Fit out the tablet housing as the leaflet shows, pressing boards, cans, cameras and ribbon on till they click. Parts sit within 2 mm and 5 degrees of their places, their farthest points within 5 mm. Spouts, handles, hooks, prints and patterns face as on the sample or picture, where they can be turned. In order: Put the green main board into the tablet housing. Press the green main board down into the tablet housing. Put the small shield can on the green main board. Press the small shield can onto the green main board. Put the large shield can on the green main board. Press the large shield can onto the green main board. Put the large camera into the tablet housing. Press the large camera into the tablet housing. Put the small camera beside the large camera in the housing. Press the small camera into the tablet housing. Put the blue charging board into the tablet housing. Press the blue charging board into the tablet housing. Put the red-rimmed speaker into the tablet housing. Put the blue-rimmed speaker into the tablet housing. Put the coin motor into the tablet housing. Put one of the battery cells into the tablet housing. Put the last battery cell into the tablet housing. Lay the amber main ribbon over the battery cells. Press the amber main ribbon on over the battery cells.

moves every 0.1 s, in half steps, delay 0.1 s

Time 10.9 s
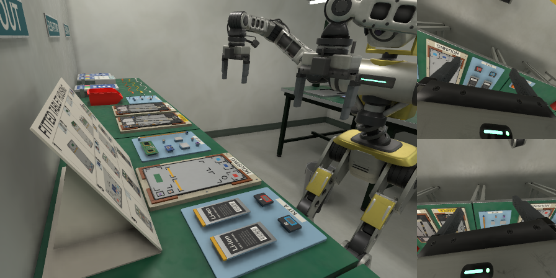C522 R526537497500600500558500419110e573487551 L567537388500600500559500419110e633494361

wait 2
R500502504
R497504510497500499500
R495506515495498498500
R492510518493498498500e506518517
R493516522491498499500e508524521
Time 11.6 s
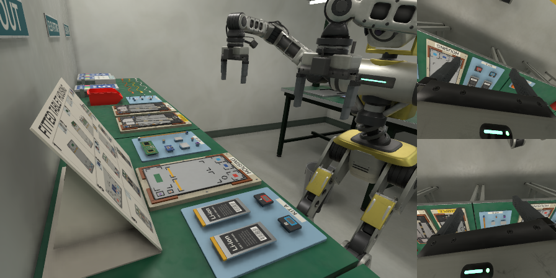C522 R525538499501600497559497419110e573489553 L567537388500600500559500419110e633494361

R494518524490496497500e507532525
R492524524488494496500e503540525
R491530522488492496500
R492536518486490497500
R493542509485486495500e494560519
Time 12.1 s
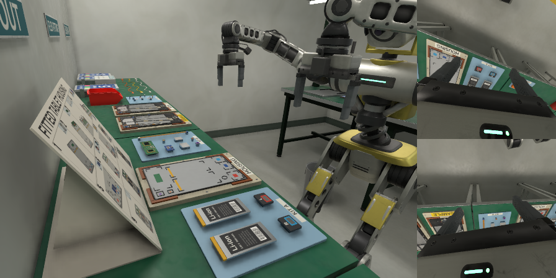C522 R523545505505599486563486424110e575499559 L567537388500600500559500419110e633494361

R494548500485482495500e488566513
R494550489483478496500e485560506
R494550479484474497500e480560499
R496550465486470497500e471564490
R495548453487466499500e465560481
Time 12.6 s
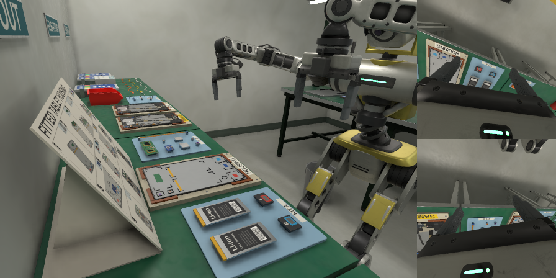C522 R521558503513595473576473441110e571516562 L567537388500600500559500419110e633494361

R496544444487464500500e463554475
R497538435489460504500e459544464 Le500496500
R499532428491456505500e454534457
R498522420495452508500e451526448
R499516422497454510500e454516447
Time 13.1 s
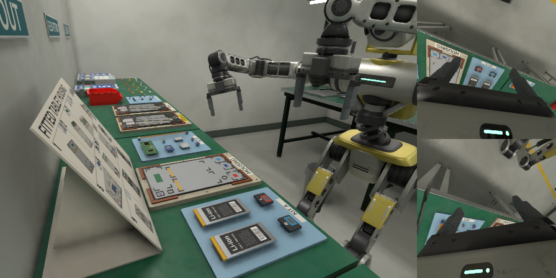C522 R521569485523593470593470478110e560530553 L567537389500600500559500419110e633494361

R500508425498454511500e455502442
R499500430501454515500e459492443
R497494435504456518500e465484445
R495492442506460517500e470478447
R494486449506464517500e472472448
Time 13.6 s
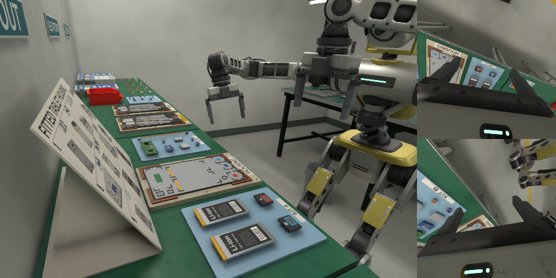C522 R520570465521596482596483520110e548530537 L567537388500600500559500419110e633494361

R494482455509468518500e478468453 Le502502499
R490480461509472518500e483466455
R490480467508474516500e488464462
R490480474508478516500e493466469
R490480478507484514500e493474470
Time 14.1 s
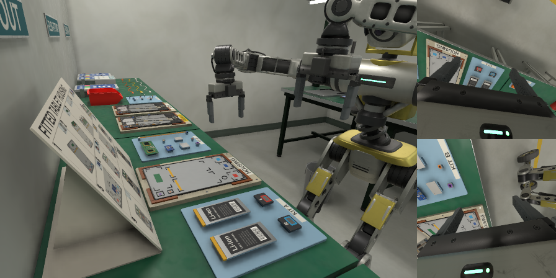C522 R518565454509599494588495546110e543521524 L567537388500600500559500419110e633494361

R490482485506488511500e495478476
R494488489505490509500e498480484
R495492493505494507500
hold
hold
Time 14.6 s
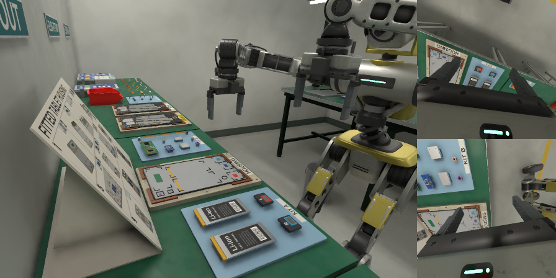C522 R516561451500600500584500555110e542515518 L567537388500600500559500419110e633494361

R500500500
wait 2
B500500497
B500500487
B500500470
R499500503 L499500503 B500500454
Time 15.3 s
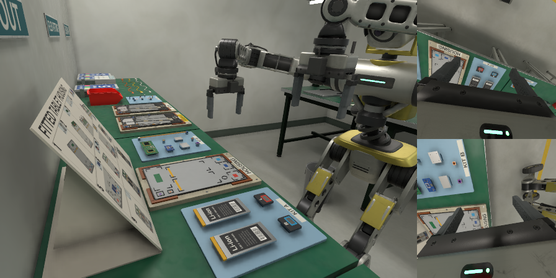C522 R516561455500600500585500552110e542515520 L565537391500600500556500417110e631494362

R500500504 B500500442
L499500503 B500500436
B500500436
R500500500 B500500441
B500500451
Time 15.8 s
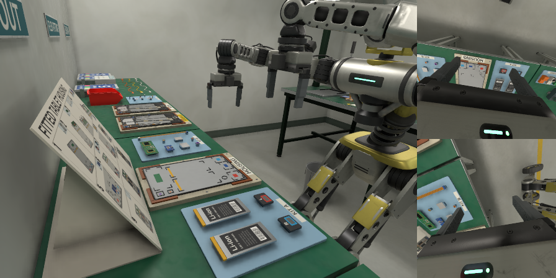C522 R517561487500600500595500531110e557515543 L550537414500600500536500407110e609494370

B500500465
B500500482
R499500496 L501500497 B503500497
L500500496 B512500507
B525500513
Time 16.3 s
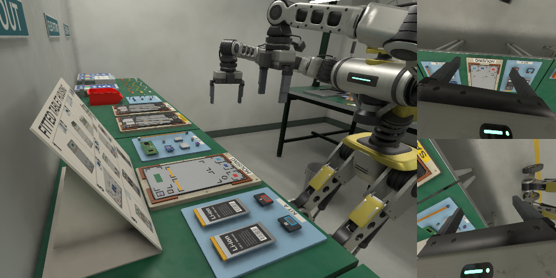C522 R520561499500600500597500523110e567515554 L546537424500600500528500404110e599494375

B537501517
B546501521
R499500498 B553501525
R499500498 B559501527
B562502529
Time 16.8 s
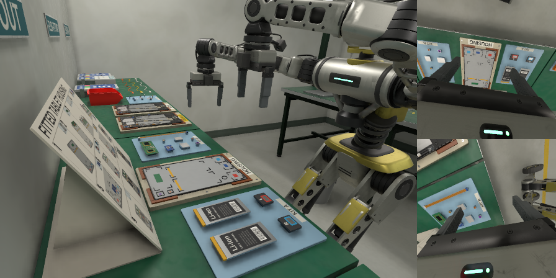C522 R498561483500600500595500530110e540515540 L530537409500600500534500406110e585494365

B563502529
L502500499 B561502529
B557501527
B551501524
B543501520
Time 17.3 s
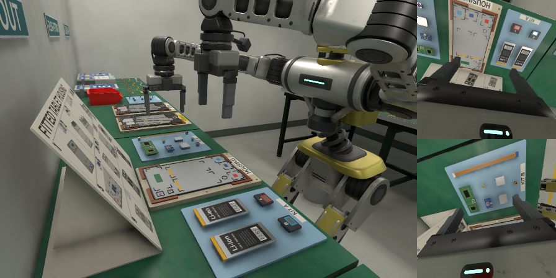C522 R461561451500600500591500541110e500515516 L502538382500600500545500411110e565494346

B532501515
B521500510
R503498503 B509500504
hold
hold
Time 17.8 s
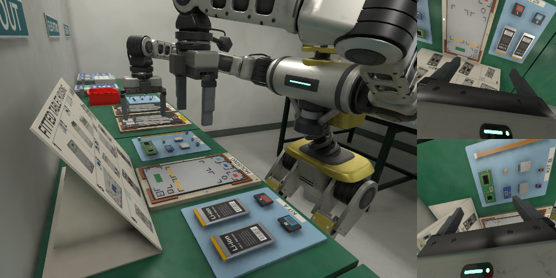C522 R450561439500600500589500545110e482515503 L493538371500600500549500413110e555494337

hold
hold
hold
R500500500
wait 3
R500510500500500500460 L510506498500500500460
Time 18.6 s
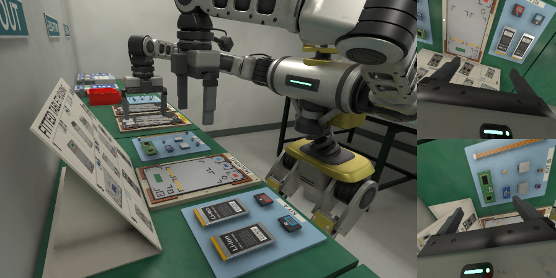C522 R450561440500600500590500545110e483515503 L493537372500600500549500413110e556494337

R501526502500500500460 L522514496500500500460
R501554504500500500465 L543528490500502500460
R500576504 L563542487500504500485
R500586506500502500500 L575550483
R502580506 L577550482500504500500
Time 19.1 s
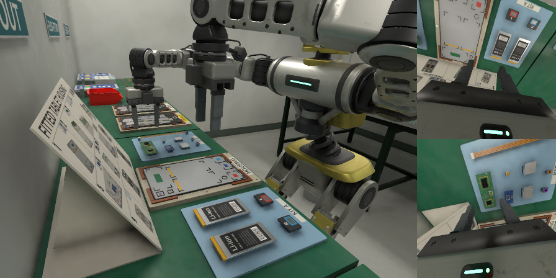C522 R450572440500600500589500545057e483519504 L503543370500600500548500412055e562496330

R501556504 L579550483
R501528502 L580552485501504497500
R500510500 L580552485501504497500e558522461
R500504500 L579550483500504500500e560520467
L577548484500504500500e560522471
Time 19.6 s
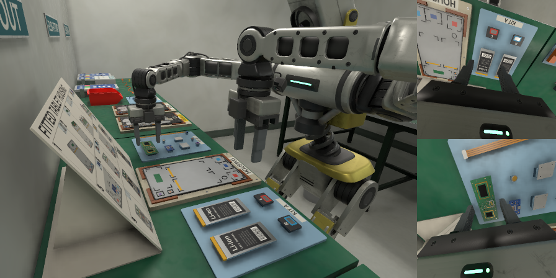C522 R450585441500600500590500544057e483525505 L524558366500600500545500410055e578503317

L570546487
L550534490
L528518494499502498500
L512506498
L504502499
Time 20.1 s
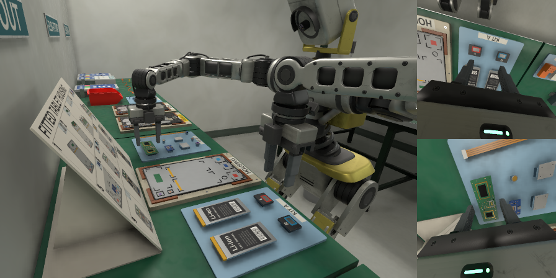C522 R450585441500600500590500544057e483525505 L540568362500600500542500409055e591508311

hold
hold
R500508500
R502516499e499500496
R502518499e499500498
R500514500e498504501
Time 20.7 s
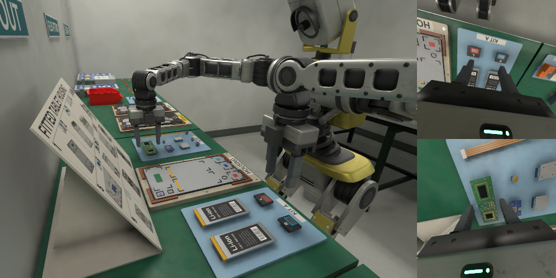C522 R450587441500600500590500544057e483525505 L541568362500600500542500409055e591508311

R500510500e498504501
hold
hold
R500500500500500500480
hold
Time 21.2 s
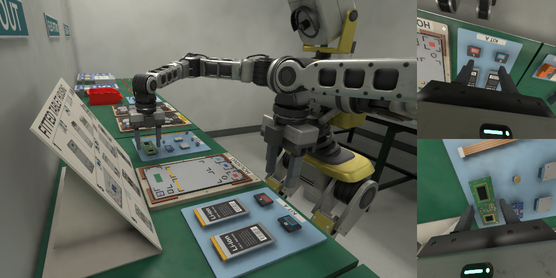C522 R450589441500600500590500544057e483525505 L541568362500600500542500409055e591508311

hold
hold
R500500500500500500495
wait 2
R500486500
R501470497
R505464490
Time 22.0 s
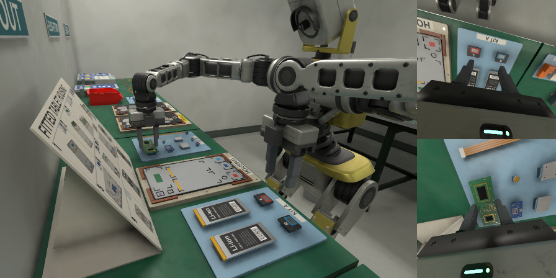C522 R450587441500600500590500544041e483525505 L541568362500600500542500409055e591508311

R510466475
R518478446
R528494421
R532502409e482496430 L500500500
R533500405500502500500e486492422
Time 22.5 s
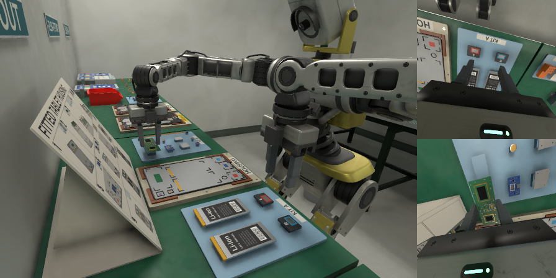C522 R456581427500600500590500544041e480523497 L541568362500600500542500409055e591508311

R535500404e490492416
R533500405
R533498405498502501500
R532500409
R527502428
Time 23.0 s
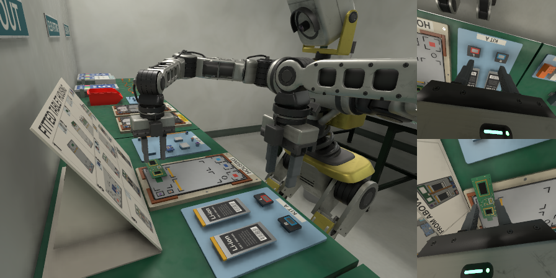C522 R465581401500600500591500542036e478522474 L541568362500600500542500409055e591508311

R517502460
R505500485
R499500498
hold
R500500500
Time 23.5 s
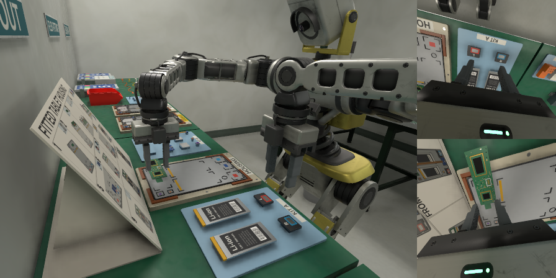C522 R468582393500600500591500542036e479523464 L541568362500600500542500409055e591508311

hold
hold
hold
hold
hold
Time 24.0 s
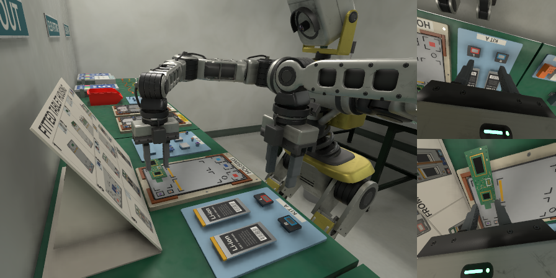C522 R468582393500600500591500542036e479523464 L541568362500600500542500409055e591508311

R496504512500500500513
R489510528
R483516545502500499500
R480516555
R487510539
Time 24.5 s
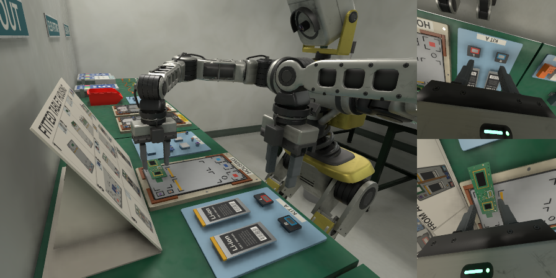C522 R466583399500600500591500542049e479524469 L541568362500600500542500409055e591508311

R495504515
R499500503
hold
hold
hold
R500506500
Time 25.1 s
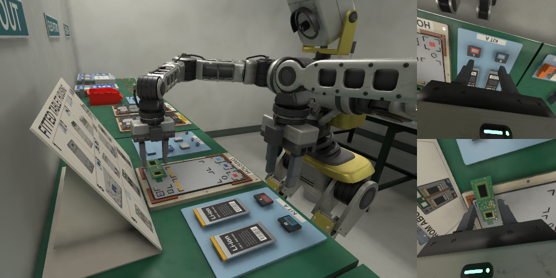C522 R464585404500600501591499543049e478524474 L541568362500600500542500409055e591508311

R500514500
R500518500
R500516500
hold
hold
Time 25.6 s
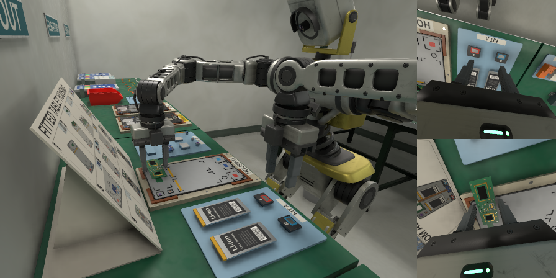C522 R464588404500600501591499542049e478526474 L541568362500600500542500409055e591508311

R500500500500500500488
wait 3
R500500500500500500495
hold
hold
R500494500
R500488496
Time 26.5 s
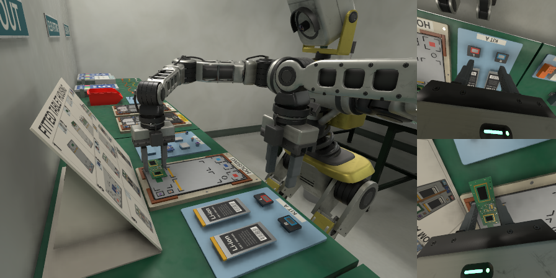C522 R464588404500600501591499542041e478526474 L541568362500600500542500409055e591508311

R506484481
R513486465
R518490451e506490453
R520496444498500501500
R514502463
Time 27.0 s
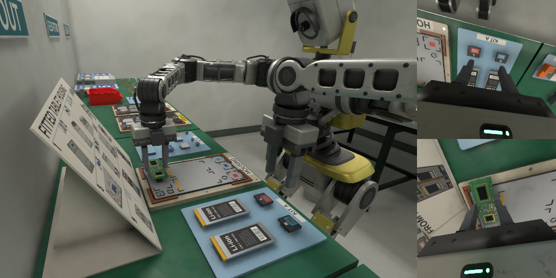C522 R466585397501600501591499542041e479525467 L541568362500600500542500409055e591508311

R504508488
hold
R500504500
hold
hold
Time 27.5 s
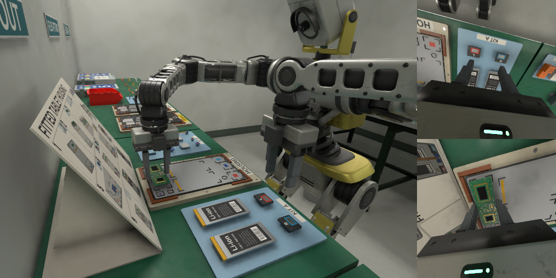C522 R468586392500600500591500542041e480525463 L541568362500600500542500409055e591508311

hold
R500504500
R500510500
R500512500502500499500
R503510501
R503506501
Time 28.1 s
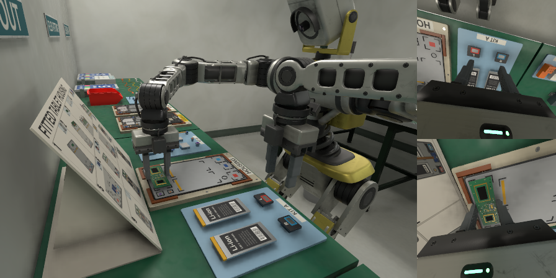C522 R468588392500600501591500542041e480526463 L541568362500600500542500409055e591508311

R500502500500500500510
R500500500500500500505
hold
hold
hold
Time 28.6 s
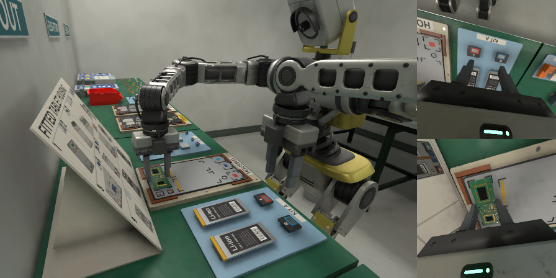C522 R468588392500600501591499542046e480526463 L541568362500600500542500409055e591508311

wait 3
R500494500
R500488500
R497490499
R497496497500500500460
R495500498500500500460
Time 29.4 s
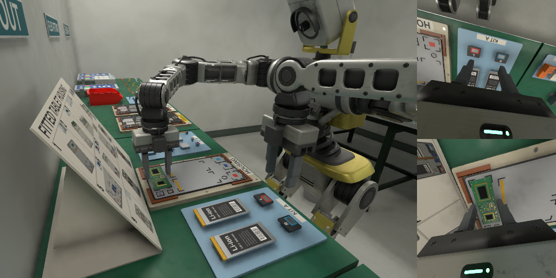C522 R468587392500600501591499542046e480526463 L541568362500600500542500409055e591508311

R495502498500500500460
R497506497500500500487
R499514498
R501524502
R501528504
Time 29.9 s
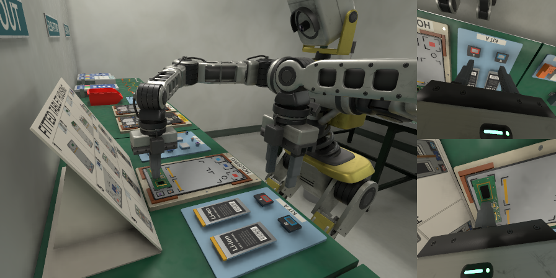C522 R467588391500600501591499542000e480526462 L541568362500600500542500409055e591508311

R500540506
R501548508
R503548507503500497500
R503548507
hold
hold
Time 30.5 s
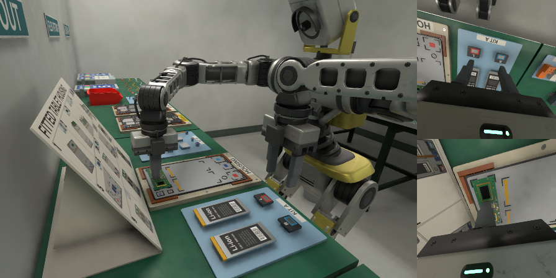C522 R467589391499600499591501542000e480527462 L541568363500600500542500409055e591508311

R503536507
R503522507
R503492507e499488503
R502464512504502499500e499474509
R501456521500512500500e496472525
R505472541500526500540
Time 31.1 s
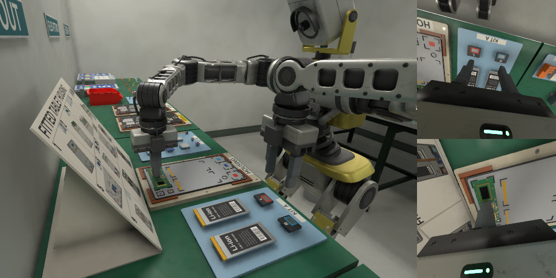C522 R467585393500600501591499542000e480525463 L541568362500600500542500409055e591508311

R506490568500542500540
R508496589500556500540
R509500599500562500510
R509500599500562500500
R509500599500562500500
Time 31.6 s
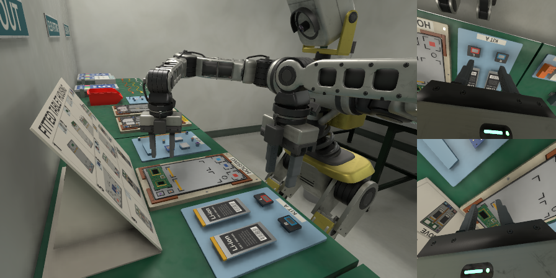C522 R469581412500600500600500501041e478522484 L541568362500600500542500409055e591508311

R508500602499564498500
R508502602499564498500e531494595
R509502599502562499500e538496595
R509500599502562499500
R509502599502562499500
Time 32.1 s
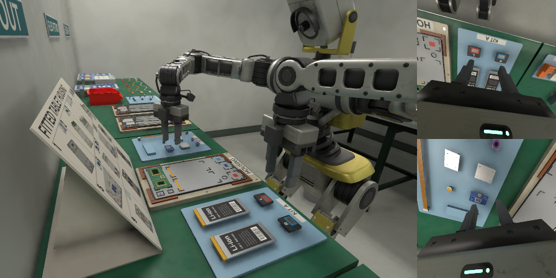C522 R471581440500600499583500444041e485522511 L541568362500600500542500409055e591508311

R509502593500558500500
R507502581500550500500
R505510554502534499500
R503518525502516499500
R500518506
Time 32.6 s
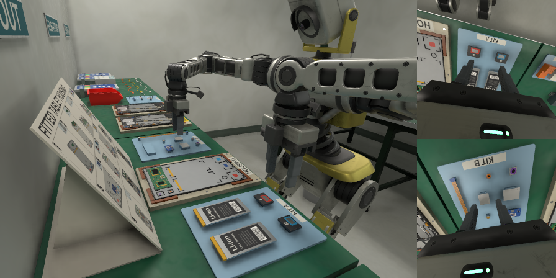C522 R473582463500600500546500411041e499524530 L541568362500600500542500409055e591508311

R498512501
R500506500
hold
hold
hold
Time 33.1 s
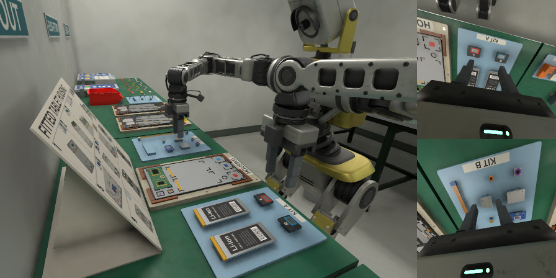C522 R473585464500600500544500410041e499525531 L541568362500600500542500409055e591508311

R500506500
R500514500
R502518499
R502516499
R500510500
hold
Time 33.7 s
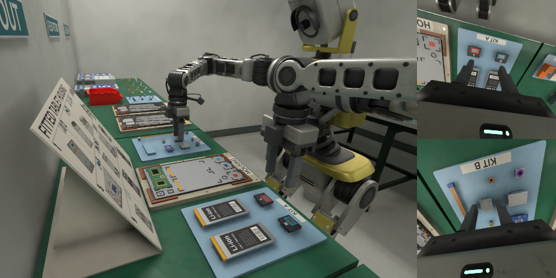C522 R474589464500600500544500410041e499525531 L541568362500600500542500409055e591508311

hold
R502500499500500500480
hold
R500500500
hold
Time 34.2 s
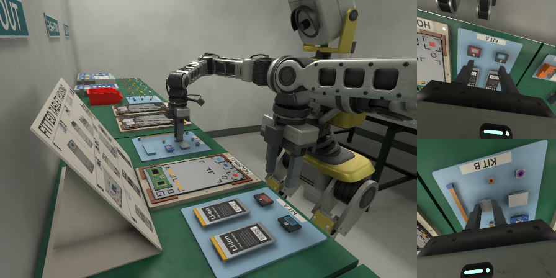C522 R474589464500600500544500410025e499526531 L541568362500600500542500409055e591508311

hold
R500500500500500500495
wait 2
R500484500
R499470496
R499466485
R499468468
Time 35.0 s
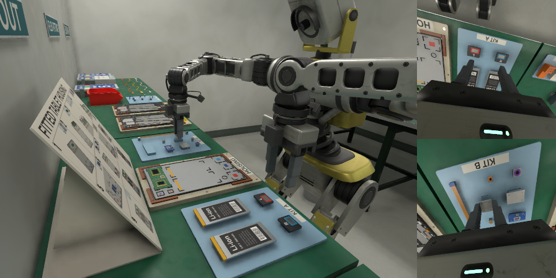C522 R474585463500600500544500410025e499525531 L541568362500600500542500409055e591508311

R498482439
R497494412500502500500e445488427
R498500396e442486413
R497500394e449488408
R498500396
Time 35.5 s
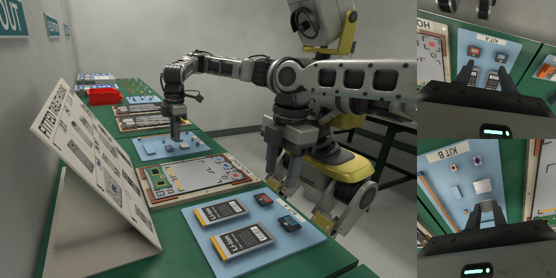C522 R473581445500600501543500410025e488522515 L541569362500600500542500409055e591508311

R498500396
R497500394
R497500394
R498500396
R498500396
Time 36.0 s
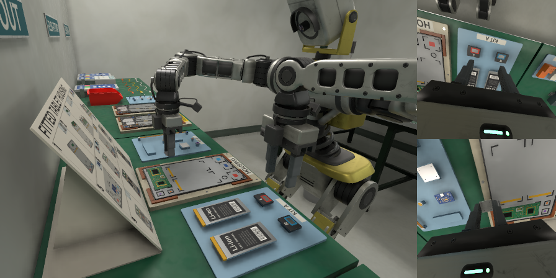C522 R473581413500600501543500410025e478522487 L541568362500600500542500409055e591508311

R496500397498502501500e505498398
R496500399e512498401
R496500416e515502415
R497504441e514504441
R497512469
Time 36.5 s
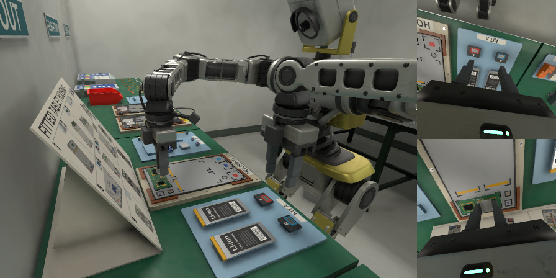C522 R472581387500600500543500409025e480522460 L541568362500600500542500409055e591508311

R498520490
R498520501
R501514502
R500508500
hold
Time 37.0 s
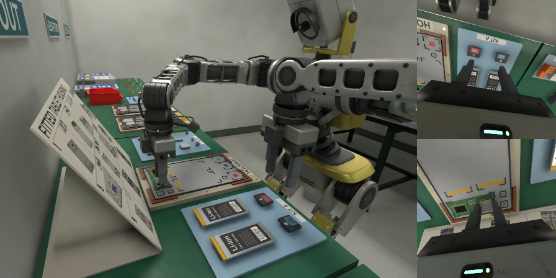C522 R472586384500600500543500410025e482524456 L541568362500600500542500409055e591508311

R500500500
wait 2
R500504500
R501508502
R501510502
R498508501
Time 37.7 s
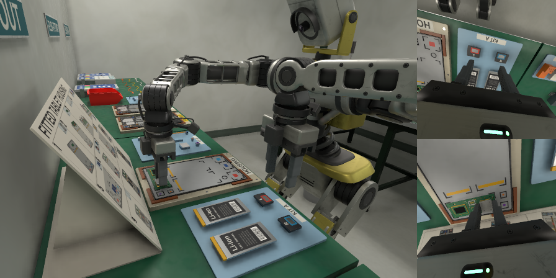C522 R472587384500600500543500410025e482525456 L541568362500600500542500409055e591508311

R498506501
R500502500502500499510
R500500500502502499505
hold
hold
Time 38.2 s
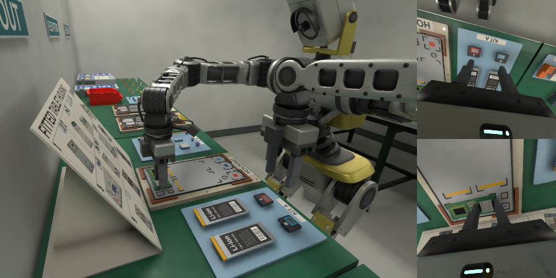C522 R472588384500600501542500409030e482526455 L541568362500600500542500409055e591508311

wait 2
R500492500
R500486500
R500490500
hold
R500500500500500500470
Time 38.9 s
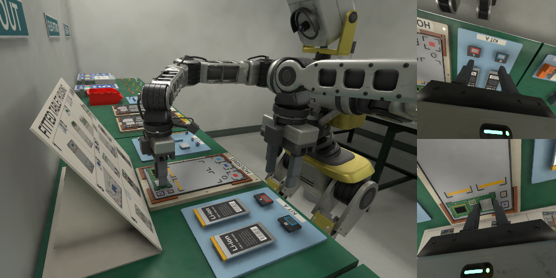C522 R472586384500600501542500409030e482525455 L541568362500600500542500409055e591508311

hold
hold
hold
hold
R500506500
R500514500
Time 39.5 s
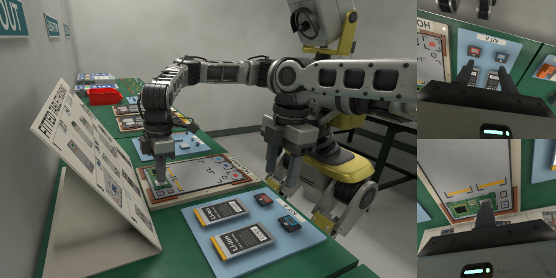C522 R472586384500600501542500409000e482525455 L541568362500600500542500409055e591508311

R501524502
R501528504
R502540506
R501548508
R501548508
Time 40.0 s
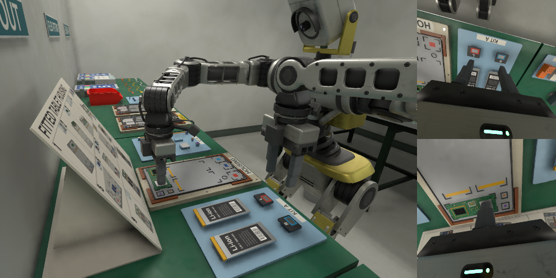C522 R472588384499600499542500409000e482526456 L541568363500600500542500409055e591508311

hold
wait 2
R500536506
R501522508
R501494508e498490505
R502466510e499472509
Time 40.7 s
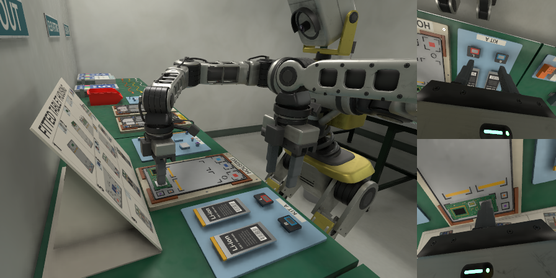C522 R472588384500600499542499409000e481526456 L541569362500600500542500409055e591509311

R505460524e493476528
R509476548500498500540e488484554
R509490576500498500540
R512498594500500500540
R514500601500500500516
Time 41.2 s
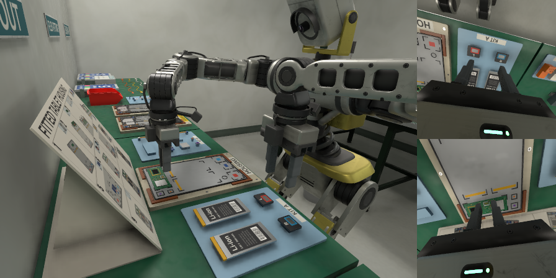C522 R473582393500600500543500410022e479521467 L541568362500600500542500409055e591509311

R515500603
R515500603
R515500603
R515500603e526498604
R515500603500498500500e534496598
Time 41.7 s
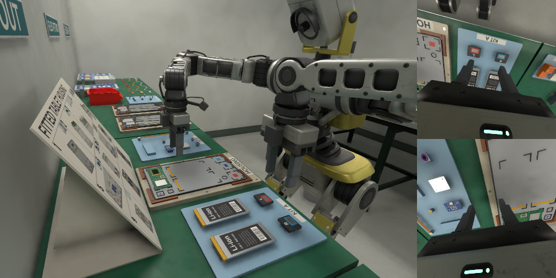C522 R478582424500600500543500410053e480522496 L541568362500600500542500409055e591509311

R515500599
R513504587
R508510557
R504518528
R502518510
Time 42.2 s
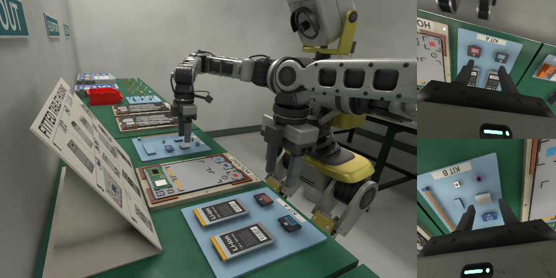C522 R481582448500600499544499410053e490523519 L541568362500600500542500409055e591508311

R501514502
hold
hold
hold
R499508498
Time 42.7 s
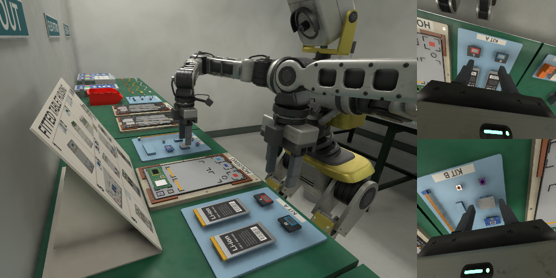C522 R481585449500600500544500410053e491524520 L541568362500600500542500409055e591508311

R497514499
R497518499500498500500
R500516500
R500510500
hold
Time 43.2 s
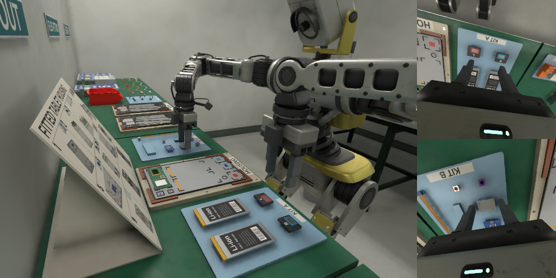C522 R481589449500600500544500410053e490525520 L541568362500600500542500409055e591508311

hold
R500500500500500500480
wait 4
R500500500500500500495
hold
hold
R500486500
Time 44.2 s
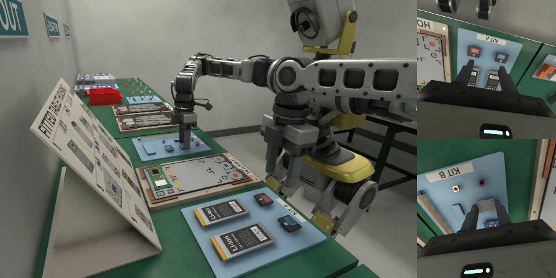C522 R481589449500600500544500410037e490525520 L541568362500600500542500409055e591508311

R499472498
R496466489
R492468473
R482480445
R474494420
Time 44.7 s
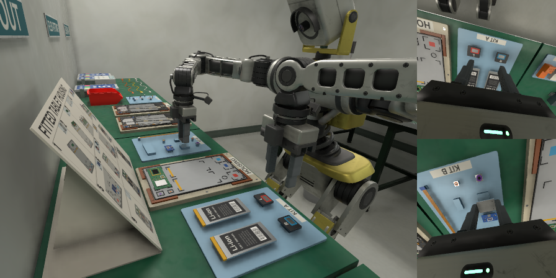C522 R480582446500600500544500410037e489523517 L541568362500600500542500409055e591508311

R470500409500502500500e461488406
R471500404
R471500404
R469500405
R469500405
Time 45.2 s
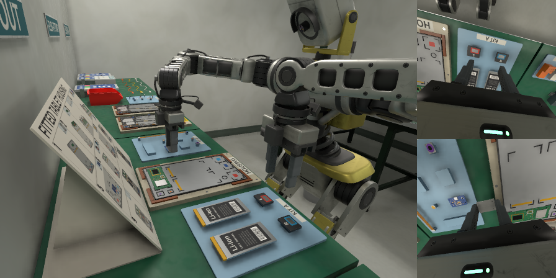C522 R472582421500600500543500410037e479521493 L541568362500600500542500409055e591508311

R470500409
R477502427
R484506451498502501500
R491514476
R495520493
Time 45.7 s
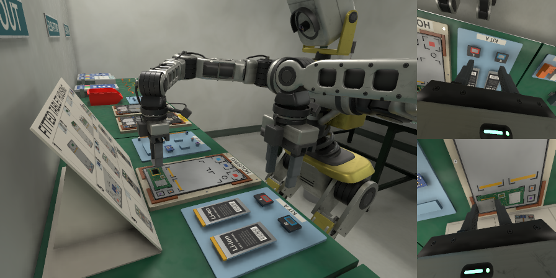C522 R466582400500600500543500410037e478523470 L541568362500600500542500409055e591508311

R498520501
R498514501
R500508500
hold
hold
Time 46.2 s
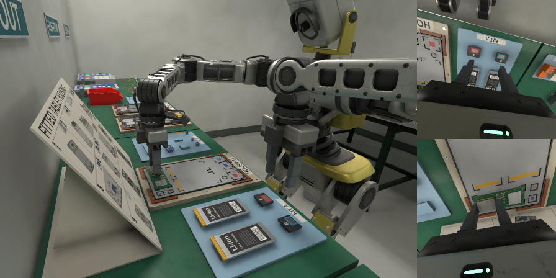C522 R465586398500600500542500409037e479525469 L541568362500600500542500409055e591508311

hold
R498504501
R498508501
R499510503
R501508502
hold
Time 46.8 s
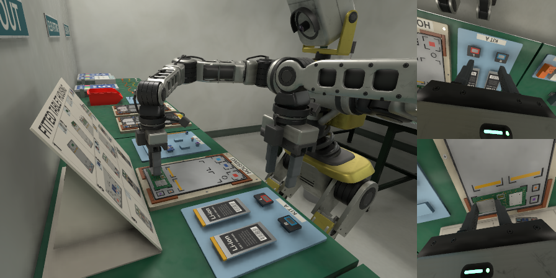C522 R465588399500600500543500409037e478526470 L541568362500600500542500409055e591508311

R500502500502500499510
R500502500502500499505
R500502500500500500500
hold
hold
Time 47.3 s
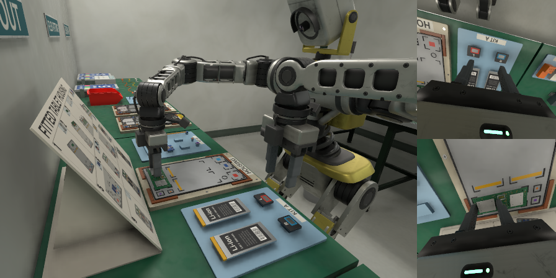C522 R465588399500600500543500409042e479526469 L541568362500600500542500409055e591508311

hold
hold
R500494500e501490502
R500486500
hold
R500496500
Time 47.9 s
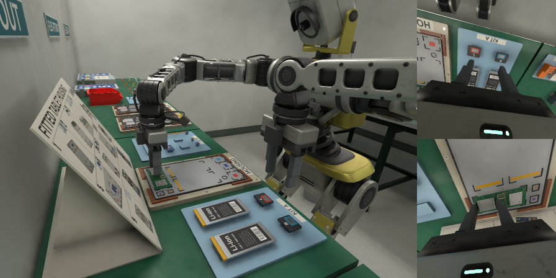C522 R465586399500600500542500409042e478524469 L541568362500600500542500409055e591508311

hold
R500498500500500500460
R500498500500500500460
R500500500500500500463
hold
R500504500
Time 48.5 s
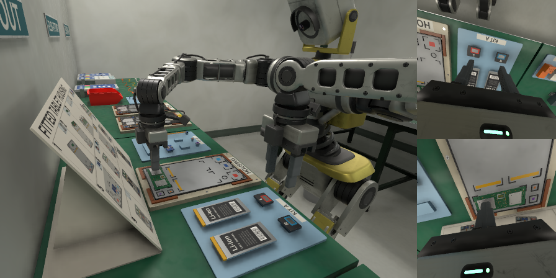C522 R465586399500600500543500410000e479524469 L541568362500600500542500409055e591508311

R500510500
R500518500
R501526502
R501534504
R502544506
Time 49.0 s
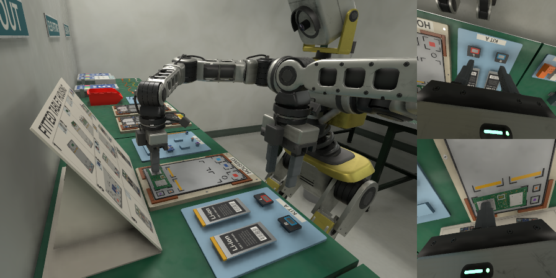C522 R465588399500600499542500409000e478525469 L541568362500600500542500409055e591508311

R502548506
hold
hold
R502538506
R502524506
R502496506
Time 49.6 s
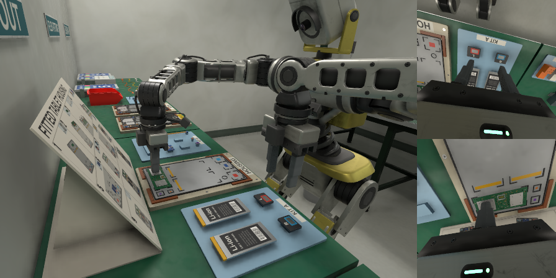C522 R465588399499600499542499409000e478526470 L541568362500600500542500409055e591508311

R503470509
R510460520e499474526
R520472535500500500529e498478541
R531490561e499488566
R541498581
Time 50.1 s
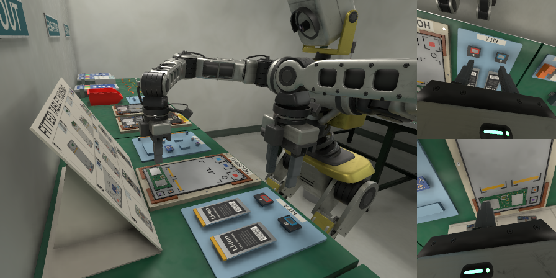C522 R467582402500600500543500410000e478522475 L541568362500600500542500409055e591508311

R546500590500498500500
R546500590
R546500590
R546500590
R546500590
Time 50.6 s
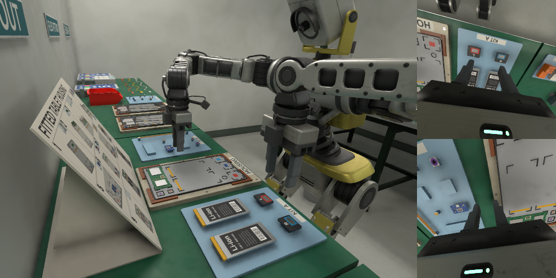C522 R479582427500600500543500410029e481522500 L541568362500600500542500409055e591508311

R544500590
R542500585
R538502573502498499500
R524510547
R510518522
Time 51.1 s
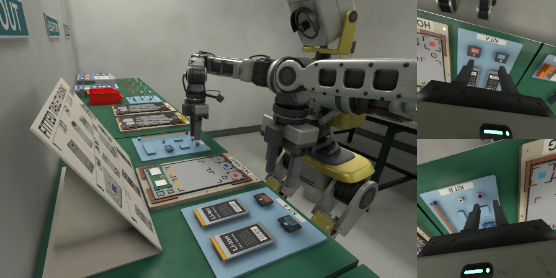C522 R491582451500600500544500410029e493524523 L541568362500600500542500409055e591508311

R503516507
R501510502
R500506500
hold
hold
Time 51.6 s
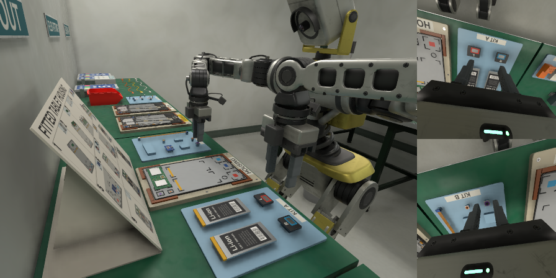C522 R493585454500600500544500410029e495525526 L541568362500600500542500409055e591508311

hold
R499508498500502500500
R499514498e499498498
R499516498500502500500e497500499
R499516498498504501500e500500496
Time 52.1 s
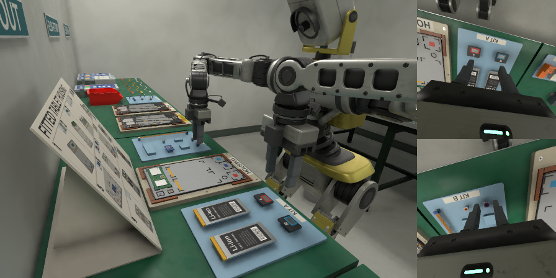C522 R493587454500600500543500410029e494525525 L541568362500600500542500409055e591508311

hold
hold
hold
R500500500500500500481
hold
hold
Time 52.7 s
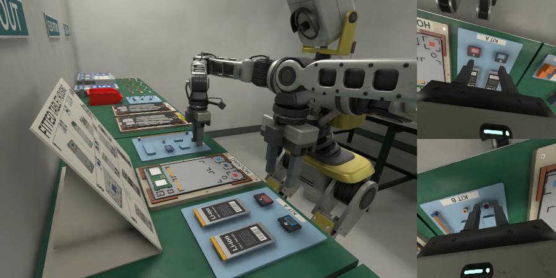C522 R493589453500600500542500409027e494525525 L541568362500600500542500409055e591508311

R500500500500500500496
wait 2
R500488500
R499476498
R497468491
R496468478
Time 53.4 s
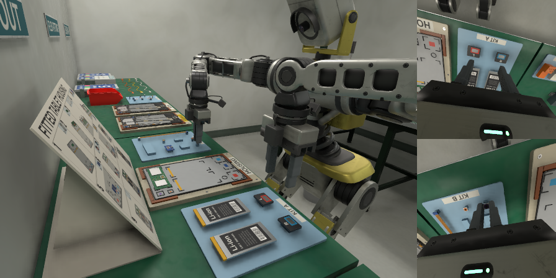C522 R493587453500600500542500409013e494524525 L541568362500600500542500409055e591508311

R487480449
R480494424
R477500410
R478500406
R477500404
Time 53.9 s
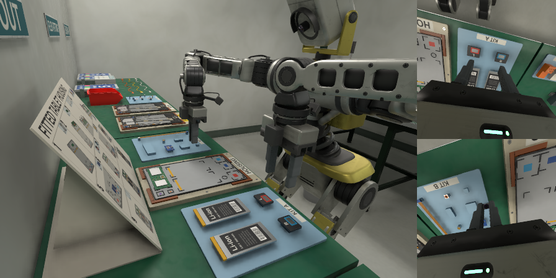C522 R489582438500600500542500409013e485522509 L541568362500600500542500409055e591508311

R477500404
R478500406e482494406
R478500406e489494408
R475500405e495502406
R475500405e501506406
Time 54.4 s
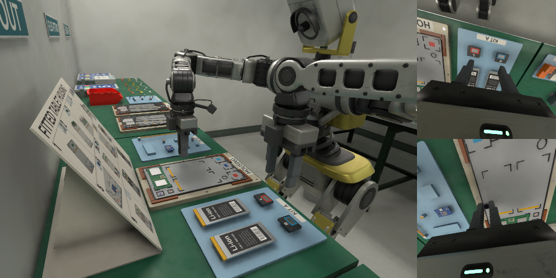C522 R483582411500600500542500409013e478521483 L541568362500600500542500409055e591509311

R476500407e508502407
R478502406e515504409
R476500407498498501500e521506409
R478500412e528504409
R482502434
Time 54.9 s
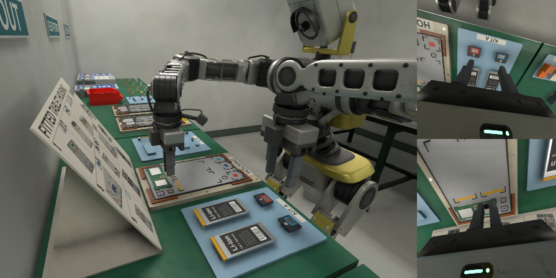C522 R477582387500600500542500409013e481522456 L541568362500600500542500409055e591508311

R488504456
R492514479
R496522495
R498520501
R499514503
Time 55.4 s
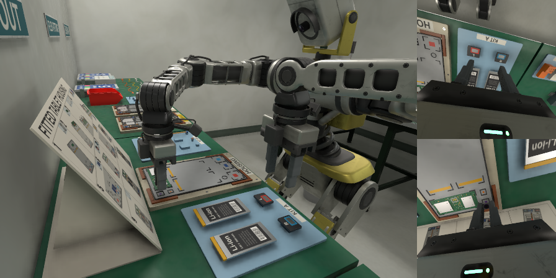C522 R474584374500600500542500409013e486524445 L541568362500600500542500409055e591509311

hold
R500502500
hold
hold
R500504500
R500508500
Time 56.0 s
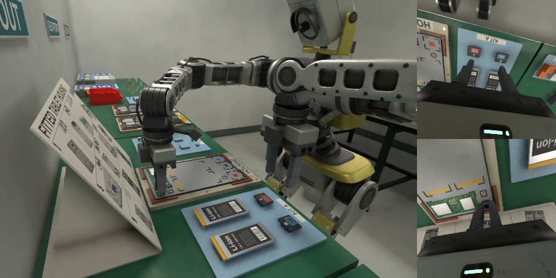C522 R474586374500600500542500409013e486525445 L541568362500600500542500409055e591509311

R500508500
R500508500
hold
R500502500500500500510
R500500500500500500505
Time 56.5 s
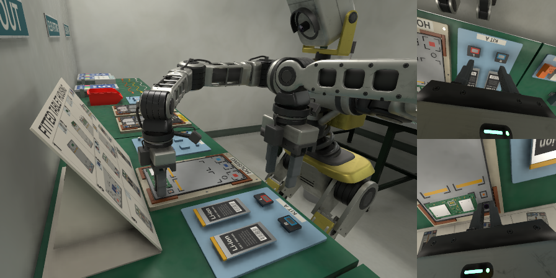C522 R474588374500600499542500409013e486526445 L541568362500600500542500409055e591509311

hold
hold
hold
hold
R500492500
R500486500
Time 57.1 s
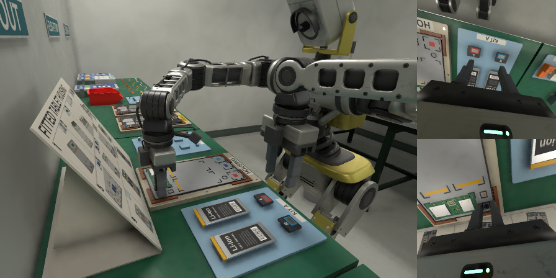C522 R474588374500600500542500409018e486527445 L541568362500600500542500409055e591509311

R500488500
hold
hold
R498500501500500500482
hold
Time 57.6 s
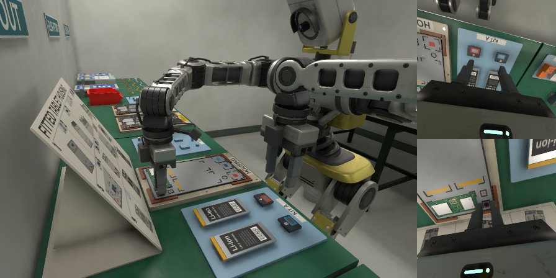C522 R474586374500600500542500409018e486526445 L541568362500600500542500409055e591509311

R500500500
hold
R500502500
R500508500
R500514500
R501522502
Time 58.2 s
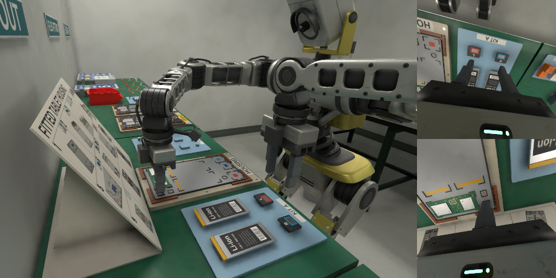C522 R473587374500600499542500409000e486526445 L541568362500600500542500409055e591509311

R501530504
R502540506
R503548507
R503550507
hold
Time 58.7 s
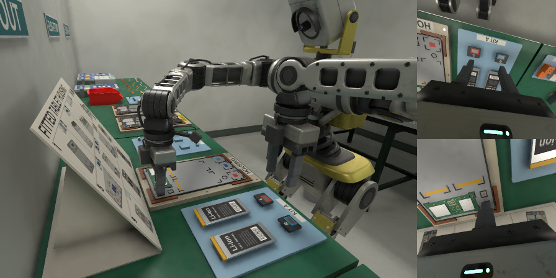C522 R473588374499600497542498409000e486527445 L541568363500600500542500409055e591508311

hold
R503540507
R503526507
R503498507
R503472509e499476503
R503460518
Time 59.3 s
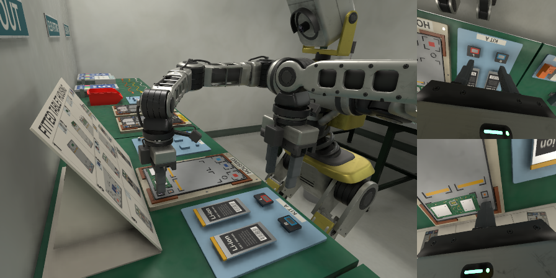C522 R474588374500600499542499409000e486527446 L541569362500600500542500409055e591509311

R507470536500500500525
R509488565
R513498587
R515500597
R515500597
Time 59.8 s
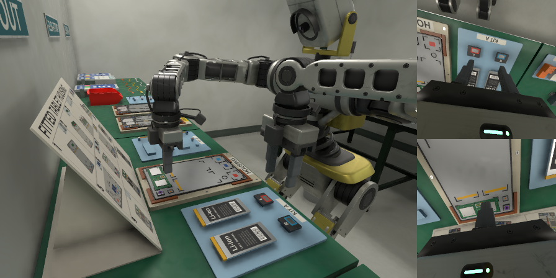C522 R476582391500600499542499409000e480522460 L541568362500600500542500409055e591509311

R515500597502498499500
R515500599e499492594
R514500600
R514502600
R515502599
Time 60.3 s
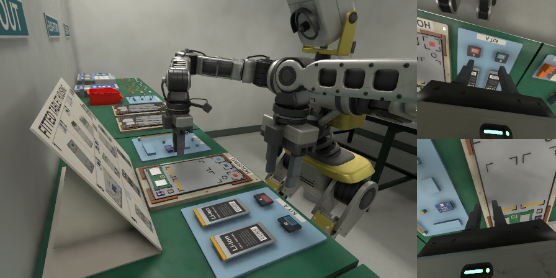C522 R480581418500600499543500410025e479521487 L541568362500600500542500409055e591509311

R515500599
R515500597
R515500597502498499500
R515500597
R515500597
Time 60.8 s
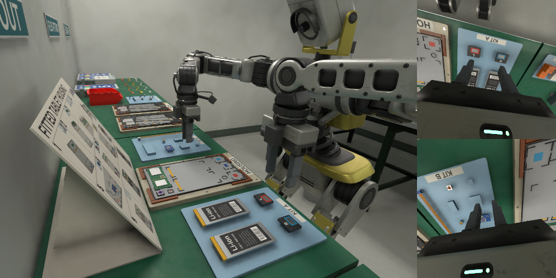C522 R484582442500600500544500410025e487523515 L541568362500600500542500409055e591509311

R512502589
R512504577
R507510548
R504516522
R500516506
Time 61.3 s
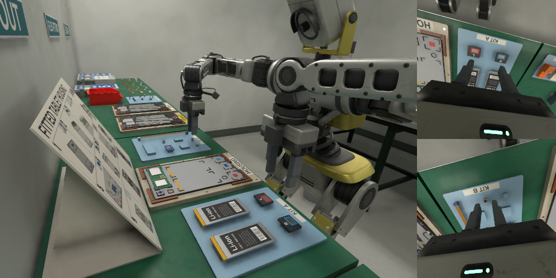C522 R487583464500600500544500410025e503525534 L541568362500600500542500409055e591509311

R501510502
R500506500
hold
hold
hold
R499508498500496500500
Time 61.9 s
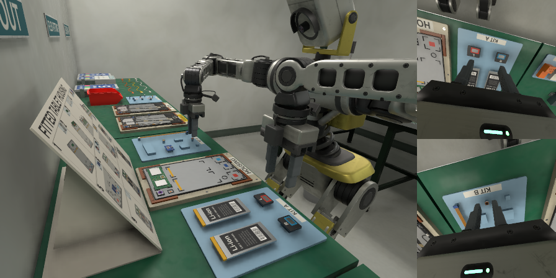C522 R487585465500600500544500410025e504526535 L541568362500600500542500409055e591509311

R499514498500494500500
R500518500500494500500
R500516500500496500500
R500510500
R499504498500498500500
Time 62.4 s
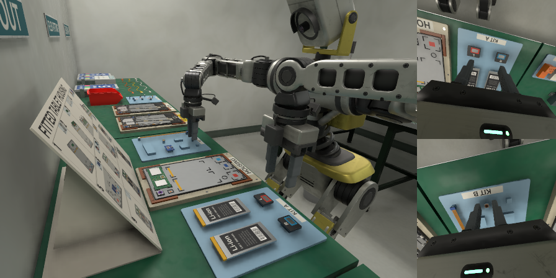C522 R487589465500600500547500412025e503527535 L541568362500600500542500409055e591509311

R500500500
hold
hold
R500500500500500500482
hold
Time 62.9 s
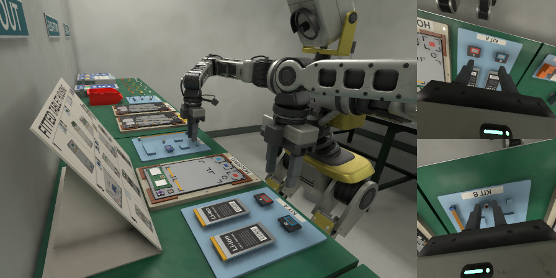C522 R487589465500600500548500412025e503527535 L541568362500600500542500409055e591509311

hold
hold
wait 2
R500486500
R499472498
R499468485e492488490
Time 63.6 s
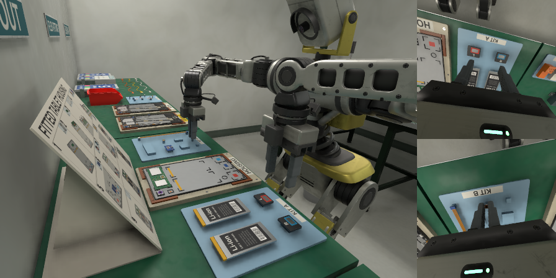C522 R487587465500600500548500412009e503526535 L541568362500600500542500409055e591509311

R498470471e476482477
R495482442500502500500
R491494414
R491500401500502500500
R492500398
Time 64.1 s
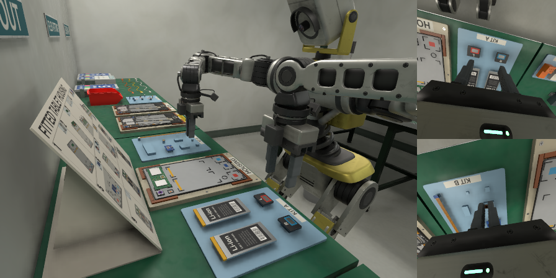C522 R486582449500600500547500412009e493523524 L541568362500600500542500409055e591508311

R491500397498502501500
R489500397
R490500399500502500500e469490399
R492500398
R491500397498502501500
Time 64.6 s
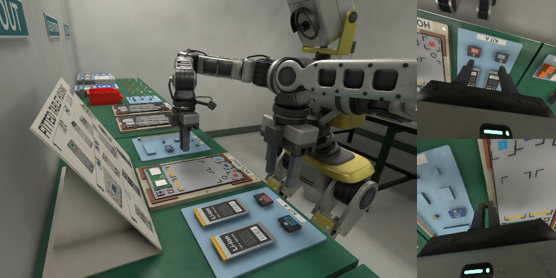C522 R483582421500600501546501411009e480521495 L541568362500600500542500409055e591508311

R490500399498502501500
R490500399500502500500
R489500397
R490500399498502501500
R492500403e523498406
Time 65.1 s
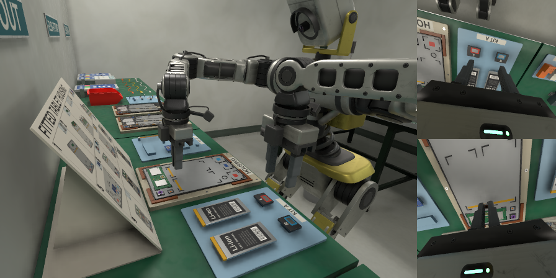C522 R481582392500600501544501410009e479522467 L541568362500600500542500409055e591508311

R492502422
R492504445
R496514472
R497520493
R498520501
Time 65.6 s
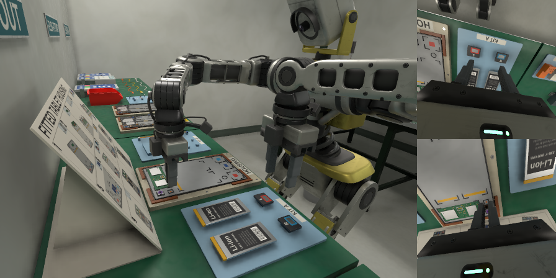C522 R480584376500600500543500410009e484523448 L541568362500600500542500409055e591508311

R498514501500502500500
R500508500
hold
hold
hold
R500502500
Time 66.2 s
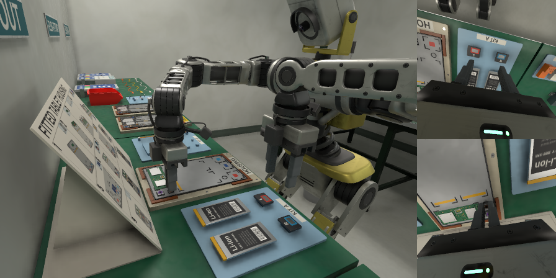C522 R480586377500600500542500409009e484525448 L541568362500600500542500409055e591508311

R500506500
R500510500
R499508498
R499504498
R500502500500498500505
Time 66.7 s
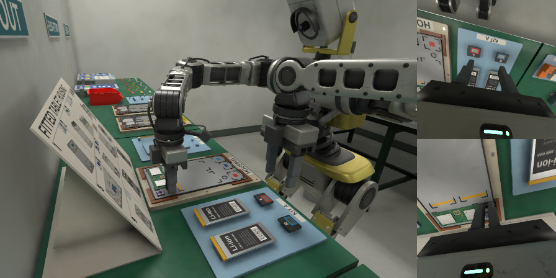C522 R479588376500600500542500409009e485526448 L541568362500600500542500409055e591508311

hold
hold
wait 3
R500492500
R500484500
R500488500
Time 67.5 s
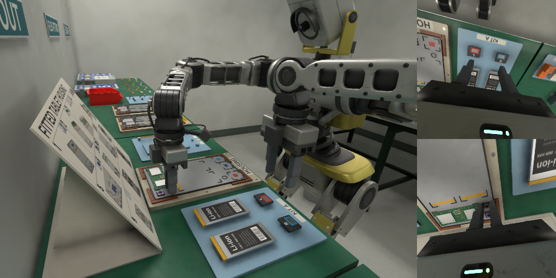C522 R479588376500600500543500410014e484526448 L541568362500600500542500409055e591508311

R500496500
hold
R500500500500500500486
hold
R498500501
hold
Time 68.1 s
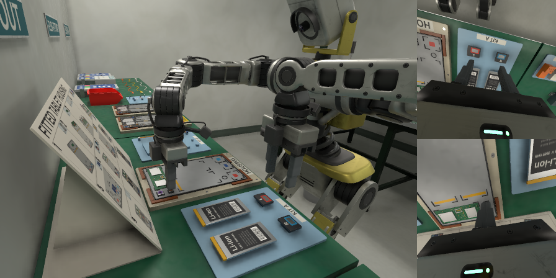C522 R479586376500600500543500410000e484525448 L541568362500600500542500409055e591508311

R500504500
R500510500
R500518500
R501526502
R501534504
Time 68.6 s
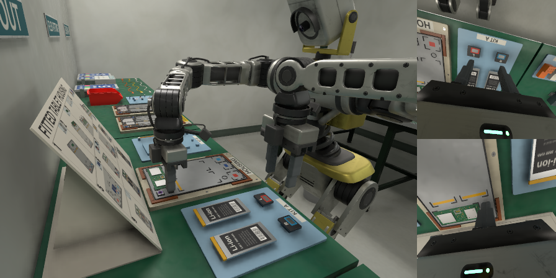C522 R479588377500600500543500410000e484526448 L541568362500600500542500409055e591508311

R500542506
R500546506
R500548506
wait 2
R500536506
R500520506
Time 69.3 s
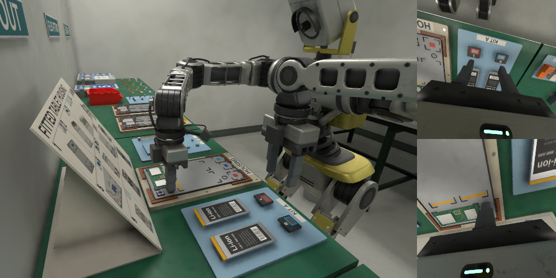C522 R479588377499600498543499410000e484526449 L541568363500600500542500409055e591508311

R500492506e501488502 Le500500500
R500466511e498472505
R496460525
R493476550500500500540
R486492576500500500540
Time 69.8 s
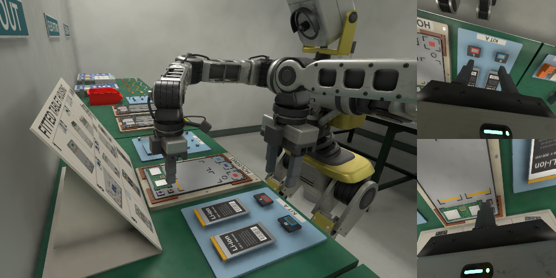C522 R479583380500600500543500410000e483522451 L541568362500600500542500409055e591509311

R482498596500500500540
R483500604500500500519
R483500604
R483500602e500496603
R483502602e507496600
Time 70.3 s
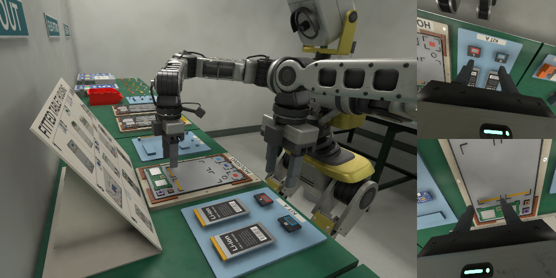C522 R475581405500600499543500410059e478522477 L541568362500600500542500409055e591508311

R483502604e514500595
R483500602e522500592
R483500598e527502590
R486502588e529504577
R490510559
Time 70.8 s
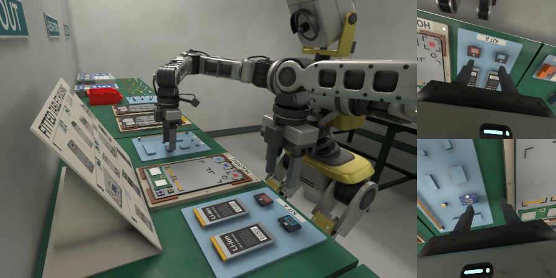C522 R470582431500600500543500410059e483522505 L541569362500600500542500409055e591509311

R495520527
R499520509
R501514502
R499506498
R499502498
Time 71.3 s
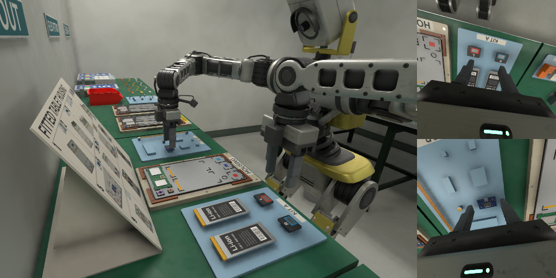C522 R468585442500600500543500410059e486523512 L541568362500600500542500409055e591509311

hold
hold
R500508500500498500500
R500516500
R499518498
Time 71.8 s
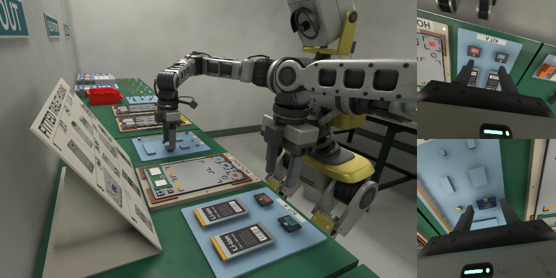C522 R468587442500600500544500410059e486524512 L541568362500600500542500409055e591509311

R499516498
R500510500
hold
hold
R500500500500500500480
hold
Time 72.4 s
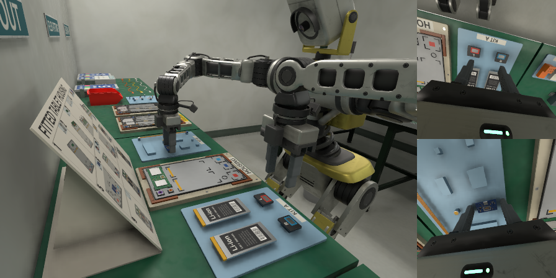C522 R468589442500600500544500410059e485525511 L541568362500600500542500409055e591509311

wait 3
R500500500500500500495
hold
hold
R500484500
R502470499
R512466493
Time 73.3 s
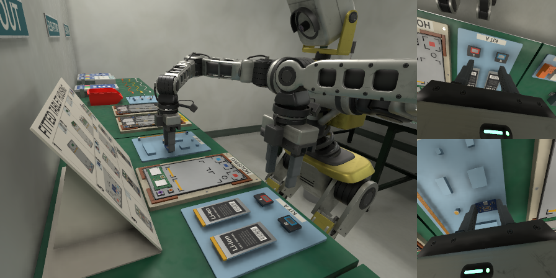C522 R468588442500600500544500410043e485525511 L541568362500600500542500409055e591509311

R526468484
R552480468
R575494455e485492465
R587500446e481492454
R589500446499502498500e480492441
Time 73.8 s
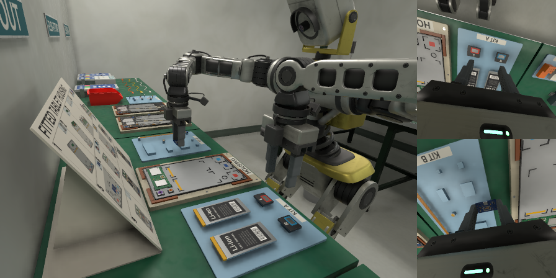C522 R479582435500600500544500410043e484522507 L541568362500600500542500409055e591508311

R591502447
R591500447
R589500447
R586500449500502500500
R572502458
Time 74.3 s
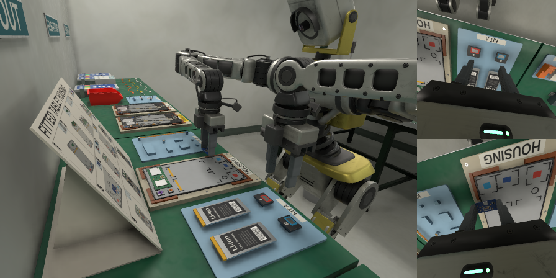C522 R502582422500600500543500410043e479521487 L541568362500600500542500409055e591508311

R553504470
R526514484e501500470
R507524495
R499522498
R500516500
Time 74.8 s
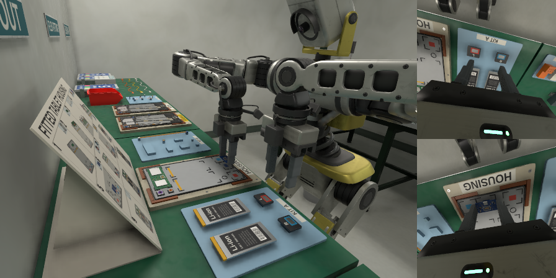C522 R516585413500600500543500409043e478521474 L541568362500600500542500409055e591509311

R500508500
hold
hold
R500504500
R500506500
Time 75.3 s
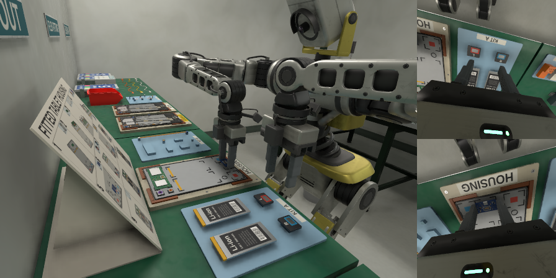C522 R516587413500600500543500409043e478523474 L541568362500600500542500409055e591509311

R501508502
R501506502
R500504500
R500502500500502500510
R500502500500502500505
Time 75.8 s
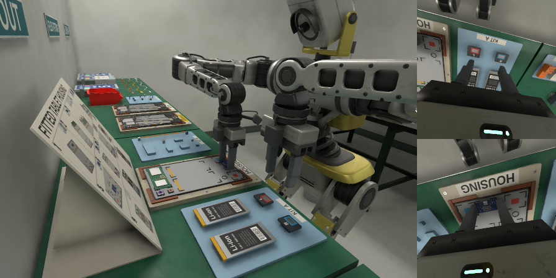C522 R516588413500600500542500409043e478524474 L541568362500600500542500409055e591509311

R500502500500500500500
R500500500
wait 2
R500490500
R500484500
R497488499
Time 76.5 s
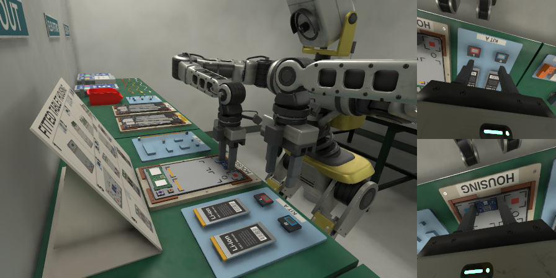C522 R517588413500600500542500409048e478523474 L541568362500600500542500409055e591509311

R495496498500500500460
R494500496500500500460
R494502496500500500460
R497506499500500500488
R498512501
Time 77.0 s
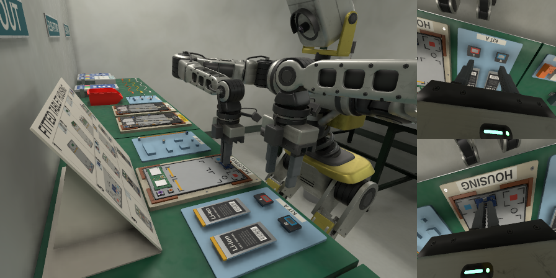C522 R515586413500600500542500409004e478523474 L541568362500600500542500409055e591509311

R498518501
R498520501e498506501
R499526503e500508500
R497530503e498514501
R497530503e500516500
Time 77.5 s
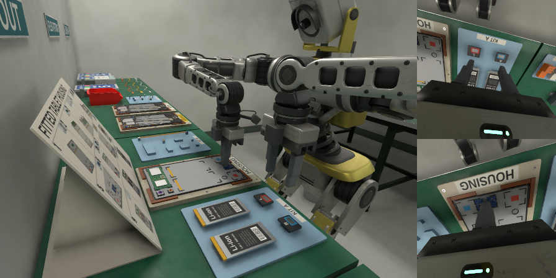C522 R515588413500600500542500409000e478523474 L541568362500600500542500409055e591508311

Re500516500
hold
hold
R497522503
R497510503
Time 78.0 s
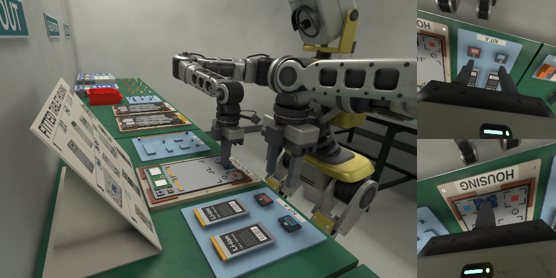C522 R515588413500600499542499409000e478523474 L541568362500600500542500409055e591508311

R497488503 L495508504
R496466506 L494520513
R485462512 L490546525
R470478524500500500527 L484566536
R450492542 L484566536
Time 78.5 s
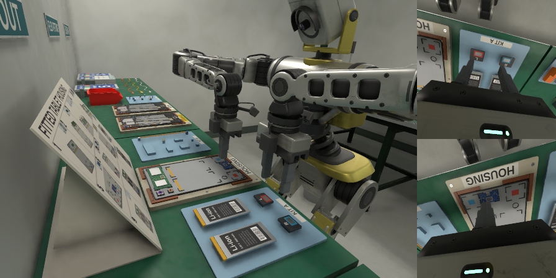C522 R513582415500600500542500409000e478521477 L539576366500600500542500409055e586510311

R433496555e508496589 L488552530
R425500562e515496592 L494528517
R423500563e520502589
R423500563e524506581
R423500563e527506571
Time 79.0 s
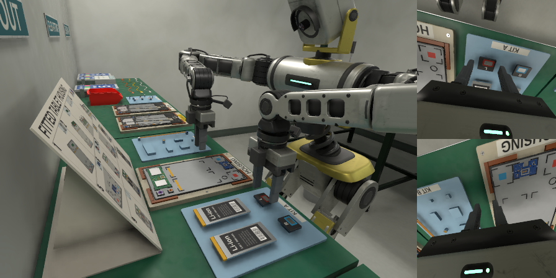C522 R493581431500600500542500409027e481520500 L537585372500600500542500409055e577515314

R424502565e529502566
R423502563
R425500562
R425500562
R430500558
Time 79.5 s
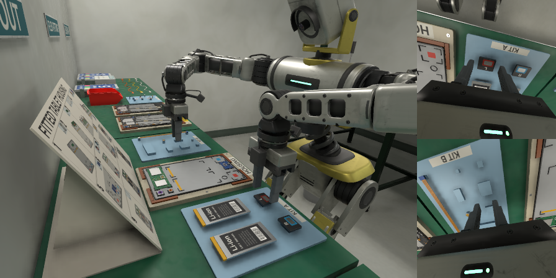C522 R472582448500600500542500409027e489522517 L537585372500600500542500409055e577515314

R440504550
R461510532
R481516513
R495516504 L500500500
R500510500
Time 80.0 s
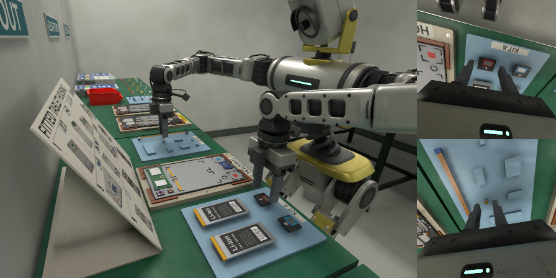C522 R461584457500600500542500409027e492523522 L537585371500600500542500409055e577515314

hold
hold
hold
L500508500
L500514500
L499516498
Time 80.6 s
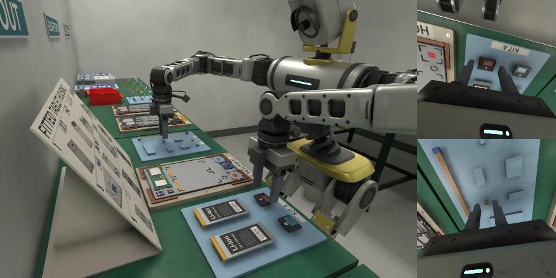C522 R461585458500600500542500409027e492524522 L537585372500600500542500409055e577515314

L499516498
hold
L498504501
hold
R500502500 L500500500500500500480
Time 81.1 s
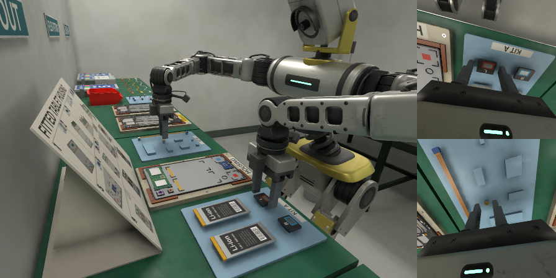C522 R461585457500600500542500409027e492524522 L536588371500600500542500409055e576517314

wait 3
L500500500500500500495
hold
hold
L500486500
L499472503e503478501
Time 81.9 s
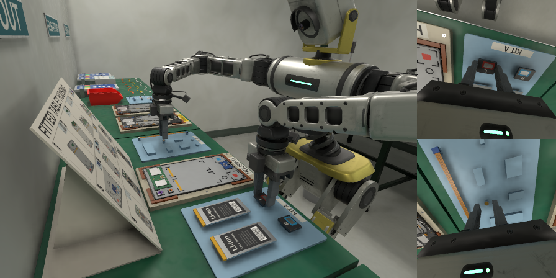C522 R461585457500600500542500409027e492524522 L536589371500600500542500409039e576517314

L493466511
L488470526
L475482552
L460494577
R498500501 L454500588
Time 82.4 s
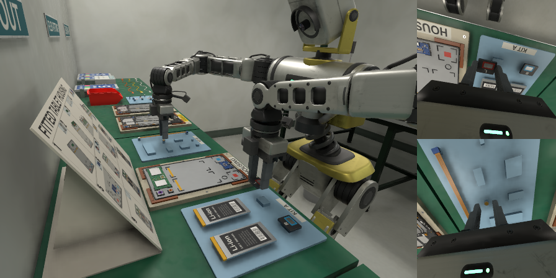C522 R461585457500600500542500409027e492524522 L532581380500600499542499409039e570512318

L456500587e419498569
L465502571e439498559
L476504550e460502543
L486512526e479508523
L495520508e492510507
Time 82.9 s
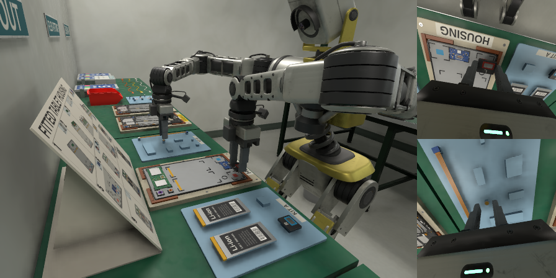C522 R461585458500600500542500409027e492523522 L522582399500600499542499409039e551512334

L500520500
L501514497
L501508497
hold
L500500500
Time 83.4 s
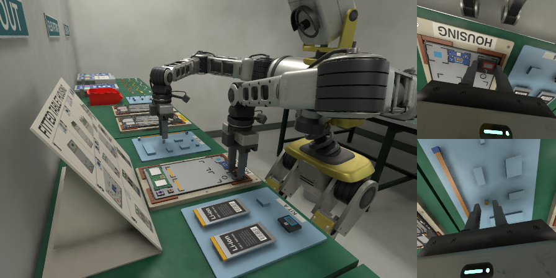C522 R461585457500600500542500409027e492524522 L522586399500600500542500409039e550514335

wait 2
L500504500
L500510500
L498512501
L498510501
L500506500
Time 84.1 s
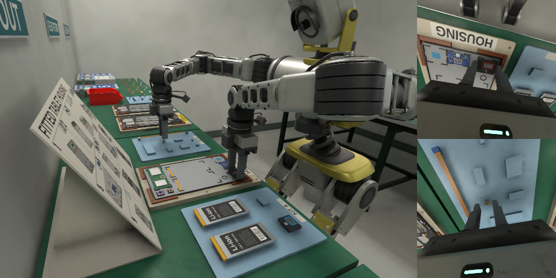C522 R461585458500600500542500409027e492524522 L522588399500600500542500409039e549515335

L500502500500500500510
L500500500499500498505
hold
L500500500
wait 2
L500488500
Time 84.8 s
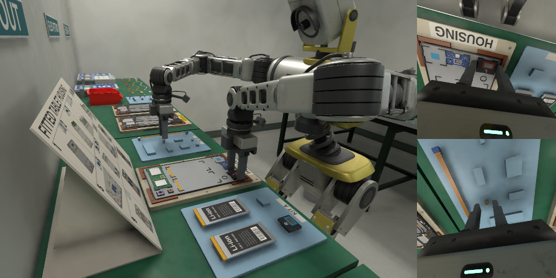C522 R461585458500600500542500409027e492524522 L522588399501600499542499409044e549515335

L502476499
L504468492
L509468479500500500511
L522480456
L534494432
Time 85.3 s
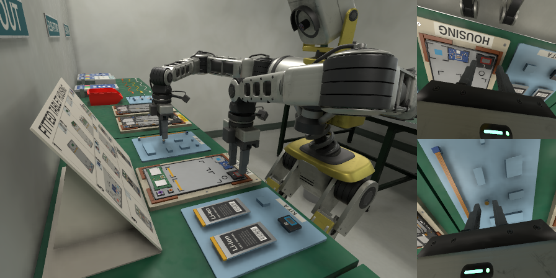C522 R461585458500600500542500409027e492524522 L523582397501600499542499409044e552512333

L540500419
L543500416
L544502413500500500500e594500442
L543502414e598502448
L543500416e600506459
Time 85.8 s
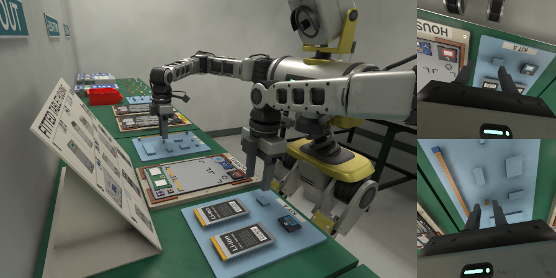C522 R461585458500600500542500409027e492524522 L534581375500600500542500409055e573512316

L541500416e601508467
L539500421
L533504434
L521510458
L508516482
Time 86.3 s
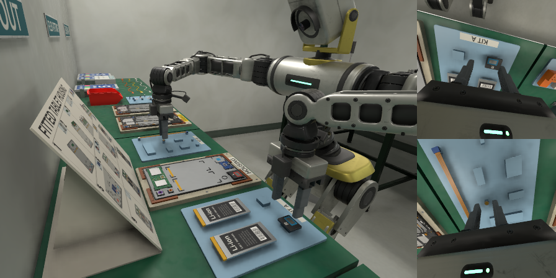C522 R461585457500600500542500409027e492524522 L545582354500600500542500409055e600515308

L502514495
L499510498
hold
hold
hold
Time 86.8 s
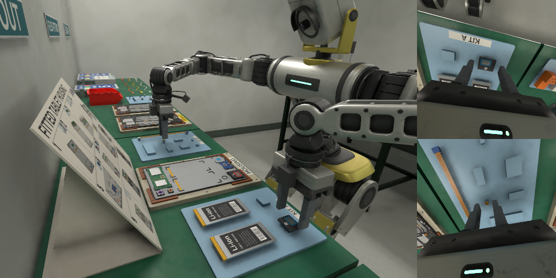C522 R461585458500600500542500409027e492524522 L546585351500600500542499409055e602517308

L500508500
L500514500
L499518498
L499516498
L499510498
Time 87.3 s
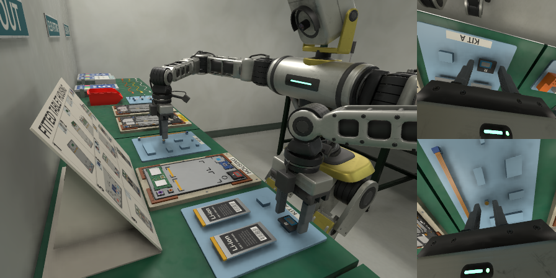C522 R461585457500600500542500409027e492524522 L546587351500600500542499409055e602518307

hold
hold
L500500500500498500480
hold
hold
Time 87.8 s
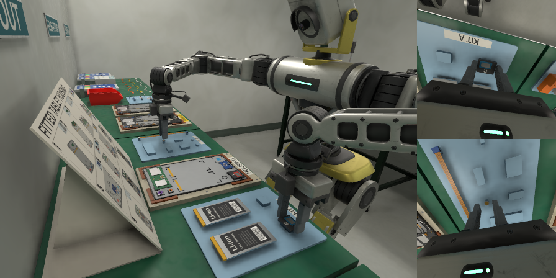C522 R461585457500600500542500409027e492524522 L546589351500600500543499410039e602519307

hold
hold
L500500500500500500495
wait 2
L500486500
L499470503
L493466515
L486472531
L472484555e432478513
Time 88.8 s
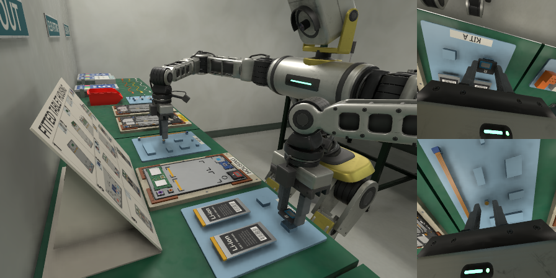C522 R461585457500600500542500409027e492524522 L545584352500600500543500410039e601517308

L460494581e401478522
L454498594e385482536
L455500596
L454502594
L454500594
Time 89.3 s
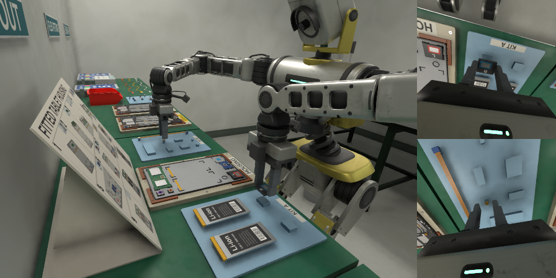C522 R461585458500600500542500409027e492524522 L535581373501600499543499410039e574512316

L455500596
L455500596e417496576
L454500594
L454500594
L454500594
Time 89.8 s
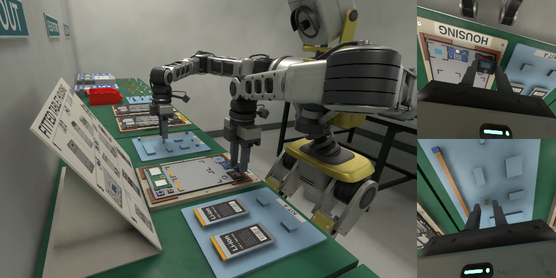C522 R461585458500600500542500409027e492524522 L522581400501600499543499410039e550512335

L455500591
L462500576
L472502555
L485512529
L495520508
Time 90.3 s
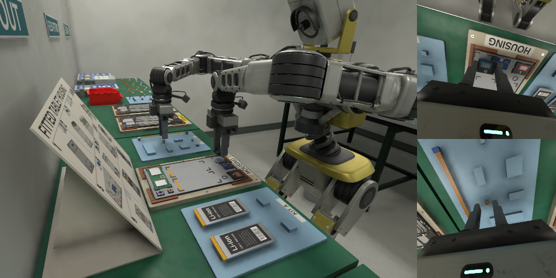C522 R461585458500600500542500409027e492524522 L511582422501600499543499410039e537514357

L499520498
L499514498
L500508500
hold
hold
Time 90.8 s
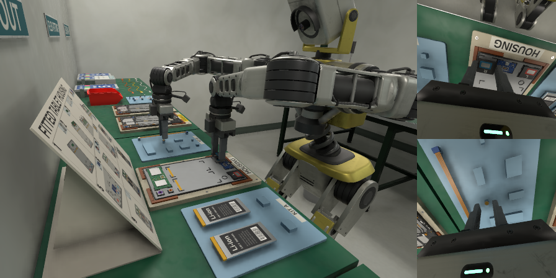C522 R461585457500600500542500409027e492524522 L510586423501600500543500410039e537516358

hold
R500506500 L502504499
R502514499 L502508499
R502518499 L502512499
R500516500500498500500 L503510501
L501506502
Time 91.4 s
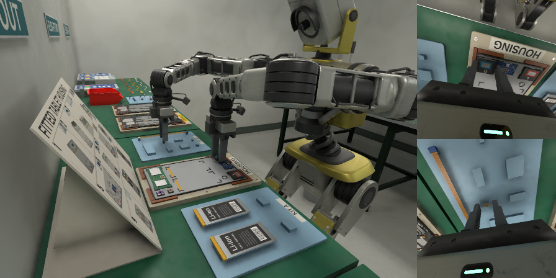C522 R461587457500600500542500409027e492524522 L511587423500600500543500410039e536517358

L500502500
hold
R500500500500500500482 L500500500500502500510
L500500500499502498505
hold
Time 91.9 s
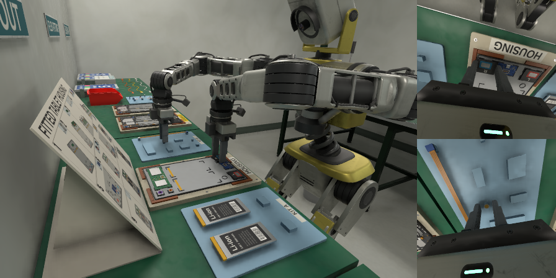C522 R461589457500600500543500410012e492525522 L511588423500600500542499409041e536518358

R500500500500500500497
hold
hold
R500488500 L500488500
R501474497 L501474497
R505466492 L500466489
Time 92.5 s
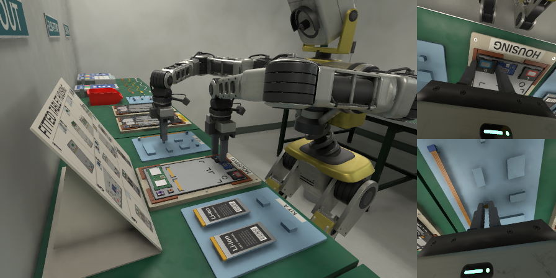C522 R461587457500600500543500410011e492524522 L511586423501600499542499409044e536517358

R515468482e495486491 L502468476500500500527
R535480461e486488480 L505480449
R552494440e479490467 L507494423
R561502428 L508502407
R562500426 L509500403500500500500
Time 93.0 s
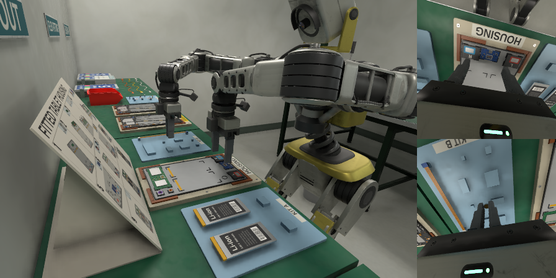C522 R470582447500600500543500410011e489521518 L512581410501600499542499409071e541513348

R564498425 L509498403e554490427
R564500425 L510500402
R565500427e474494424 L510500402
R565500427e478488423 L509500403
R562500426 L509502403
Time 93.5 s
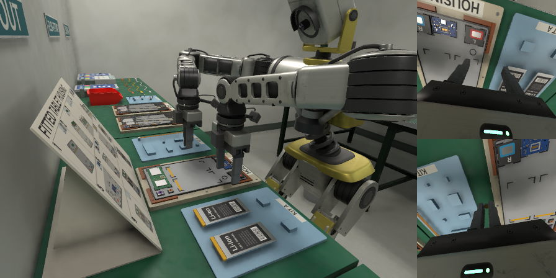C522 R488581426500600500543500410011e481521500 L515581383501600500542500409071e556512328

R562500426 L509502403
R564500425 L509500403
R564500425 L509500403
R562500426 L509500405
R560500431 L509500409e553498476
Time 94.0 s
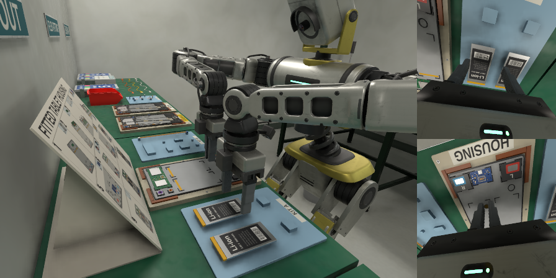C522 R504581408500600500543500410011e478520475 L517581358501600500542499409071e574515315

R546502446 L507500427501500502500
R530504465 L503500450
R513514484 L502500476
R502522495
R500520500
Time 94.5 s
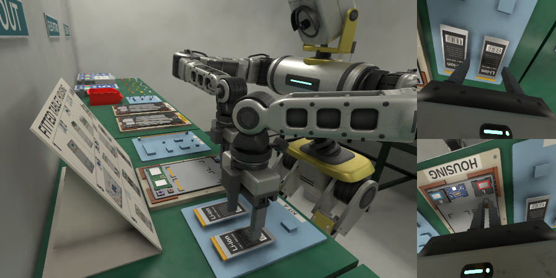C522 R514583395500600500543500410011e481521459 L519581341500600500542500409071e584515311

R498512501
R498506501
hold
hold
hold
R502504499
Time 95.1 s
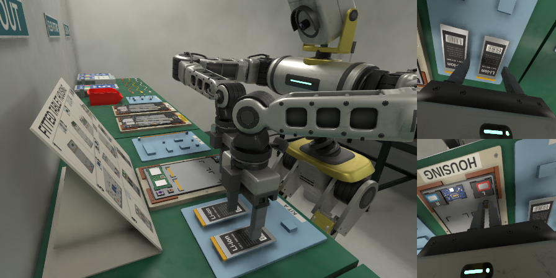C522 R514586395500600500543500410011e481522458 L519581341500600500542500409071e584515311

R503510501
R501512502
R501512502
hold
R500502500500500500505
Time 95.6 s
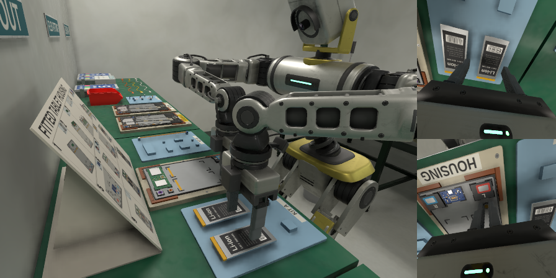C522 R515588395500600500543500410011e481524458 L519581341500600500542500409071e584515311

Re500492500
hold
hold
hold
R500486500
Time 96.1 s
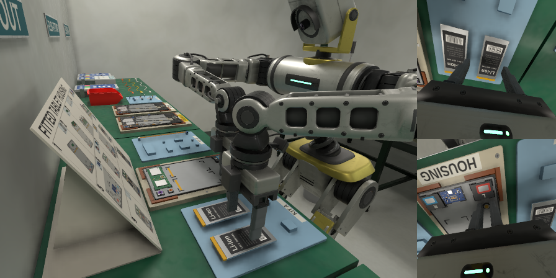C522 R515588395500600500543500410016e481523458 L519581341500600500542500409071e584515311

R498474501 L498500501
R493468511 L493500511
R484472525500500500508 L489502528
R467482549 L478502555
R452494571 L467502576
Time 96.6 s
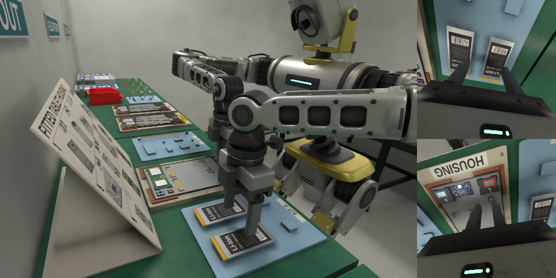C522 R512582399500600500543500410024e480520462 L517581345500600500542500409071e581515312

R444500585 L467506572
R445502587 L476510551
R444500585e509498603 L488514526500500500500
R442500586e517498603 L497518510
R442500586e524502600 L501512502
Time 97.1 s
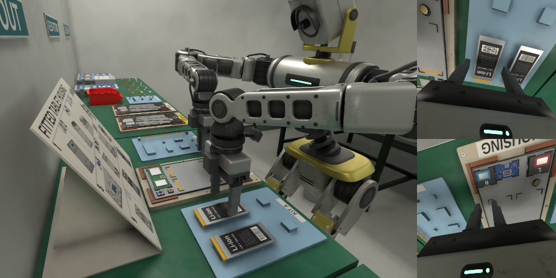C522 R498582420500600500543499410024e479520490 L511583359500600500542499409071e568516318

R444502585e530504593 L500504500
R444500585 L499500498
R444498585501498502500
R442500586
R442500586
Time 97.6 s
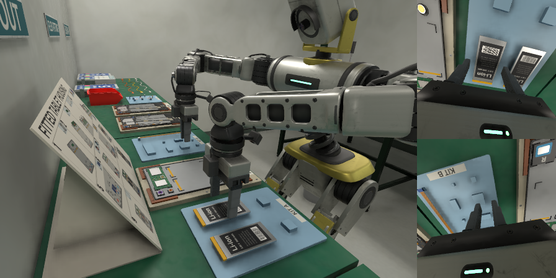C522 R481582446500600499544499410024e488521516 L511585359500600500542500409071e568517318

R444500585
R444500585
R446502580
R452504571
R469510548
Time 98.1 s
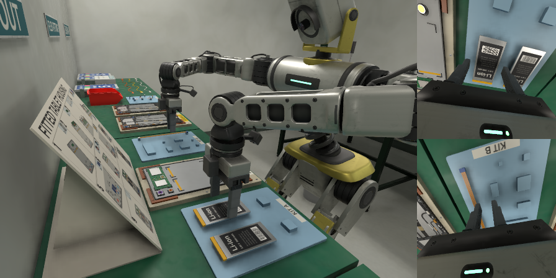C522 R465582469500600499544500410024e500524531 L511585359500600500542500409071e568517318

R487516522
R496516506
R498512501
hold
hold
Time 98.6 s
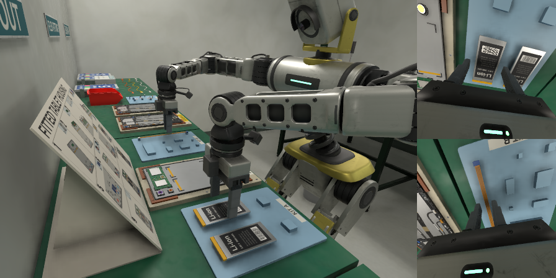C522 R462585474500600500544500410024e502525534 L511585359500600500542500409071e568517318

hold
L500508500
L499516498
L499518498
L499516498
hold
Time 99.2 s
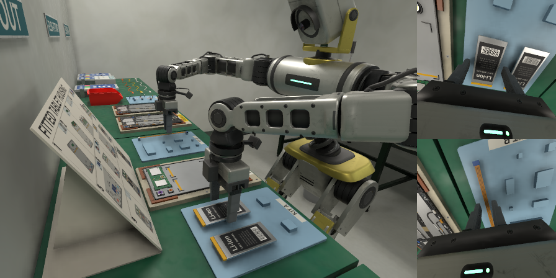C522 R462585474500600500544500410024e502525534 L511588359500600500542500409071e568518318

L500502500
L500500500500498500481
hold
L500500500500500500500
hold
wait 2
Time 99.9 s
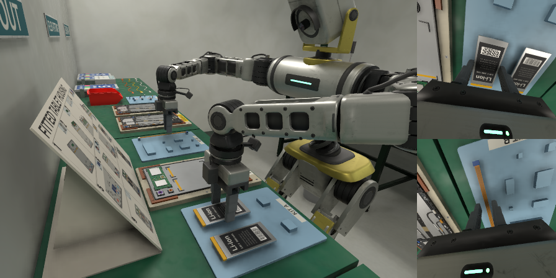C522 R462585474500600500544500410024e502525534 L511589359500600500543500410055e568519318

L500484500
L499470503
L493466515
L486470531e475478520
L470480558
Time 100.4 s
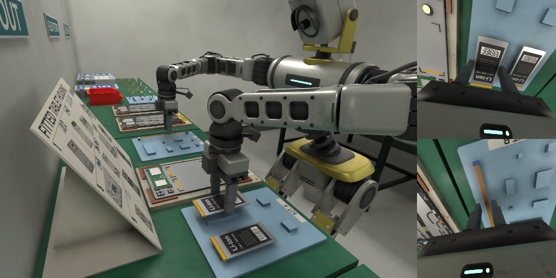C522 R462585474500600500544500410024e502525534 L510584360500600500543500410055e567516319

R500500500 L458494582
L454500594
L456500593
L463502578
L471504560
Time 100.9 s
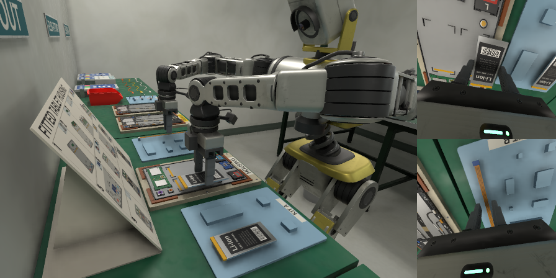C522 R462585474500600500544500410024e502525534 L498581384501600500543499410055e551515333

L484512532
L495520510
L500520500
L500516500
hold
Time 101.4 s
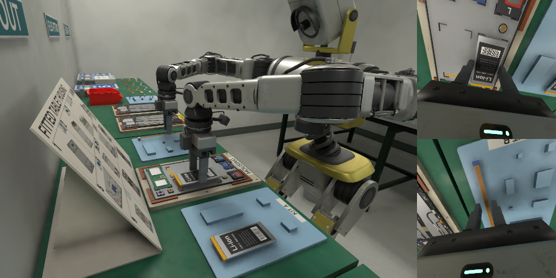C522 R462585474500600500544500410024e502525534 L495585390500600500543500410055e545518340

hold
hold
L499504498
L499510498
L502512499
L500510500
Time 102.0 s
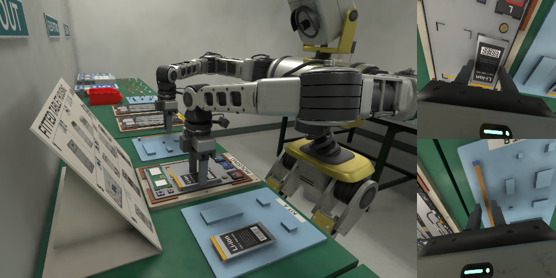C522 R462585474500600500544500410024e502525534 L495587390500600500543500410055e545519340

L500506500
L500502500500502500510
L500500500500500500505
hold
L500500500500500500500
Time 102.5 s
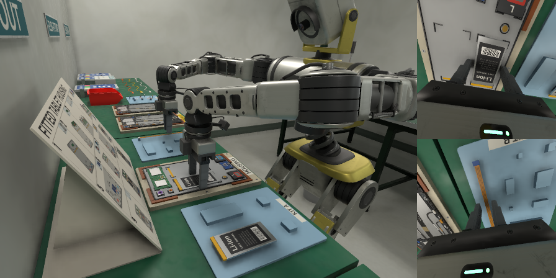C522 R462585474500600500544500410024e502525534 L495588390500600500542500409063e545519340

hold
hold
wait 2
L500486500
L501474497
L505468490
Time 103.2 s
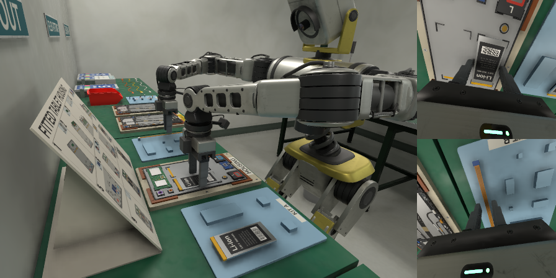C522 R462585474500600500544500410024e502525534 L495586390500600500542500409060e545519340

L511470479500500500511
L523480453e531482463
L536494425e549488443
L542500412e560494437
L542500412
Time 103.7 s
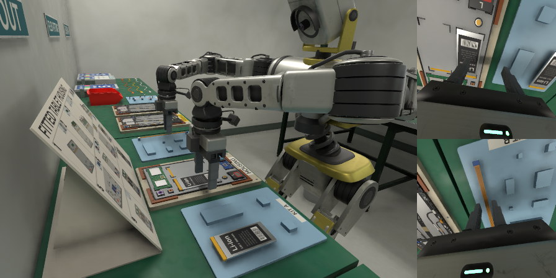C522 R462585474500600500544500410024e502525534 L502581377500600500542500409071e553515331

L542500412
L543500409
L543500409
L542500412
L539502417
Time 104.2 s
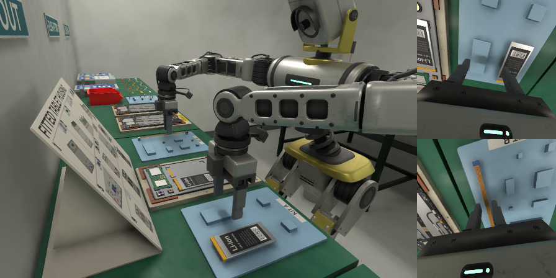C522 R462585474500600500544500410024e502525534 L514581352500600500542500409071e572515316

L535504427
L524510455e537502486
L510516481e515502494
L502516493e500504500
L499512498e498502501
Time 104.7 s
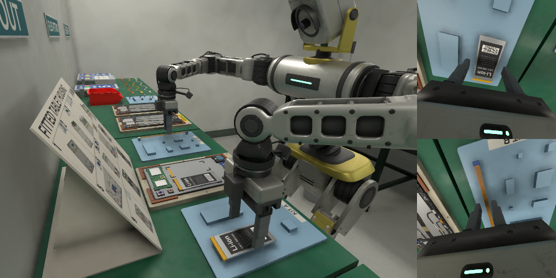C522 R462585474500600500544500410024e502524534 L520584339500600500542500409071e585517311

hold
hold
hold
L500506500
L500514500
L499518498
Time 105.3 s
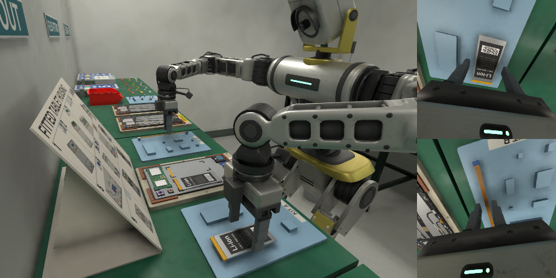C522 R462585474500600500544500410024e502525534 L520586339500600500542500409071e585517311

L499516498
L500510500
hold
hold
L498500501500500500481
hold
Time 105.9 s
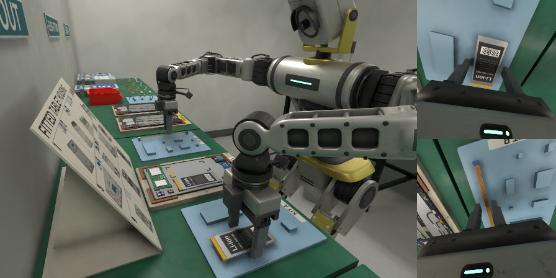C522 R462585474500600500544500410024e502525534 L520589338500600500542500409071e585519311

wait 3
L500500500500500500496
hold
hold
L500486500
L501472502
L495466510
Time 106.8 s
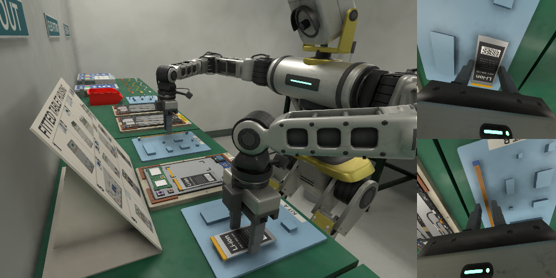C522 R462585474500600500544500410024e502525534 L520588338500600500542499409055e585518311

L489468523
L476480550
L464492575
L458500588
L457500591e424490543
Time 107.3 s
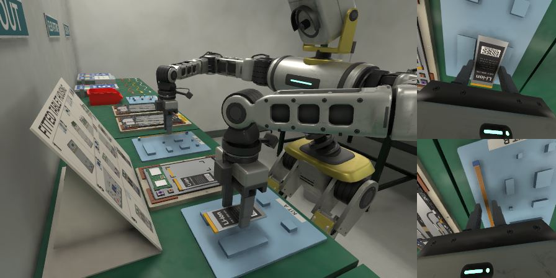C522 R462585474500600500544500410024e502525534 L515581349501600500542499409055e576515314

L457500591
L457500591
L457500591
L457500591
L457500591
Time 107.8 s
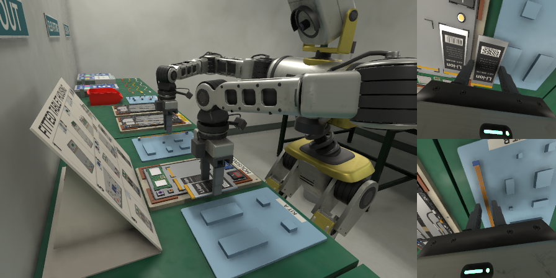C522 R462585474500600500544500410024e502525534 L503581374501600500542499409055e556514328

L457500591
L457498591
L459500586
L468502569
L477504547
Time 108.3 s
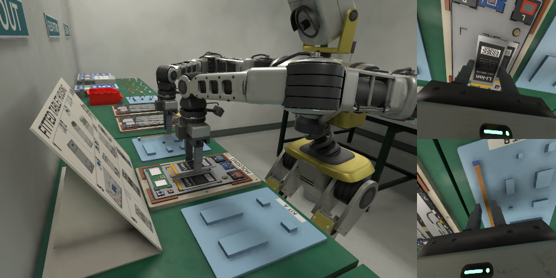C522 R462585474500600500544500410024e502525534 L491581399501600499542499409055e540517349

L487512522
L496520506
L500520500
L500514500
hold
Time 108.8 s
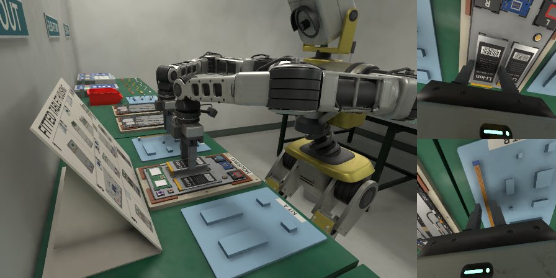C522 R462585474500600500544500410024e502525534 L487584406501600500542500409055e537519355

L501502497
hold
hold
R500508500 L500504500
R500514500 L500510500
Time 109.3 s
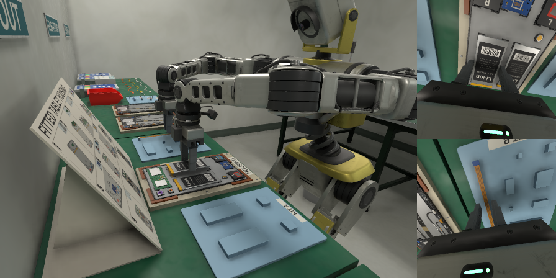C522 R462585474500600500544500410024e502525534 L488586406500600500542500409055e537520355

R499516498500498500500 L500512500
R499516498 L500510500
hold
hold
R500500500500500500483 L500500500500502500510
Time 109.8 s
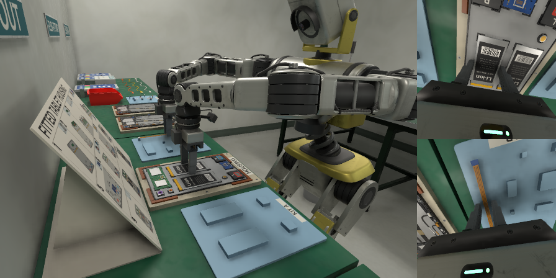C522 R462589474500600500544500410024e502525533 L488588406500600500542500409055e537521355

L500500500500502500505
hold
hold
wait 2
R500486500 L500488500
R499470498 L501470497
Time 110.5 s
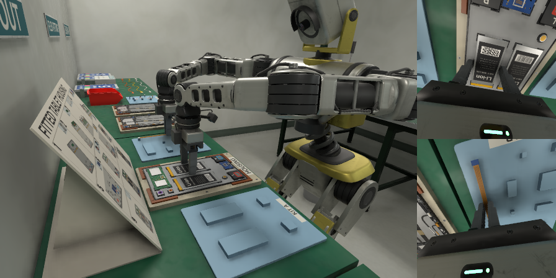C522 R462589474500600500544500410008e502525533 L488588406500600500542500409060e537521355

R506466487 L507440489e508460488
R515470473 L519420476500500500540
R527480445 L538434452500500500540
R539494421e463486458 L553462431499500498540
R545500409500502500500e454484447 L560484420500500500511
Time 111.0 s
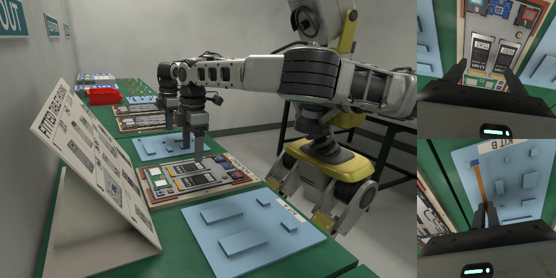C522 R465581467500600500544500410008e499524531 L492573400500600500542500409099e542512348

R545500409e454484438 L564496419
R547500408e453492432 L563500417
R547498408e455496425 L563500417
R546500406e458492415 L564502419
R544502407 L564502419
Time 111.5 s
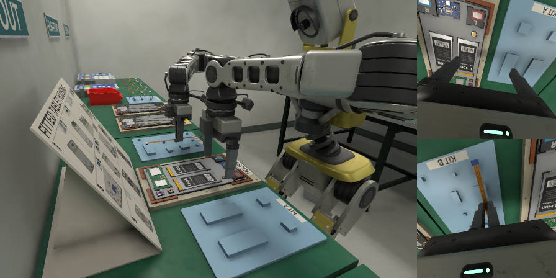C522 R478581442499600500544500410008e487521513 L509571377499600500542500409110e560509326

R545500409 L561500417
R547500408 L559500423e584502456
R547500408500502500500 L545500443
R543500409 L527500464
R535502427 L513502482
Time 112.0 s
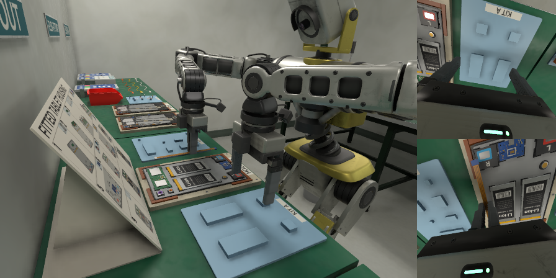C522 R491581416499600501543501410008e479519486 L525571357499600500542500409110e582511313

R526504450497500499500
R514512474
R504518492
R500518500
R498514501
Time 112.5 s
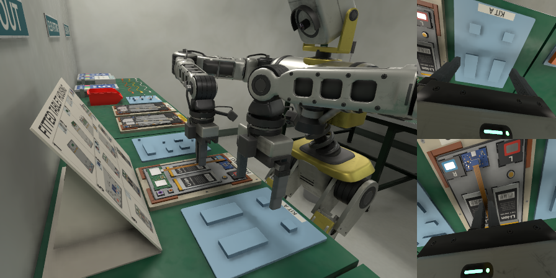C522 R497584404500600500543500410008e478521473 L527571355500600499542500409110e584511312

hold
R500502500
hold
hold
R500504500
R501508502
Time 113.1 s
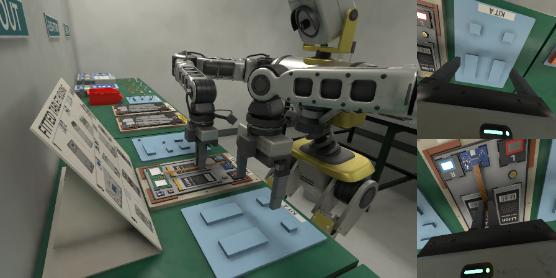C522 R497586404500600500543500410008e478522473 L527571355500600499542499409110e584511312

R501510502501500502500
R500510500
R500506500
R500502500500500500505
hold
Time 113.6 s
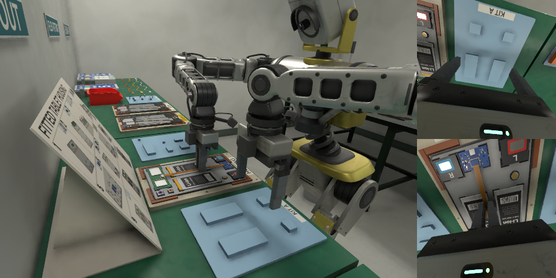C522 R497588404499600500543500410008e478523473 L527571355500600499542500409110e584511312

hold
hold
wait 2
R500492500
R497484499
R488480496
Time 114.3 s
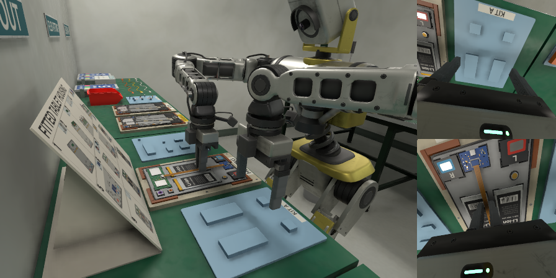C522 R497587404499600500543500410013e478523473 L527571355500600499542500409110e584511312

R474480488500500500487
R448488475e501490491
R425496464e502496478
R413500460e503504469
R415502461e505508466
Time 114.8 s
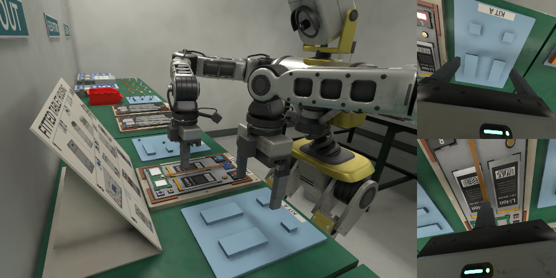C522 R484584398499600500543500410000e479521470 L527571355500600499542499409110e584512312

R436506471e505506473
R461508482
R482510492
R495510498
R500512500
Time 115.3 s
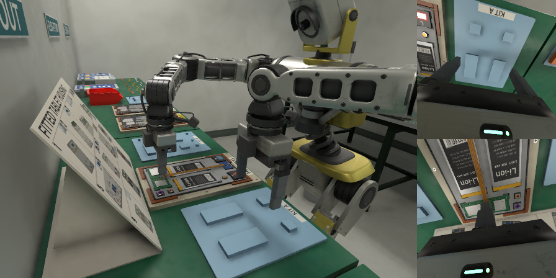C522 R471585392499600500543500410000e480523463 L527571355500600499542499409110e584512312

R500516500
R501522502
R501526504
R500536504
R500546506
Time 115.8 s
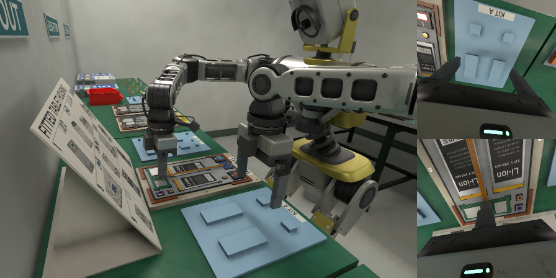C522 R471588392498600499543500410000e479524464 L527571355500600499542500409110e584511312

hold
R500548506
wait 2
R500536506
R500522506
R500488506
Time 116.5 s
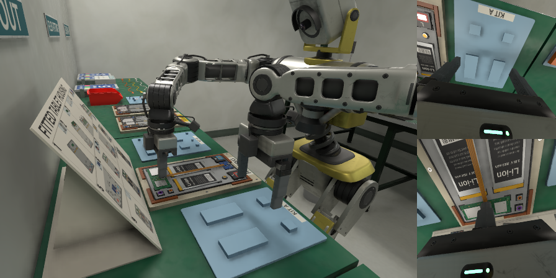C522 R471588392498600499543500410000e479525464 L527571355500600499542500409110e584512312

R501450508e500472511
R505416513e500450517
R510410526498500501540
R517430551500500500540
R524454576502500499540
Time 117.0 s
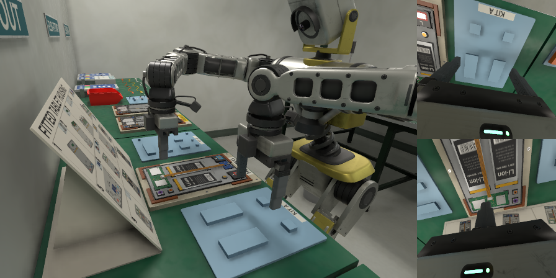C522 R472573396499600499543500410003e479517468 L527571355500600500542500409110e584512312

R528478588500500500540
R529494589500500500540
R529500589501500497537
R531502589
R530502587
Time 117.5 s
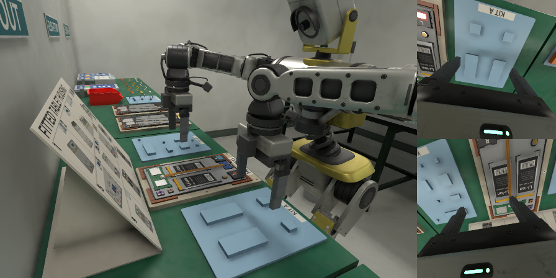C522 R479566416498600499543500410098e480514491 L527571355500600500542500409110e584512312

R527502579e525500578
R519502557
R510500533
R505500513
hold
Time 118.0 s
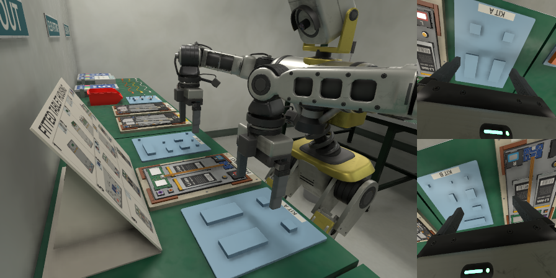C522 R486567437499600499543500410110e485515509 L527571355500600499542500409110e584511312

hold
hold
hold
hold
hold
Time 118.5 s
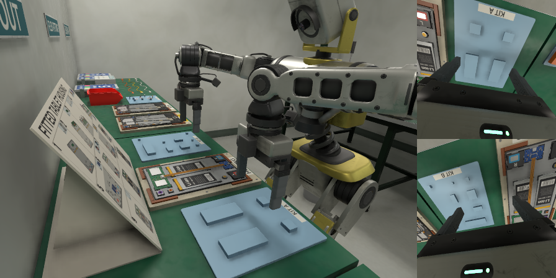C522 R486567437499600500543500410110e485515509 L527571355500600499542500409110e584511312

hold
hold
hold
hold
hold
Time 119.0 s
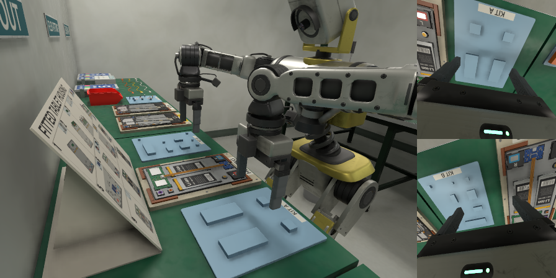C522 R486567437499600500543500410110e485515509 L527571355500600499542500409110e584511312

done
